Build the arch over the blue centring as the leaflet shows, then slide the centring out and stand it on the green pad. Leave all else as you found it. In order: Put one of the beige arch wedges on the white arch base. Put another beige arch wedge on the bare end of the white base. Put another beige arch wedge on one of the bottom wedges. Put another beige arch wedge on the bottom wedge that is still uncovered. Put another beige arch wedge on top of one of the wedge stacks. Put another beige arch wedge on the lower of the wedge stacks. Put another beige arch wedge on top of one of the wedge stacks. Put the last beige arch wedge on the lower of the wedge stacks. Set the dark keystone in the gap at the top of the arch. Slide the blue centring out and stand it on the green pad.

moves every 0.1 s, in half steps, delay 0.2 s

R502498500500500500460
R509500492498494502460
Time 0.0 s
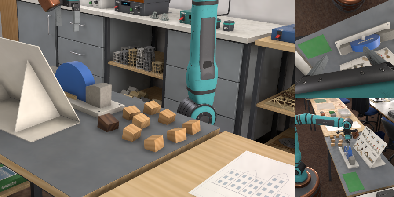C519 R430571644500600500565500424108

R520506480495482505460
R538516458490464510500
R558528433483446516500
R574538413477430517500
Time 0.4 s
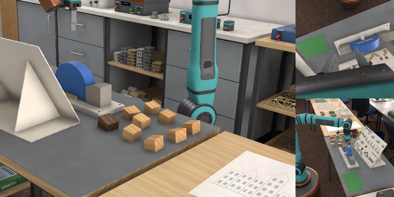C519 R432572642498600498570500429057

R588544399471420518500
R596546391468414515500
R603548385467412511500
R607550382467410507500
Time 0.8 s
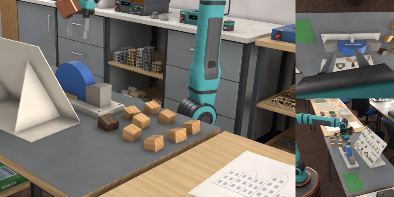C519 R446580626493598481594500466057

R612552379468410502500
R616554378471412500500
R622554379477414497500
R621562382483418495500
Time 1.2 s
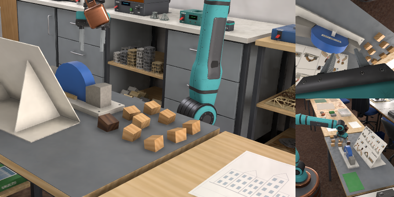C519 R460587610502594467600500507057

R617572384487424495500
R607586395491432496500
R595602405493444495500
R577602425495458497500
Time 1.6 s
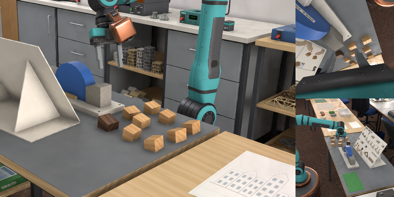C519 R478597592518592465589500546057

R558592445497472496500
R538570464497482496500
R522546479
R512528489
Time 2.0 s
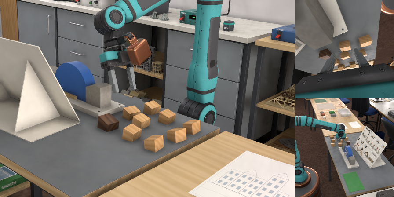C519 R488613582526591467578500563057

hold
R504506499
hold
hold
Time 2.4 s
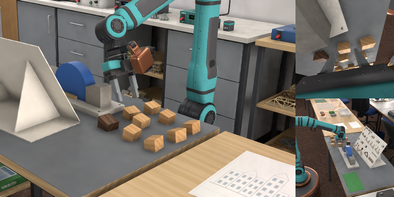C519 R489616581527590467577500564057

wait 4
R502496502
hold
hold
hold
R502500502
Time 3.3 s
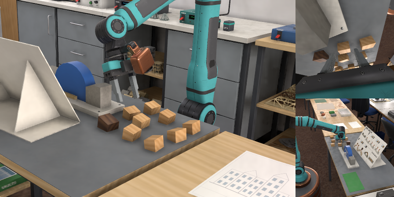C519 R489616581527590467577500563057

R505516495
R510532488500502502500
R513548483
R514554481
R513546485
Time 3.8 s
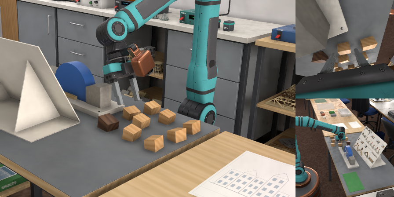C519 R491621579526591467578500563057

R512534489
R507518494
hold
hold
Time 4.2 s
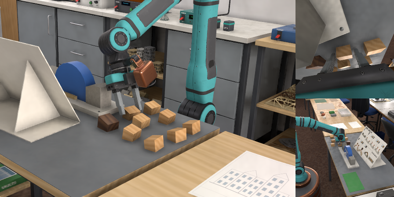C519 R492626577526591467578500563057

R502498502500500500475
R502498502
hold
hold
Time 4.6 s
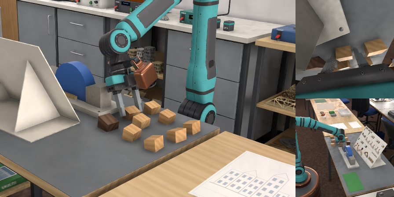C519 R492626577526591467578500563043

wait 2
R500474500500502500500
R498446500500510500500
R490406502500536500500
R483378506500566500500
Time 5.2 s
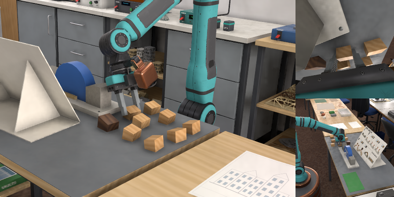C519 R492624577526591467579500562043

R472372512500592502500
R465382517502608502500
R457402521504614501500
R452422524504618501500
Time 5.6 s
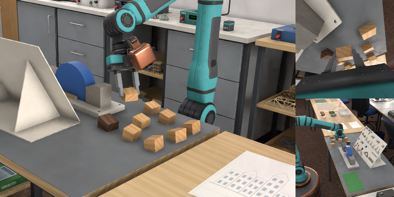C519 R489606578511591461596500527043

R449440529506620501500
R447454531506620501500
R448466535508620498500
R446474537509620496500
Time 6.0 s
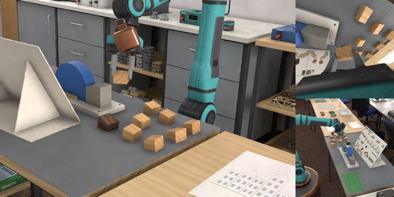C519 R481596582488593465594499465043

R449480539509620494500
R451486541511620492500
R453494540510618488500
R455498540507618486500
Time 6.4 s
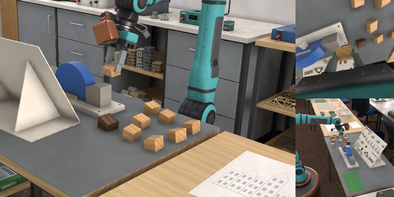C519 R472592588473595484548499412043

R457504539505618483500
R459506537502618481500
R460512537500618480500
R462516532498614480500
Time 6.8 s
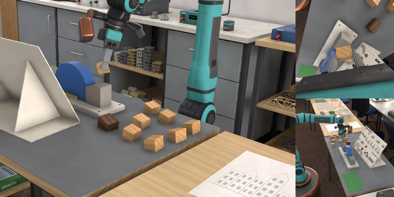C519 R466593593478598501488499401043

R469522527497598484500
R476526521496578489500
R487526515496552493500
R494524509497532496500
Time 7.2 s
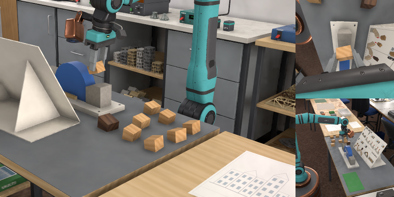C519 R461596597488599508444500417043

R497516505
R500510502
hold
hold
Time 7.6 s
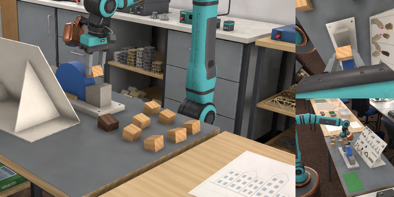C519 R460599598491599508433500426043

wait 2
R500508502500502498500
R500520502
R498528502
R498530502500500500500
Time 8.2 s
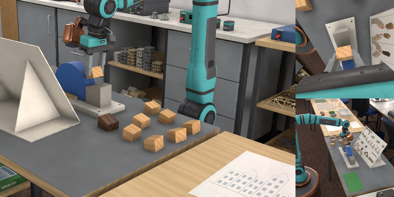C519 R460600598491599508433500426043

R497524505
R497520505
hold
R498506502500500500514
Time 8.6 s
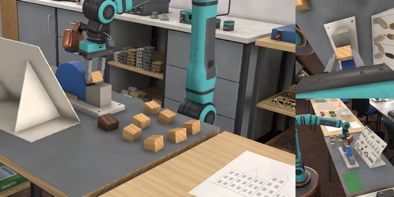C519 R459605598492599508433500426043

hold
hold
hold
hold
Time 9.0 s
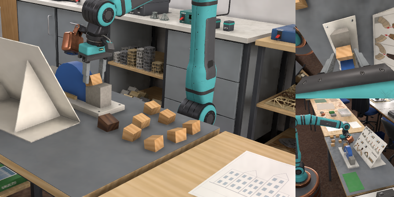C519 R459606599492599508433500426057

hold
R504474499
R507452496500494502500
R516432487501468504500
R524430477504438507500
R530446467504410509500
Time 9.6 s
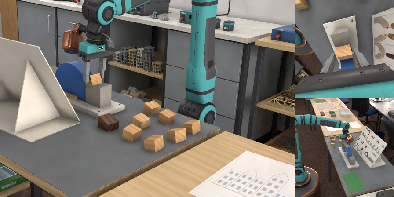C519 R459602598491599508434500425057

R533466463504396511500
R533486461504388511500
R535496460502386512500
R537502460498384513500
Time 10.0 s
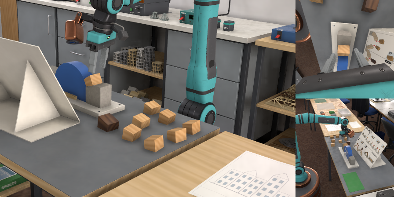C519 R464595593484599505473500404057

R538506458496384511500
R540508457494384511500
R542512455494384509500
R544512454491384508500
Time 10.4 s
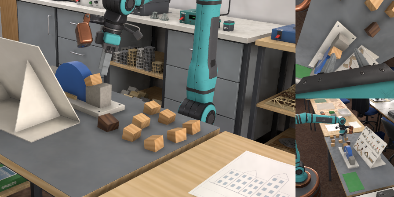C519 R469595587478597493533501406057

R544518456491384506500
R546520454491384504500
R550522455490384502500
R552526455492384502500
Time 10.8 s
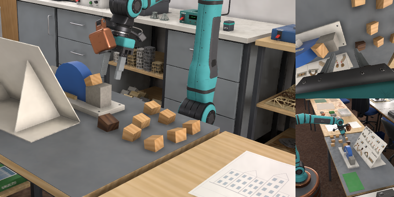C519 R475598580483596478581501442057

R554530454492384500500
R556536454494384499500
R556540456495384497500
R557544458495384497500
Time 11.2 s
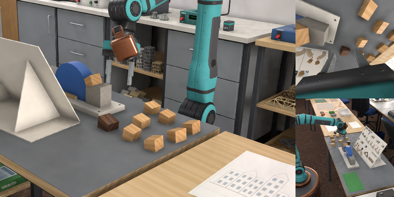C519 R484603572501595469600501507057

R555546460497388496500
R550546465497404496500
R541544471497424496500
R531536481499450496500
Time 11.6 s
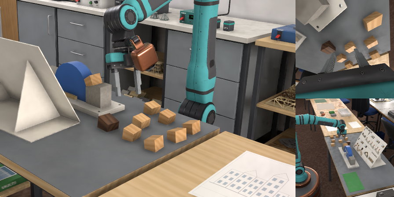C519 R492609566518595473582501557057

R520528488499470496500
R511516496
R506510499500494498500
hold
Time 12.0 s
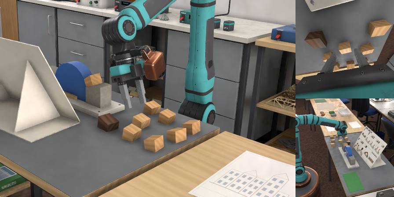C519 R496615563526594479563500578057

hold
hold
hold
R505516497
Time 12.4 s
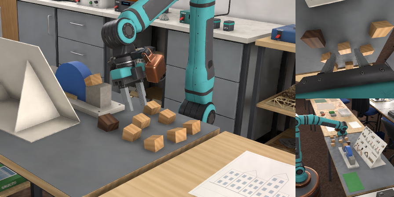C519 R497616563527594479562500578057

R511534492
R516550489
R516554489
R514544491
R511532494
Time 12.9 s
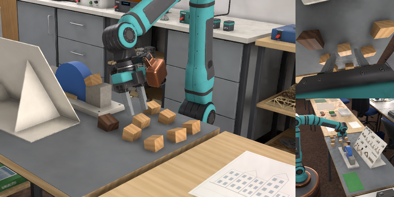C519 R498621561527594479562500578057

R507518496
hold
hold
R500500502500500500475
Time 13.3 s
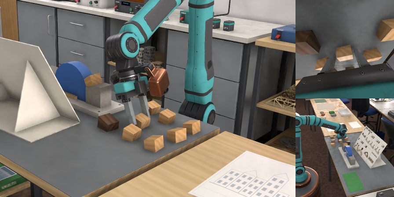C519 R500626560527594479562500578057

hold
hold
hold
hold
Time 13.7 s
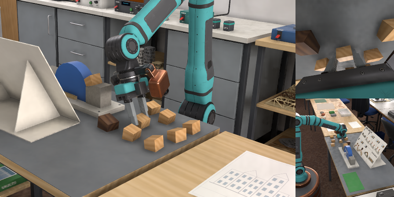C519 R500627560527594479562500578043

hold
R498476502
R493452507500500502500
R473422528501500504500
R450402553503500505500
R427388574506502507500
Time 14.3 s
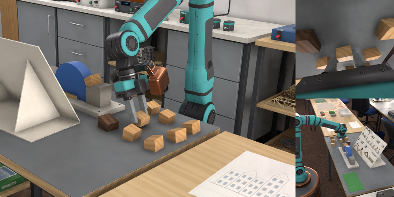C519 R499622561526594479562500578043

R411380585506502509500
R406380590508502509500
R403378593508502511500
R401382596510504510500
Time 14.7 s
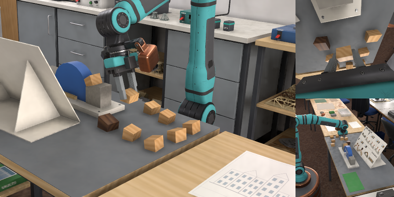C519 R485602574522596481563501578043

R398390600511504512500
R393402605511504512500
R386414611511502512500
R379432616511502512500
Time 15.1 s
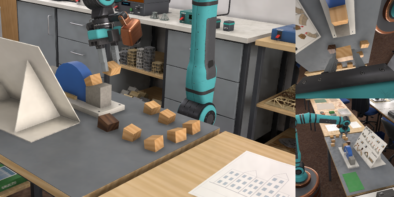C519 R471588586517597485564501577043

R375452619511504512500
R372480622511504512500
R372504624513504512500
R372528624512504510500
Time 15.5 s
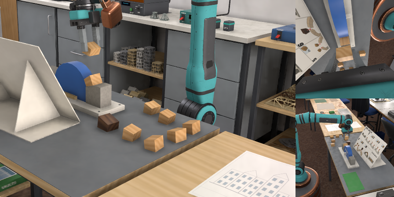C519 R452579604512599489565501576043

R376546621510502510500
R382564614510502510500
R394578603508502511500
R420582578508502509500
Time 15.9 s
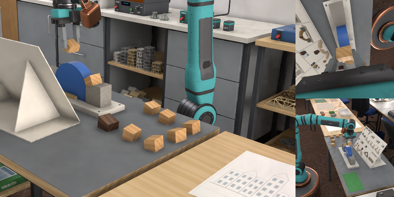C519 R433585622507600494566500575043

R448576554
R473560528
R489540515
R497524505
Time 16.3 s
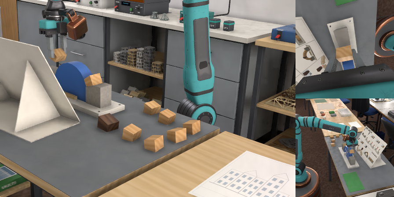C519 R423597632504600497567500574043

R500510502500500502500
R502504500
hold
hold
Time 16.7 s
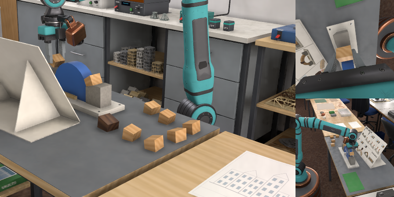C519 R422600632503600497567500574043

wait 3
R504498499
hold
hold
R502508500
R504520499
R504528499
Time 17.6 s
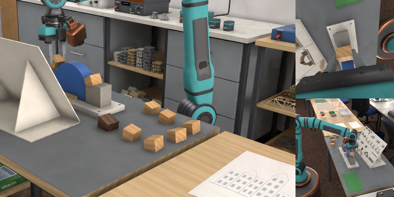C519 R422601632503600497567500574043

R505530497
R505524497
R505518497
hold
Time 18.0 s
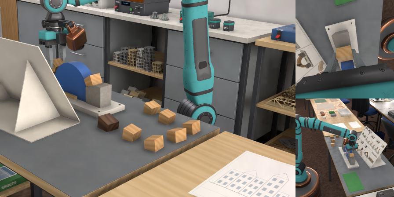C519 R422605632503600497567500574043

R504506499500500500515
R504500499500500500514
hold
R502498500
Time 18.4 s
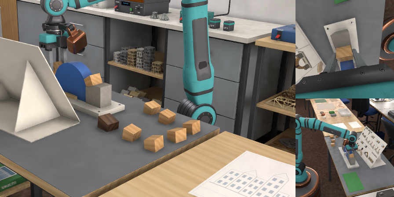C519 R423607632503600497567500574057

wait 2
R502474500
R508450498
R538422486497502496500
R574408471492502491500
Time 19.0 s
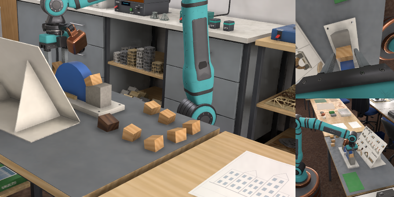C519 R423605631503600497567500574057

R613408453487504484500
R639418441482502481500
R656434434479504478500
R666452432477504476500
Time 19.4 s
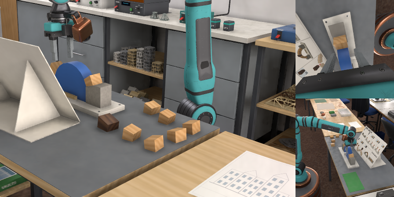C519 R433593627507600493568500573057

R671476428477504476500
R671502428477502476500
R667532429479502478500
R662556432479502478500
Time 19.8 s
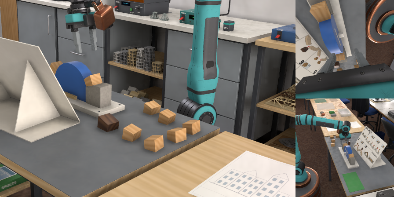C519 R458586617518597482570501572057

R654576436482502479500
R648588437482502481500
R639598439485502485500
R627602442485504487500
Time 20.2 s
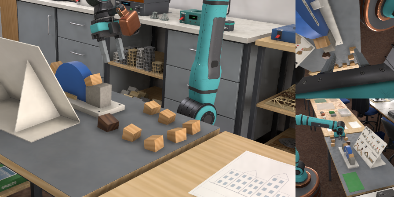C519 R485596605529591472570500571057

R602594449487502488500
R576580460
R547558472
R527540482
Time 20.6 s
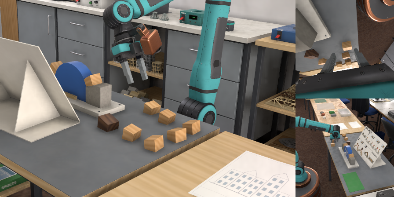C519 R500609598533588466571500570057

R514522491498502498500
R507512496
hold
hold
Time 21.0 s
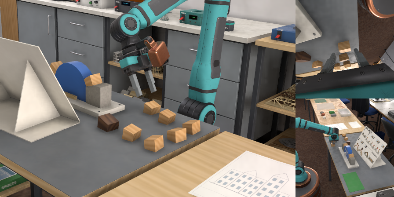C519 R505615594535587465571500570057

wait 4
R500498502
hold
hold
R507516494
R516534487
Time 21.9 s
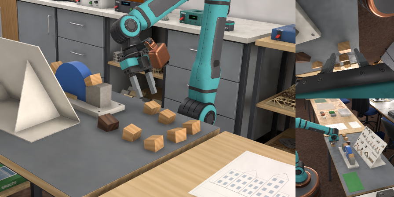C519 R505616594535587464572500570057

R523550481
R524554479
R521546482
R514534487
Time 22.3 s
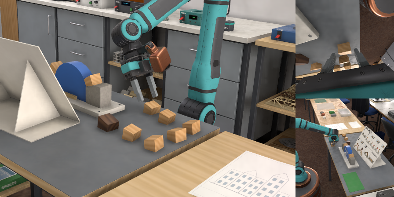C519 R507621592535587464572500570057

R509520494
hold
hold
R502498500500498500475
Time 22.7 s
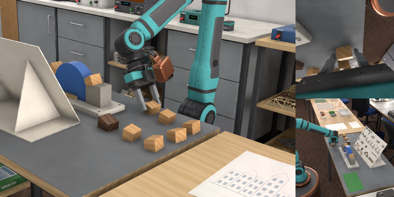C519 R509626590535587464572500570057

hold
hold
hold
hold
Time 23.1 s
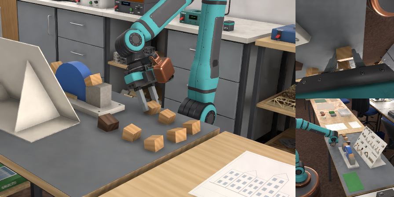C519 R509627590535587465571500570043

hold
R500474502
R495448505500500502500
R473410516505500505500
R446384527510500510500
R417372541515498513500
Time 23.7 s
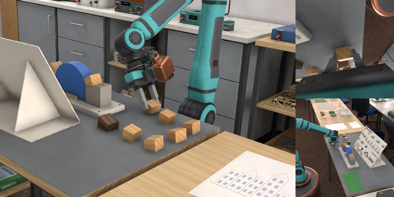C519 R509623590535587465571500570043

R394370552518498517500
R377374560520498520500
R368382566521498522500
R359392569523498522500
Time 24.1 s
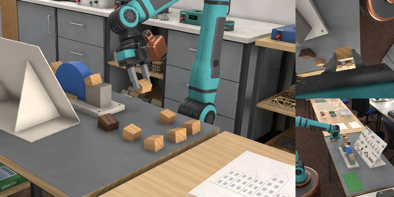C519 R494602597528592472570500571043

R352406573523498524500
R342426577525498523500
R335448581526496525500
R329474584525496523500
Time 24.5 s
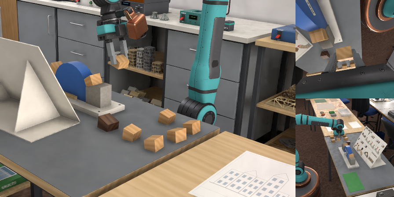C519 R475588606519596481570500572043

R327498584524496526500
R329518584523498524500
R337534580521498524500
R361540569518498521500
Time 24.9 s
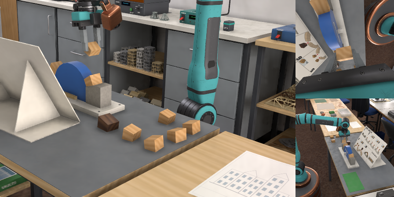C519 R446584619505600495568500573043

R392542552516498517500
R431536534511498512500
R465530519
R486520509
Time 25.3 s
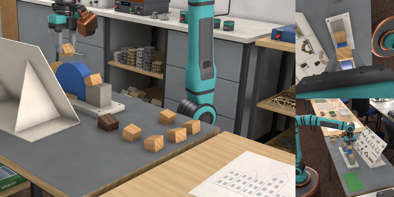C519 R427590628497600503568500574043

R496512503
hold
hold
hold
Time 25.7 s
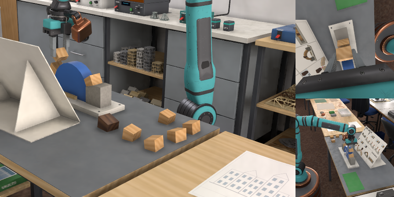C519 R425593629495600505567500574043

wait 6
R504508499
R504518499
R504528499
R504530499
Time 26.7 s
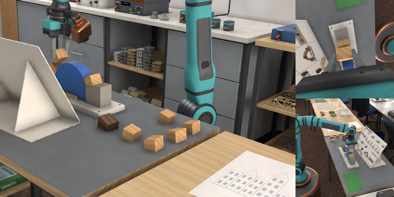C519 R425595629495600505567500574043

R504526499
R502520500
R502512500
R502506500500500500515
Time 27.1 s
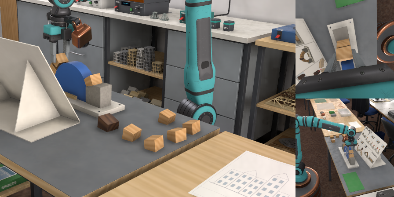C519 R426599629495600505567500574043

R502502500500500500514
hold
hold
hold
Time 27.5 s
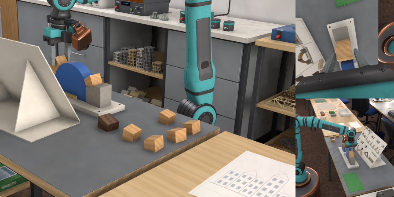C519 R425600629495600505567500574057

hold
R506474499
R513450493500504500500
R543430473495520497500
R579428447490542492500
R611442424483568487500
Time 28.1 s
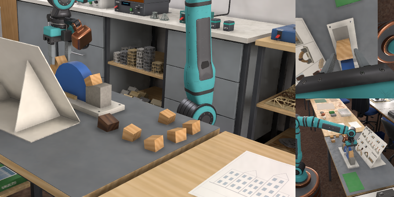C519 R426597628495600505568500573057

R630462408477588486500
R635478403473602487500
R635490401469608490500
R633496402468610492500
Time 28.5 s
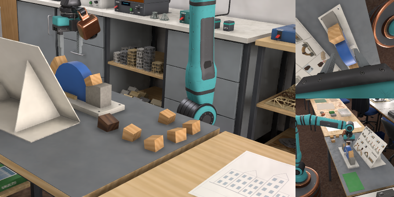C519 R444588615501600495592501540057

R629500402467610497500
R626502407470608502500
R621506410471604506500
R613508416475598509500
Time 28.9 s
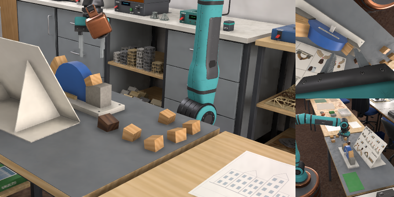C519 R461588602497598482599501490057

R608512421478592511500
R605514424480588510500
R604518428484584511500
R604520428486582513500
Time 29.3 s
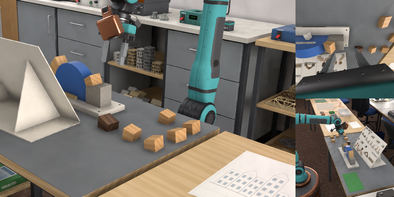C519 R480590588479595476578501437057

R606524429490582512500
R610526427490582512500
R614530426492584512500
R623538422496586511500
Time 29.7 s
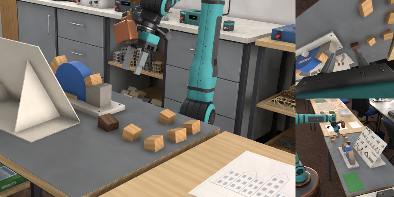C519 R496593577464592483544501410057

R630544418498590511500
R638550415500592508500
R642554416500594508500
R643558418502592508500
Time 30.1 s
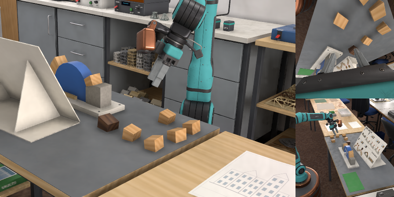C519 R513599567455589498505500400057

R639560421503590505500
R617560435503580505500
R592556451503568504500
R558544474502548502500
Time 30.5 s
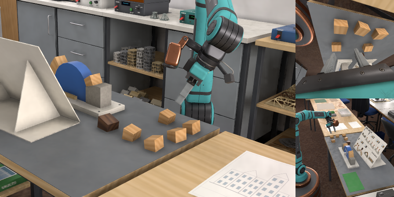C519 R534608554456587520458499409057

R529532490502530500500
R508518500
R500510502
R498504502
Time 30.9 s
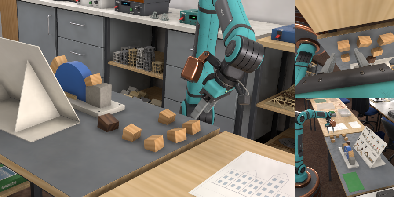C519 R543615549461586532436499423057

hold
hold
hold
hold
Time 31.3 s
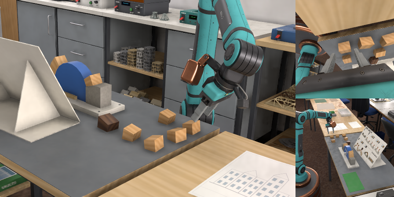C519 R543616549462586532435500424057

hold
hold
R499498504
hold
hold
R499496504
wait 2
R494514509
R487534515500498500500
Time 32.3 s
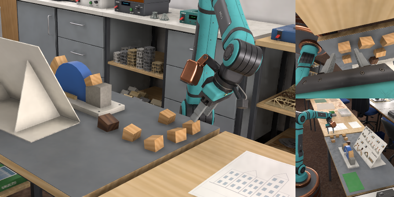C519 R543616549462586532435500424057

R480550520
R478554521
R479544518
R485532515
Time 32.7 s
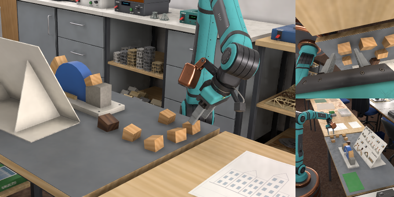C519 R541621551462586532436500423057

hold
hold
hold
R500498502500500500475
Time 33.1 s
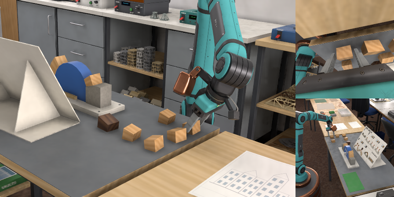C519 R539626553461586532436500423057

R500498502
hold
hold
hold
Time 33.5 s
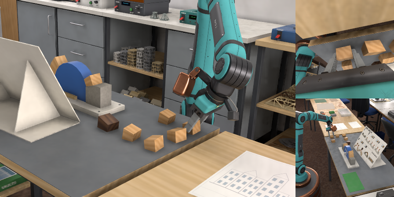C519 R538626553461586532436500423043

hold
R497474505
R489450508498500498500
R460424526494500493500
R426412546489500488500
R395410564484502483500
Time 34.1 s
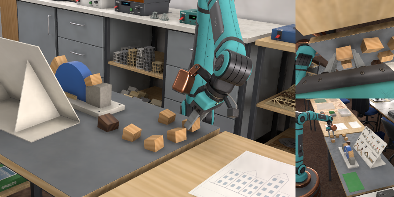C519 R537621554462587532436500423043

R375414576482502481500
R368418582480502480500
R362422585479502478500
R360428586479502478500
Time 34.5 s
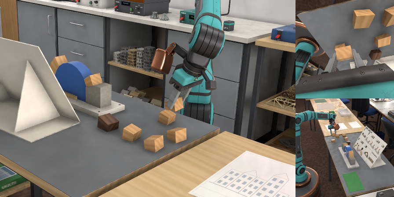C519 R520608564472593524435501424043

R357434588479502478500
R355442589479502478500
R353446591480502480500
R351454591480504480500
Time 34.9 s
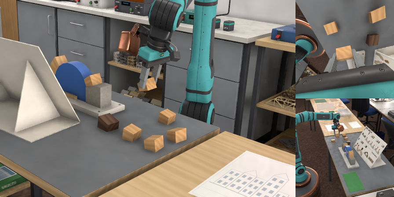C519 R495597578486598513435501424043

R349460592482504481500
R349468592482502481500
R353476589482502481500
R373488577485502485500
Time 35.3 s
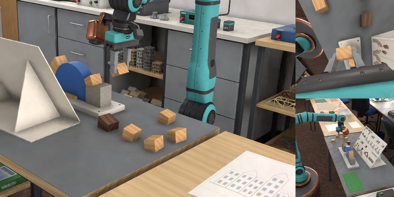C519 R473592591498600503433500425043

R398500561487502488500
R435510540
R464514522495500495500
R486512511
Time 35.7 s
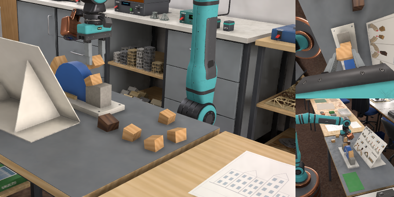C519 R458591600504600496433500426043

R497508505
hold
hold
hold
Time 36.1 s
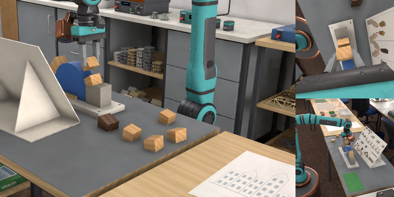C519 R456593601505600495433500426043

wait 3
R502498500
hold
hold
R502510502
R502520502
R502528502
R502530502
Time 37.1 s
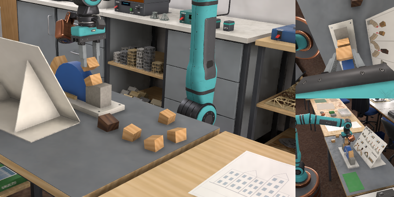C519 R456595601505600495433500426043

R502526502
R500520502
R500512500
R500506502500500500514
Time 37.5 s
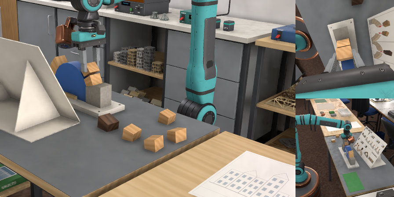C519 R456599601505600495433500426043

hold
hold
hold
hold
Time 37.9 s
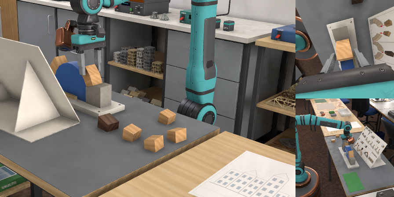C519 R456600601505600495433500426057

hold
R500476500
R505454497500500502500
R528438476505502505500
R557438450508504509500
R586462421513504514500
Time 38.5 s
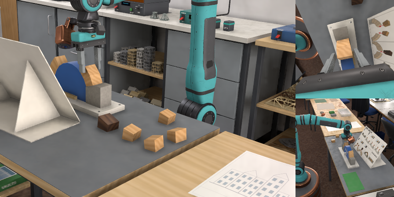C519 R458594600504600496433500426057

R605490403516506517500
R615516393520506520500
R620532390520506520500
R622538389521506522500
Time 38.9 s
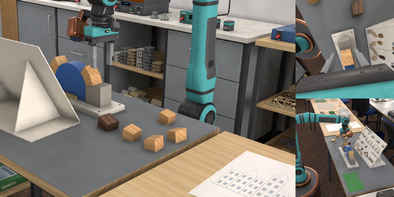C519 R471592587496600504431500428057

R622540389520506520500
R622540389520506520500
R622540389520506518500
R622540387518506517500
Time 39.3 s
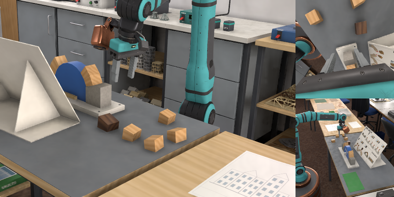C519 R491599568484597517428500431057

R622538389518506517500
R622538389517506515500
R622538389517506515500
R621540392517506515500
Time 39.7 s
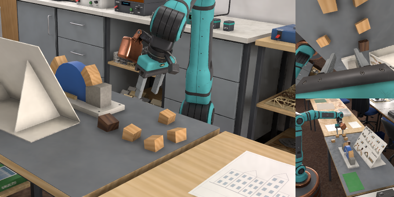C519 R508604553476594526426500433057

R614542397517504513500
R595542415515504511500
R571540439512504510500
R542532467
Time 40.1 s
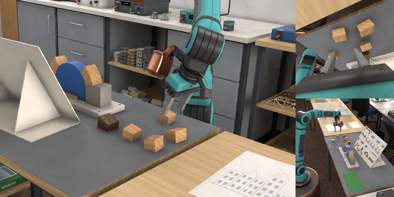C519 R527611536469588536424500435057

R520524488
R506516499
hold
hold
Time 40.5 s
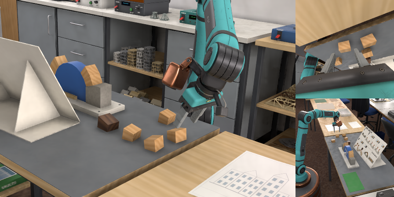C519 R530615533468587538423500436057

hold
hold
R500498502
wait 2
R499498504
hold
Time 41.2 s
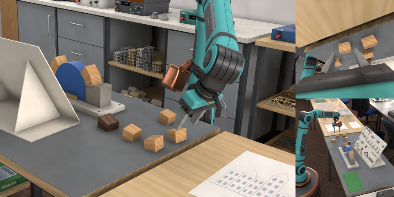C519 R530616533468587538423500436057

hold
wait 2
R494514509
R488532519
R481548526
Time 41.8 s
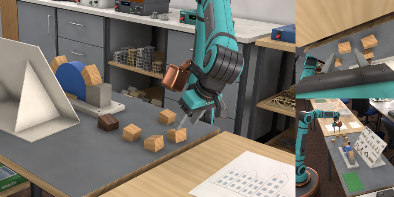C519 R530616533468587538423500436057

R479552529
R482544524
R487532517
hold
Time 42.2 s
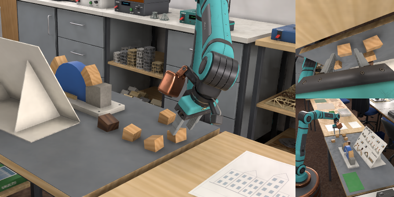C519 R527623536468587538423500436057

R497506507
R499500504
R499498504500500500475
hold
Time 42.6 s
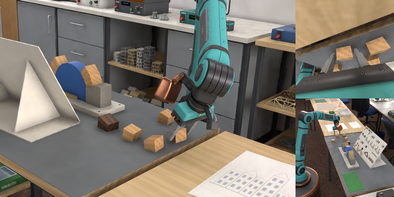C519 R526626538468587538423500436057

R500498502
hold
R500498502
hold
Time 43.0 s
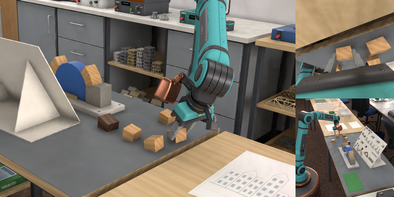C519 R526627538468587538423500436043

hold
R499476504
R492452510498500498500
R466426533493498493500
R437416560485498489500
R411416583478496482500
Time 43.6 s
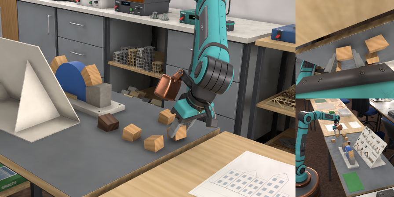C519 R525622539469587537424500435043

R396420599471494477500
R389424604468494474500
R385428607466494472500
R385430607466494472500
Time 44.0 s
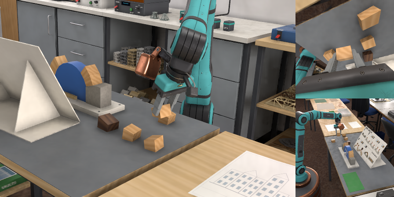C519 R510610552478594525425501434043

R383430609468494472500
R384430611468492474500
R382430612470494473500
R382432612472494475500
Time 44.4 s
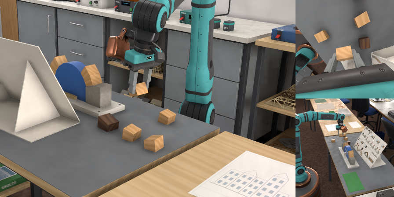C519 R492599568493599508428501431043

R382432612472494475500
R382434612475494477500
R380436614475494477500
R380446614477494476500
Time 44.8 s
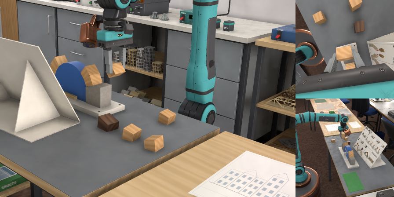C519 R474590584508599493430500429043

R385462609477494476500
R408492588480496480500
R434518565485498485500
R463532538492498489500
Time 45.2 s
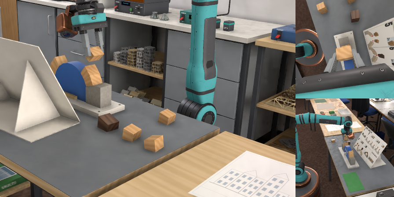C519 R456583601521596481432500427043

R483530518
R495518507
R500510502
hold
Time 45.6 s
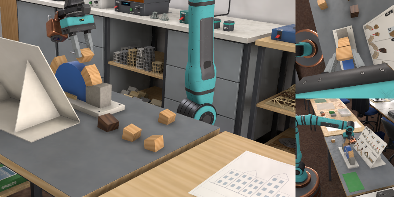C519 R452588605525594477433500426043

hold
hold
hold
hold
hold
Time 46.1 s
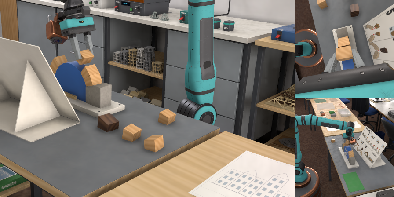C519 R452588605525594477433500426043

hold
R504498499
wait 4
R502508502
R502518502
R502528502
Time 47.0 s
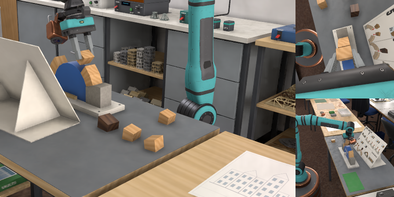C519 R452589605525594477433500426043

R502530500498500500500
R502526500
R502520500
hold
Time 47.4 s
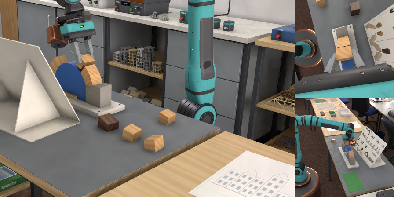C519 R452593605525594477433500426043

R502504500500500500514
R502500500
hold
hold
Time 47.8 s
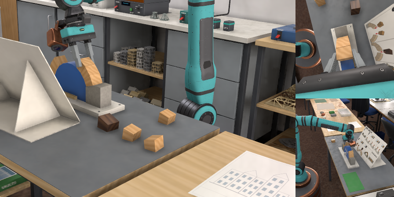C519 R452595605525594477433500426057

R502498502
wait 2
R497476505
R497456505
R514438481505500505500
R538434447511498512500
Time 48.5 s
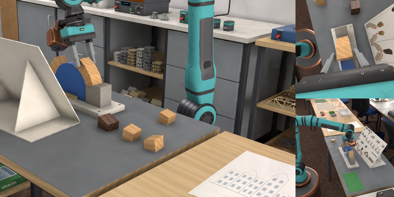C519 R452593605525594477433500426057

R568448411518496519500
R585468387524494526500
R595486375524492530500
R598498370527492531500
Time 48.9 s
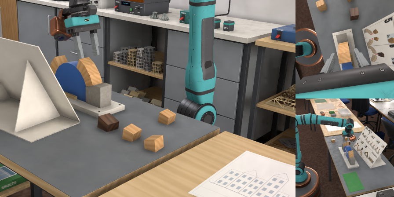C519 R459585595518597485434500425057

R600508369525492532500
R600516369525494532500
R598524370523494532500
R598532370522494530500
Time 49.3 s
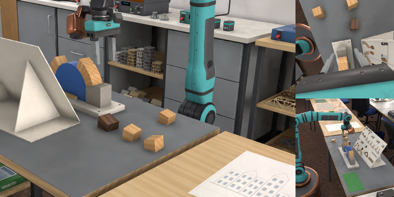C519 R475586573499600501437500422057

R596540372522494528500
R597546374520494527500
R595554375520494527500
R593560377517494525500
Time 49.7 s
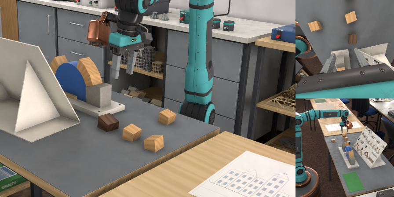C519 R488591555485598512439500421057

R593564377517494525500
R592566379517494523500
R589570384517494523500
R582572391515496523500
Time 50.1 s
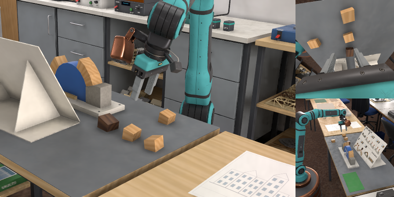C519 R502601536472594520442500419057

R564566412512496520500
R546558434509496516500
R525542462506498509500
R511530483
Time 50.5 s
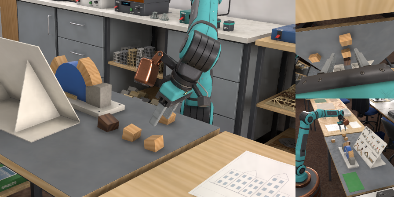C519 R513611521461588527444500417057

R502516498
R498508502
hold
hold
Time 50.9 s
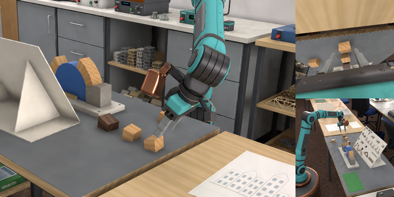C519 R515616519459587528444500417057

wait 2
R500498502500500502500
R498500502
R491514508
R482532514
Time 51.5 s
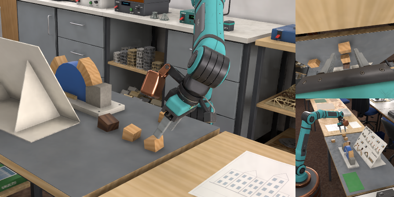C519 R514616519459587528444500417057

R475546519
R474552522
R477544519
R483532516
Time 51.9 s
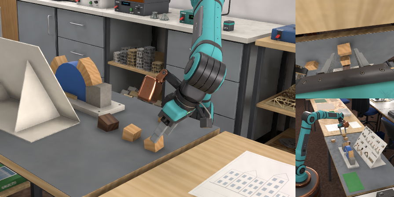C519 R511622521458586528444500417057

R490518510
hold
hold
R500498502500500500475
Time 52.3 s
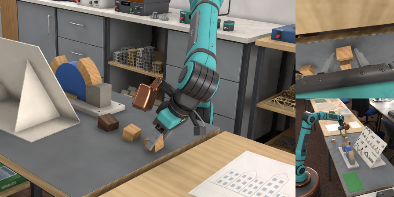C519 R509627522458586528444500417057

hold
hold
hold
hold
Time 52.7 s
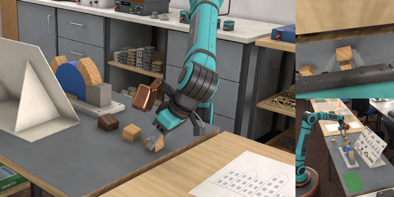C519 R509627522458586528444500417043

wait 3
R498496502
hold
hold
R497474505
R492452512500494500500
R473428536498478498500
R448416564497456495500
R426412588496430493500
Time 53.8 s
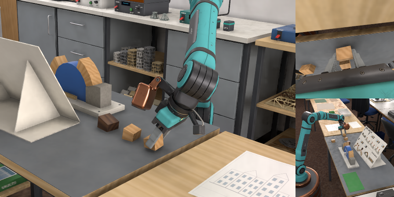C519 R508623523458586528445500416043

R414412601496410489500
R415418605495398487500
R417422603497394486500
R421428602499396486500
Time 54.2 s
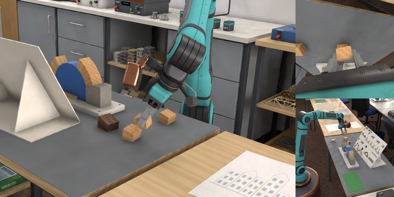C519 R498611535456589511477501403043

R424432599501398485500
R428434598503402485500
R430436600505404485500
R429438600509406484500
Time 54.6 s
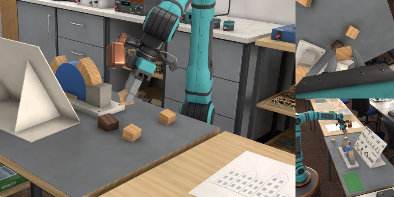C519 R485600550464593489532501405043

R428438607513406485500
R425440611515406485500
R420440620520404486500
R414440628526400487500
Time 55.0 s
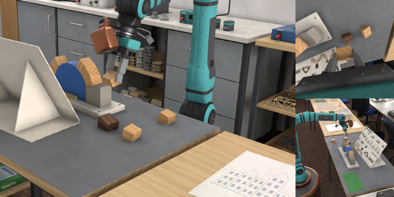C519 R474591565481596480573500432043

R407442635531400490500
R404444642535400493500
R401446647540402496500
R398450649543404501500
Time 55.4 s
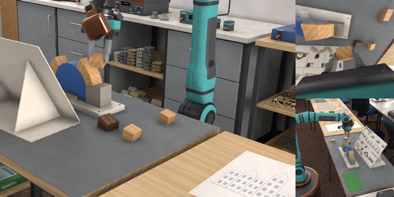C519 R459581587497599488599501484043

R394458650546406507500
R391472649546406513500
R397504637545408519500
R408538619543412522500
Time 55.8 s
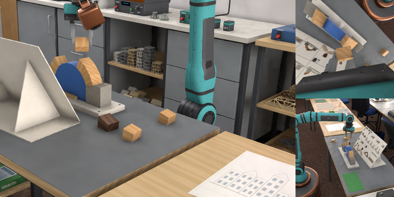C519 R445575606497600505596501528043

R434564585535428521500
R459572549526448517500
R480560524515470511500
R493544507508484509500
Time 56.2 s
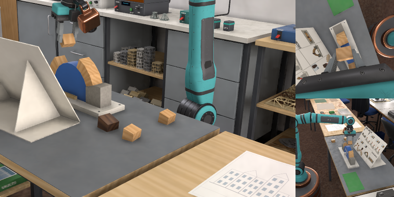C519 R431581624482596520575500566043

R498526502
hold
hold
R502502500500498500500
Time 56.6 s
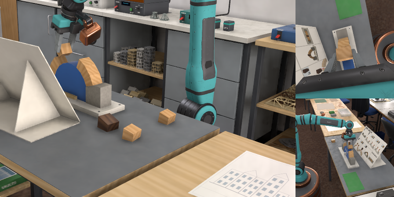C519 R430588625475594523568500573043

R502500500
hold
hold
hold
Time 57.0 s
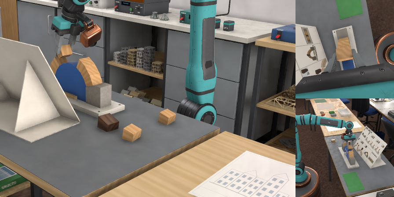C519 R430588625475594523567500574043

hold
hold
R502498500
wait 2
R502508500
R502518502
R502528502
R502530502
R502526502
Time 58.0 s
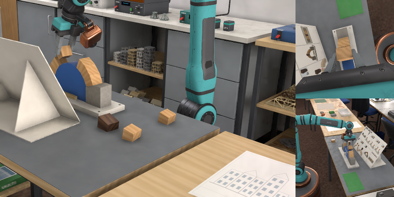C519 R430590625475594523567500574043

R500518502
R500510502
R500506502500500500514
hold
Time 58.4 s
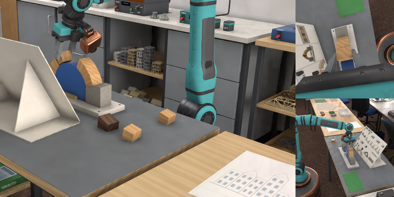C519 R430595625475594523567500574043

hold
hold
hold
hold
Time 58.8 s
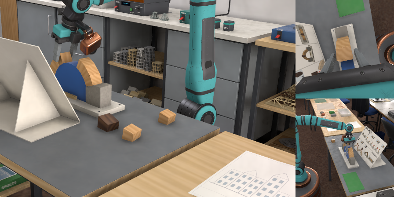C519 R430595625475594523567500574057

R507476496
R516454487
R530422465495498495500
R543406442489496488500
R563416410479492478500
R580442382473490469500
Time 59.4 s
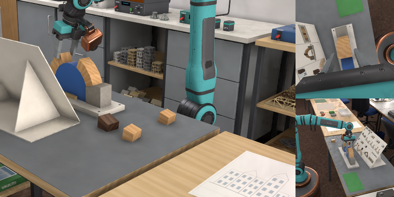C519 R432588623476595522567500574057

R594476360470490463500
R600500349470488461500
R602520347470488461500
R602534349470488463500
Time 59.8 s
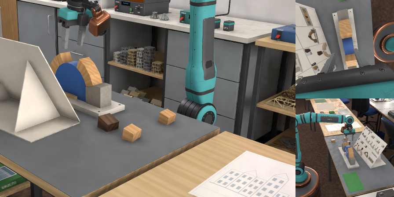C519 R444580605490599509564500577057

R599550353470490463500
R598560358472490465500
R595570362474492464500
R593578365477492466500
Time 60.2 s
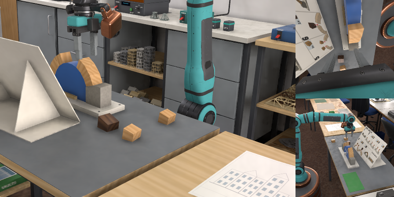C519 R458585582509599494559500581057

R591584367477492468500
R588588372478492470500
R585590377480494471500
R581590386480494473500
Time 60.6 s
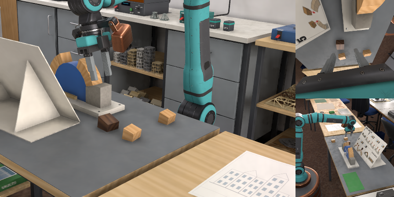C519 R472597562526595484555499584057

R569578406485496477500
R555566430488496482500
R536544458491498487500
R524530477
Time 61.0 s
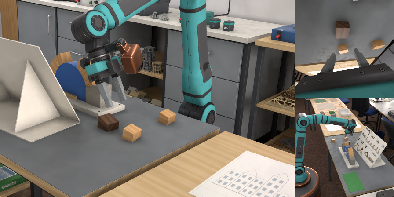C519 R484610545539589477552499585057

R513516491
R507510496
hold
hold
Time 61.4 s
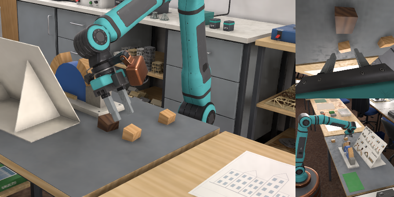C519 R488615541543587475552500586057

hold
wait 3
R499496504
hold
hold
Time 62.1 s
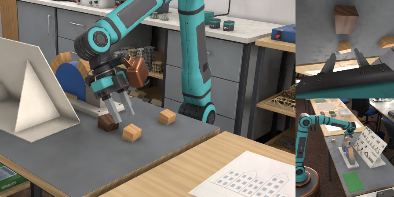C519 R488616540543587474552500586057

hold
hold
R509516496
R516534491
R526550487
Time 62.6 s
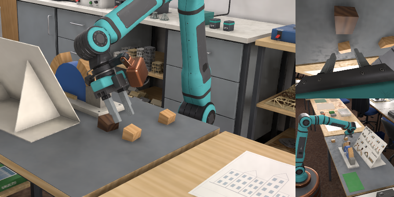C519 R488616541543587474552500586057

R527554484
R524546489
R519532492
R511516496
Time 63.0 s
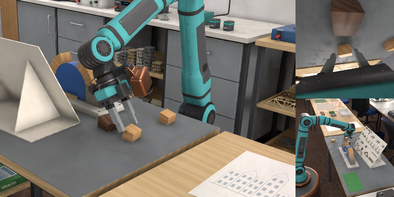C519 R492624538543587475552500586057

R506506499
hold
R500498502500500500475
R500498502
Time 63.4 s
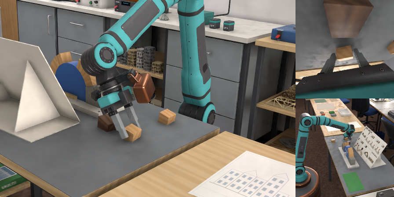C519 R493627537543587475552500586057

hold
hold
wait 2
R501474504
R498448509500500502500
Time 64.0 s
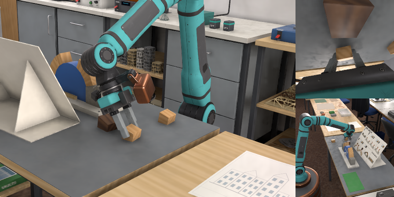C519 R493627537543587475552500586043

R483412528506502511500
R465386550512504520500
R446370576518506529500
R434366595524508536500
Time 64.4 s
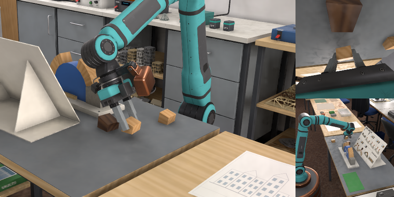C519 R491617540539589476552500585043

R424370609526508540500
R420374616529508543500
R415380623530508545500
R410384630532510545500
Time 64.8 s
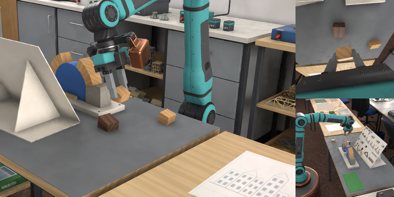C519 R481597555521597486555500583043

R405394638534510546500
R401408645536510546500
R398426651536510548500
R393442658536510548500
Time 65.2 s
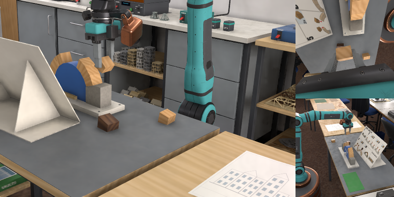C519 R467581574498600502559500581043

R392464661538510545500
R392482663538510545500
R393506658537510543500
R402526651537508541500
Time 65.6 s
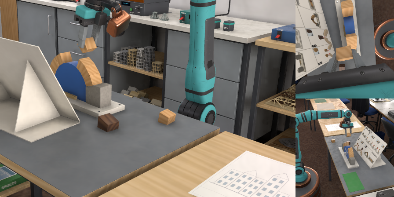C519 R450574598475595520563500577043

R424544618531506534500
R449556582524504526500
R472550544
R488538523508502509500
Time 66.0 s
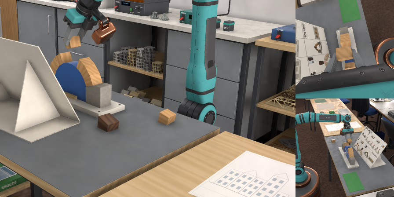C519 R437581618458583538567500575043

R496522509
R501512504
R500506502
hold
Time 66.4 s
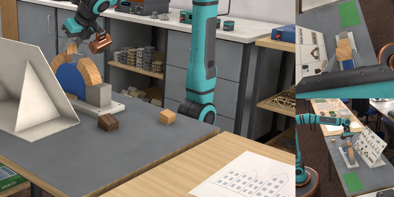C519 R435585620456581540567500574043

hold
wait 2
R502508502
R500518502
R500528502
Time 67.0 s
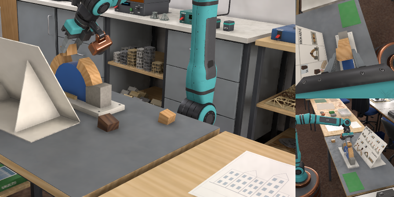C519 R435586620456581540567500574043

R498530502
R499526504
R499520504
hold
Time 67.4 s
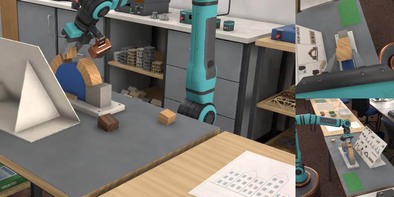C519 R435590620456581540567500574043

R500504502500500500515
R500500502500500500514
hold
hold
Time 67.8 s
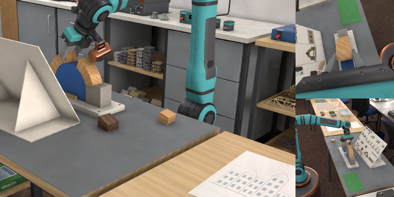C519 R435592620456581540567500574058

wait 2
R511480492
R525462481498500498500
R556444464490498490500
R585438448480498480500
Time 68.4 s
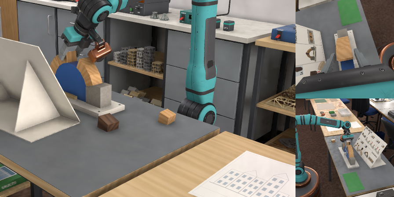C519 R435591620457581540567499574057

R614450436469496466500
R630470429460494455500
R639492423455494448500
R645506420452492444500
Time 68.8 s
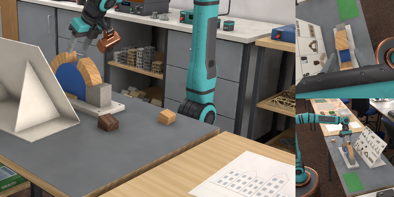C519 R450582611468590528566500575057

R650522416452494442500
R656538415452492442500
R658554415454494444500
R657568417456494446500
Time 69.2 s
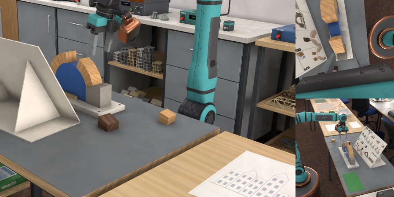C519 R469584600491599508564500577057

R651580418459494449500
R645590422462494453500
R638596427467496458500
R627598433472496461500
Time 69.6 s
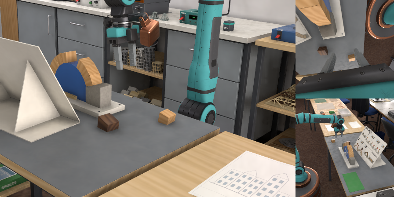C519 R492595588518597486561500579057

R603590444478498470500
R575576458483498479500
R548556474489500488500
R527536484
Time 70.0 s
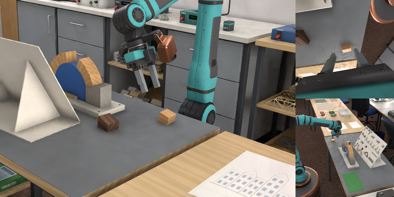C519 R511609577536589474559500581057

R515522493497500495500
hold
hold
hold
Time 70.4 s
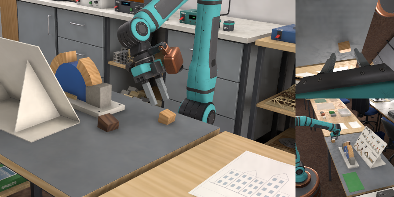C519 R516615575540587471559500581057

R502500502
hold
hold
hold
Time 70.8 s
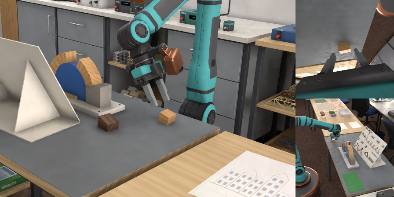C519 R516616575541587471559500581057

hold
R509514494
R516532489
R525550483
R527554482
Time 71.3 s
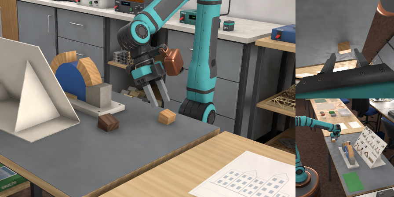C519 R517618574541587471559500581057

R523546485
R516532491
R509518494
hold
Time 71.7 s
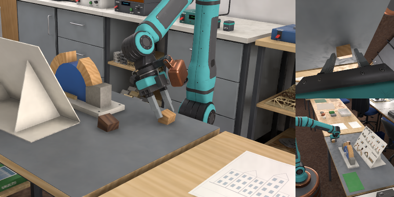C519 R520625571541587471559499581057

hold
R502498502498500500475
hold
R500498502
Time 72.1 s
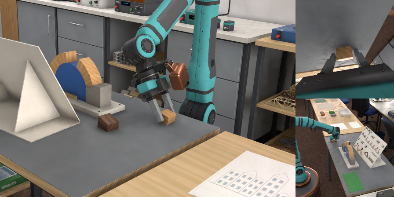C519 R521627571541587471559500581048

hold
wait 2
R498476502500502500500
R493450506500508502500
R469424517503532504500
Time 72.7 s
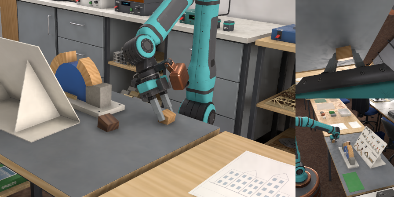C519 R521627571541586470559500581043

R442408528505560505500
R420406537510586508500
R410410541514602509500
R407416543517610511500
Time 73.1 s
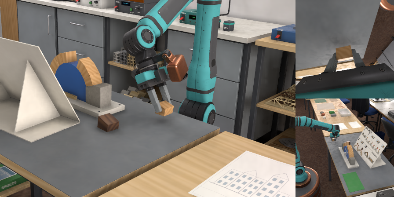C519 R514614574531588464576499565043

R407418545520614508500
R408422549522614506500
R408424551523614503500
R409428553526614499500
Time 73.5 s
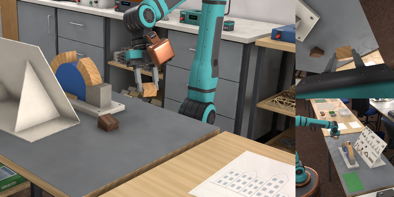C519 R500602580506593463599499512043

R411430555527614494500
R413434556529614490500
R413440556530612486500
R416444558530612478500
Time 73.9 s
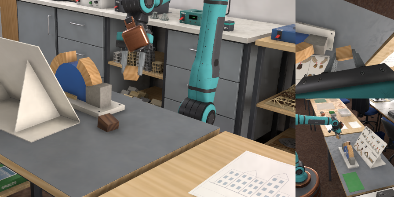C519 R488593587491596475592498461043

R416448558529610472500
R418454558525608464500
R420458557522606459500
R421464555517604452500
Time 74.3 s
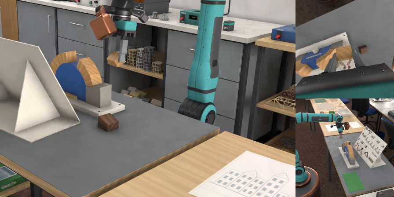C519 R475585595494600494555498416043

R421470553510602447500
R418474549503602442500
R417478545494600442500
R420488539486598444500
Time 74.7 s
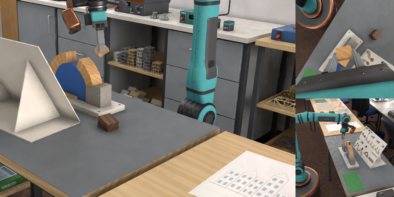C519 R461579604522598497495498400043

R425502534481594449500
R442524524479578457500
R458538517481560467500
R477542509486538480500
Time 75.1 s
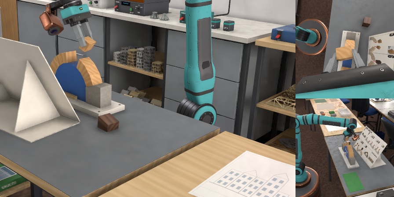C519 R449579609541587474447499415043

R488532502492522489500
R498520500
R500510500
R502504500500502500500
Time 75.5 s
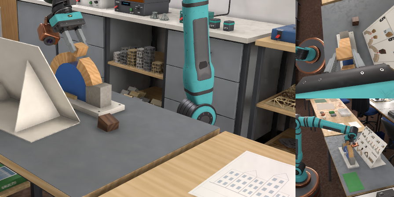C519 R446585610544581461434500425043

hold
hold
hold
hold
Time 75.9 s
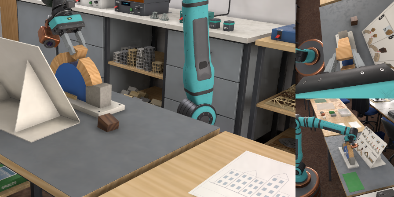C519 R446585610543581461433500426043

hold
R504498499
R506498499
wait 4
R502508500
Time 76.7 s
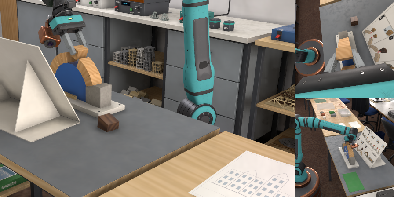C519 R447585610543581461433500426043

R502518500
R502528500
R504528499
R504524499
R505518497
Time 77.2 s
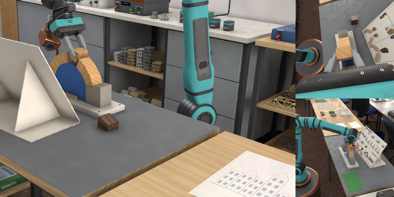C519 R447589610543581461433500426043

hold
R504504497500500500514
hold
hold
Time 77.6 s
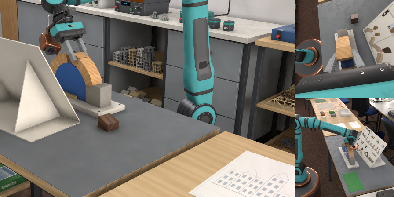C519 R447592609543581461433500426053

hold
R502498502
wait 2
R492478510
R485456515503494504500
R486434513512472518500
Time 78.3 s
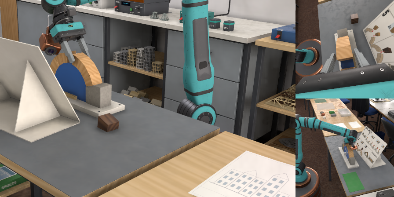C519 R446591610543581461433500426057

R496424503523446532500
R509432484528424547500
R516446470526410556500
R522466457520404559500
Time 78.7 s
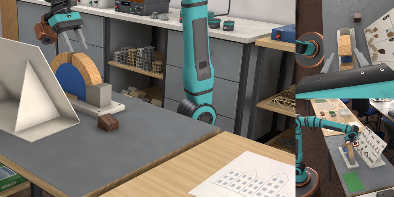C519 R445581610537591481455499411057

R524482448512400561500
R526496440504398560500
R527506431495396558500
R530516425488394553500
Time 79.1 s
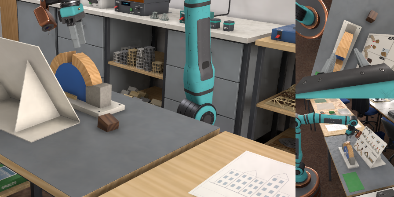C519 R448578604514599499500499400057

R533522420482392551500
R536528417474392544500
R539532412469390539500
R545538409468390531500
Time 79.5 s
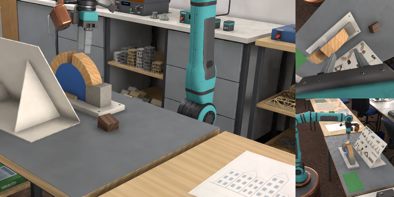C519 R453581592489599493554500416057

R548546407466388525500
R552556406465388517500
R558564405465386509500
R562572404470386502500
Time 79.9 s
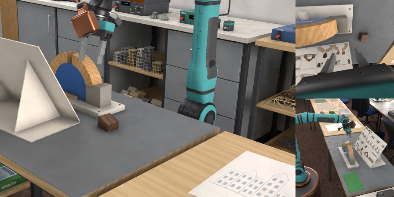C519 R460588577486594469592501461057

R564580405473384499500
R565588409476384495500
R563590416478388492500
R552584432482402491500
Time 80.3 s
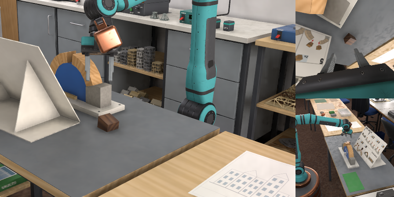C519 R471601561513588455596500528057

R537574450486420491500
R521556473493446493500
R510538488495468495500
R504522499
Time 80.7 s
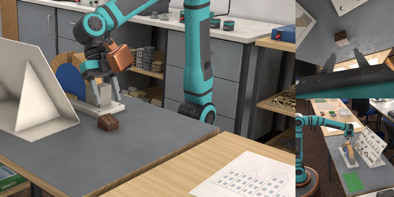C519 R476612553534585459576500565057

hold
R499504504
R498500502
hold
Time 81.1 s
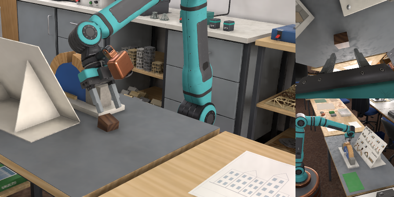C519 R476615553537584460574500568057

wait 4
R500498502
R498498502
hold
hold
hold
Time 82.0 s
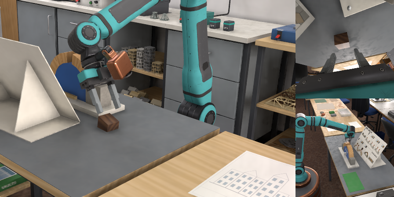C519 R476615554537584460574500568057

R495516507500498500500
R490534512
R487552515
R487556515
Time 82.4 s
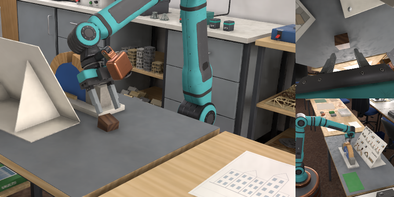C519 R475617554537584460573500568057

R490548512
R494534509
R497518505
hold
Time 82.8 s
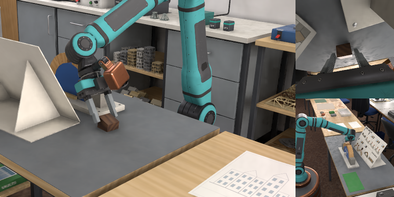C519 R473625556537584460573500568057

hold
R500500502500500500475
hold
hold
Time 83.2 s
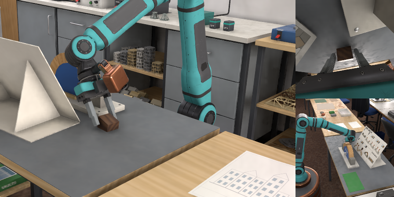C519 R473626556537584460573500568044

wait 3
R500476502
R499448504503500504500
R495408515513500512500
R488374529523498522500
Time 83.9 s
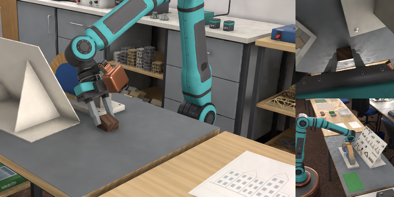C519 R473625556537584460573500568043

R475354550535498534500
R463346569543496542500
R453348589550496547500
R444356607555496552500
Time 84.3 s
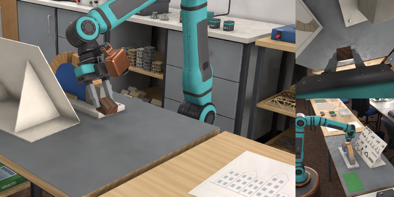C519 R471607561528592471572500569043

R435366623559496557500
R426376638562496563500
R418394649566496566500
R414412658569496570500
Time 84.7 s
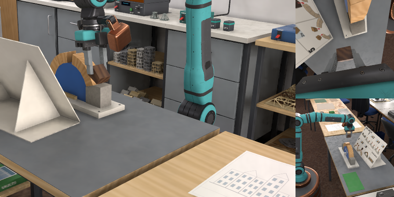C519 R462586576502600498570500571043

R414436658572496571500
R419456655570496572500
R431480630560496563500
R447496601547496550500
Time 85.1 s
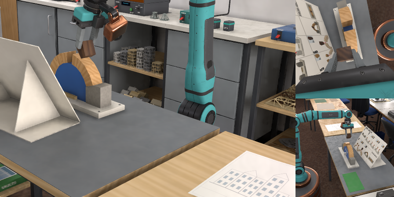C519 R449574599467589531569500573043

R466510564531496532500
R483516536518498519500
R493514518
hold
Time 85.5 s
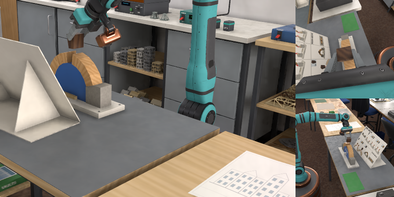C519 R441573614446568549567500574043

R501504504
hold
hold
hold
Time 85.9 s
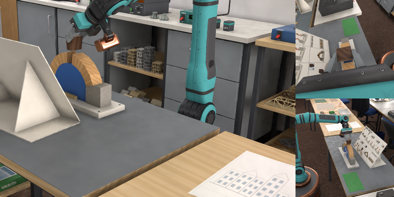C519 R440575616444566551567500574043

R502512502
R502522502
R502530500
R500528500
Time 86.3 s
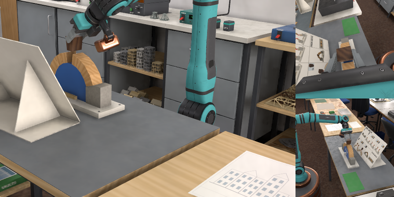C519 R440576616444566551567500574043

R500524500
R500522502
R502520502
R502518502
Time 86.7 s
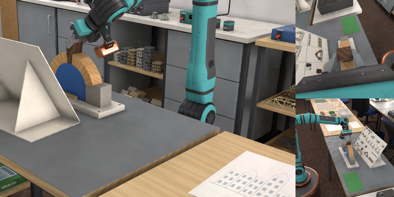C519 R440581615444566551567500574043

R502516502
R502514502
R500510502
R500506502500500500514
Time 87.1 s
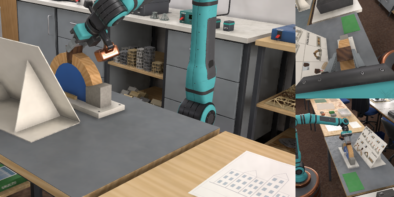C519 R440584615444566551567500574043

hold
hold
hold
hold
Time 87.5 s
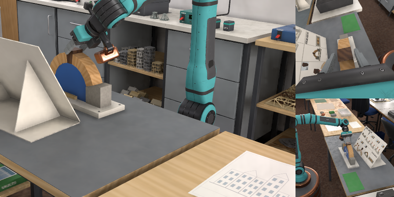C519 R440585615444566551567500574057

hold
R514482491
R529466480495502497500
R540454484478514480500
R544450495458528462500
R543458510438542447500
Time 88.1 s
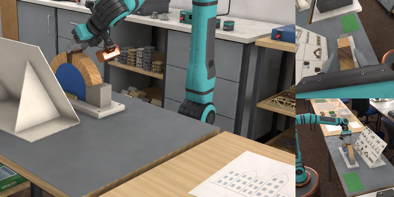C519 R443581613446568550568500573057

R540466518425550442500
R539472521417554443500
R537476521412558448500
R535480520410560457500
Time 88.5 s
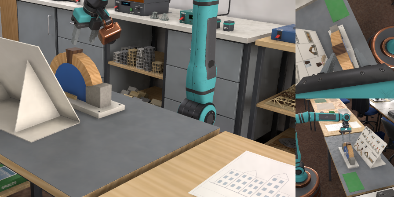C519 R449576615479593531584501555057

R533484520407564464500
R529490523407566474500
R526498525407570482500
R523514532409574494500
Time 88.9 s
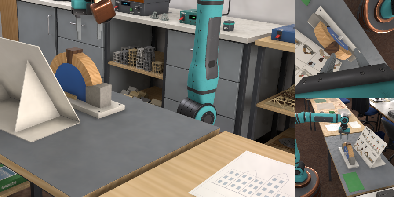C519 R455574619503598481598501520057

R521534541413578501479
R519566553422584510500
R517596564434590515500
R511626563449592519500
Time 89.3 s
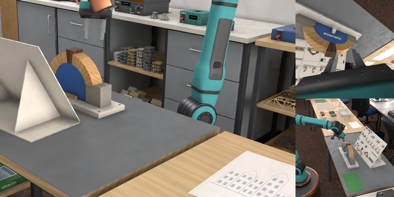C519 R458580625487580441598500479036

R503640556461588520500
R491632535475570517500
R482608514484550513500
R480574500491530508500
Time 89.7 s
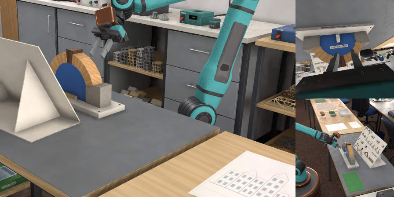C519 R458598631457565437582500443036

R482544493
R491522494
R495510495500504502500
hold
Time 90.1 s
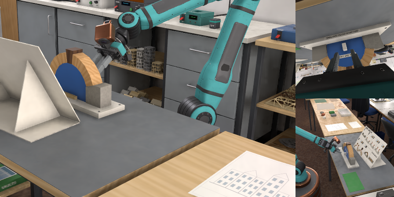C519 R455607631448562441574500433036

hold
hold
hold
hold
R492508491
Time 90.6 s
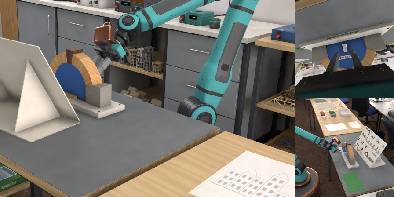C519 R455608630447561442574500433036

R482516479
R469528468
R463532460
R464534462
R469530466500500500500
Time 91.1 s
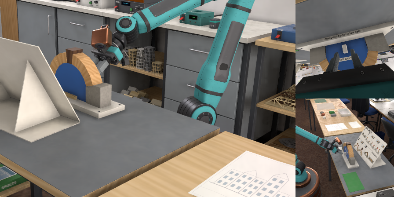C519 R451611626447562442574500433036

R476524474
R484516483
R492508491
R497502496
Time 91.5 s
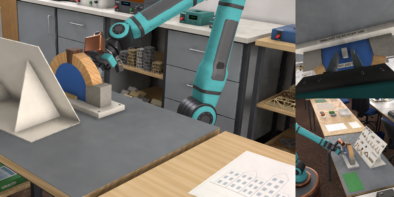C519 R447616622447562442574500433036

hold
R500498500500500500488
hold
hold
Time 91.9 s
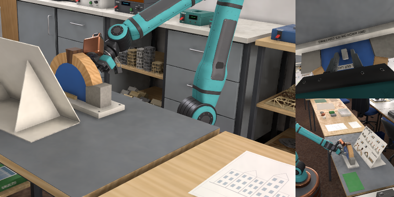C519 R446616621447562442574500433025

R502498500
R502498500500500500476
hold
hold
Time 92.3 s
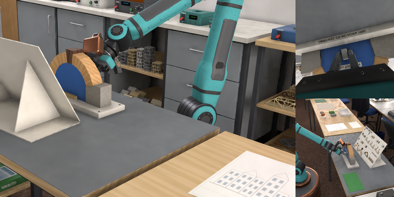C519 R446616621447562442574500433015

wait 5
R502500500
hold
hold
R505498503
R507498505
R510498508
R510498508
hold
R505498505
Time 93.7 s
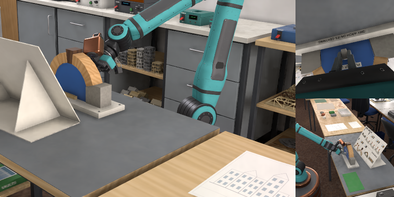C519 R447616621447562442574500433016

hold
hold
R508498509
R513498514
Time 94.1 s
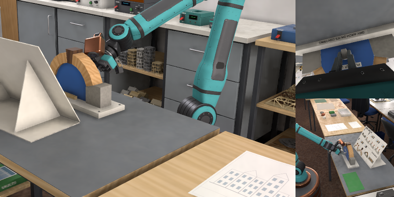C519 R447616622447562442574500433016

R518498521
R521498522
R521498524
R521498522
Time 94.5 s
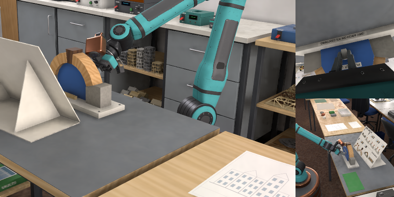C519 R449616624447562442574500433015

R521498524
R521498522
R521498524
R521498522
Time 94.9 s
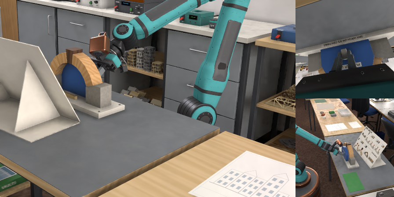C519 R452616627447562442574500433015

R521498522
R518498519
R513498514
hold
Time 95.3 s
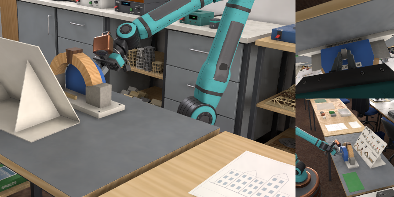C519 R455616631447562442574500433015

hold
hold
hold
hold
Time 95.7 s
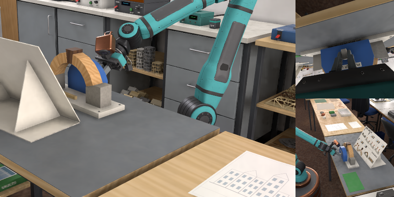C519 R456616631447562442574500433015

R506484517
R507472535
R493462565
R468460586
R431468604
R401478614
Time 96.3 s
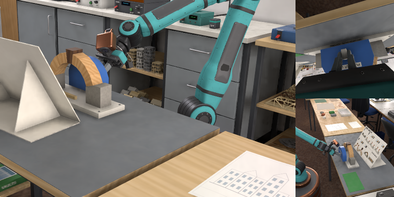C519 R456613637447562442574500433015

R380486620
R370492624
R366494625
R366494625
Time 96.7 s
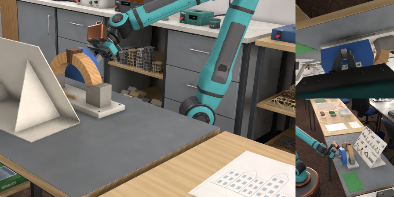C519 R442610653448562442574500433015

R364496626
R363496622
R361500618
R361504612
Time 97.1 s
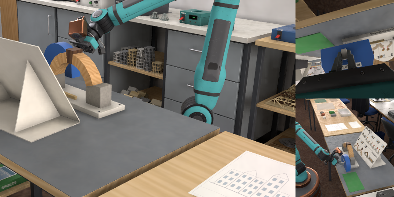C519 R422610672448562442574500433015

R369516600
R385530585
R416540558
R448546535
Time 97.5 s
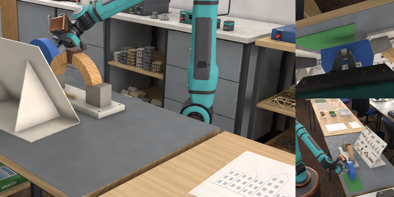C519 R401611689448562442574500433015

R477540517
R491530508
R498518502
hold
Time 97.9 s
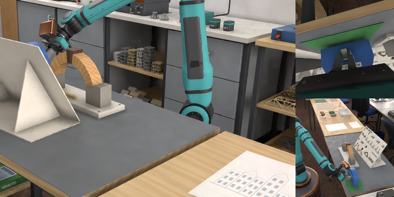C519 R392618694447562442574500433015

hold
hold
hold
R502498500500500502525
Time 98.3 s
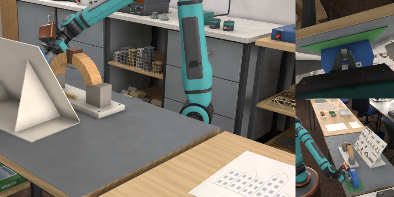C519 R391620695447562442574500433015

hold
hold
R502498500500500500500
R507490507
R518478519
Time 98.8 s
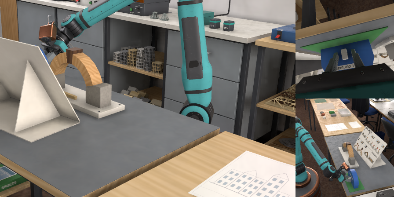C519 R391620695447562442574500433040

R533460532
R548444543504500497500
R563426546509500492540
R577408546519500482540
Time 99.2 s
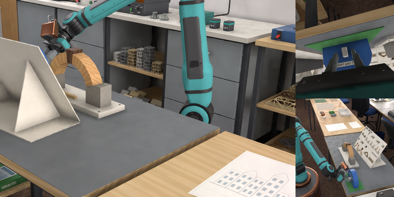C519 R396615699447562442574500433041

R586392540528500476540
R591384535533500471537
R584392532531500471500
R571408526527500474500
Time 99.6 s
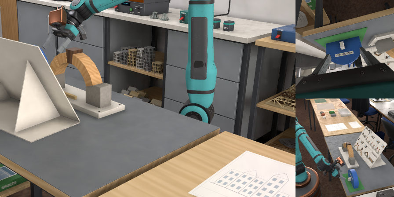C519 R408599705455575451574500433110

R553432520521500482500
R537454513514500487500
R524470507509500492500
hold
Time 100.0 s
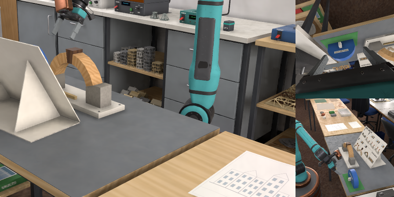C519 R416589708463584460574500433110

hold
hold
hold
hold
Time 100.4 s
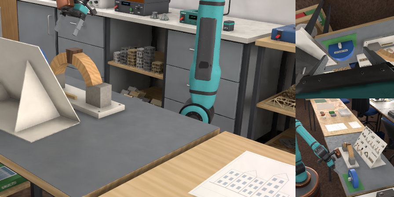C519 R417588709464585461574500433110

hold
hold
hold
hold
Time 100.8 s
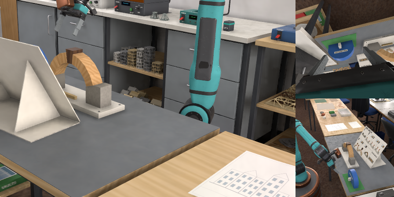C519 R417588709464585461574500433110

hold
hold
hold
hold
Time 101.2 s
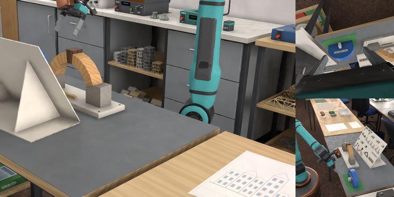C519 R417588709464585461574500433110

done
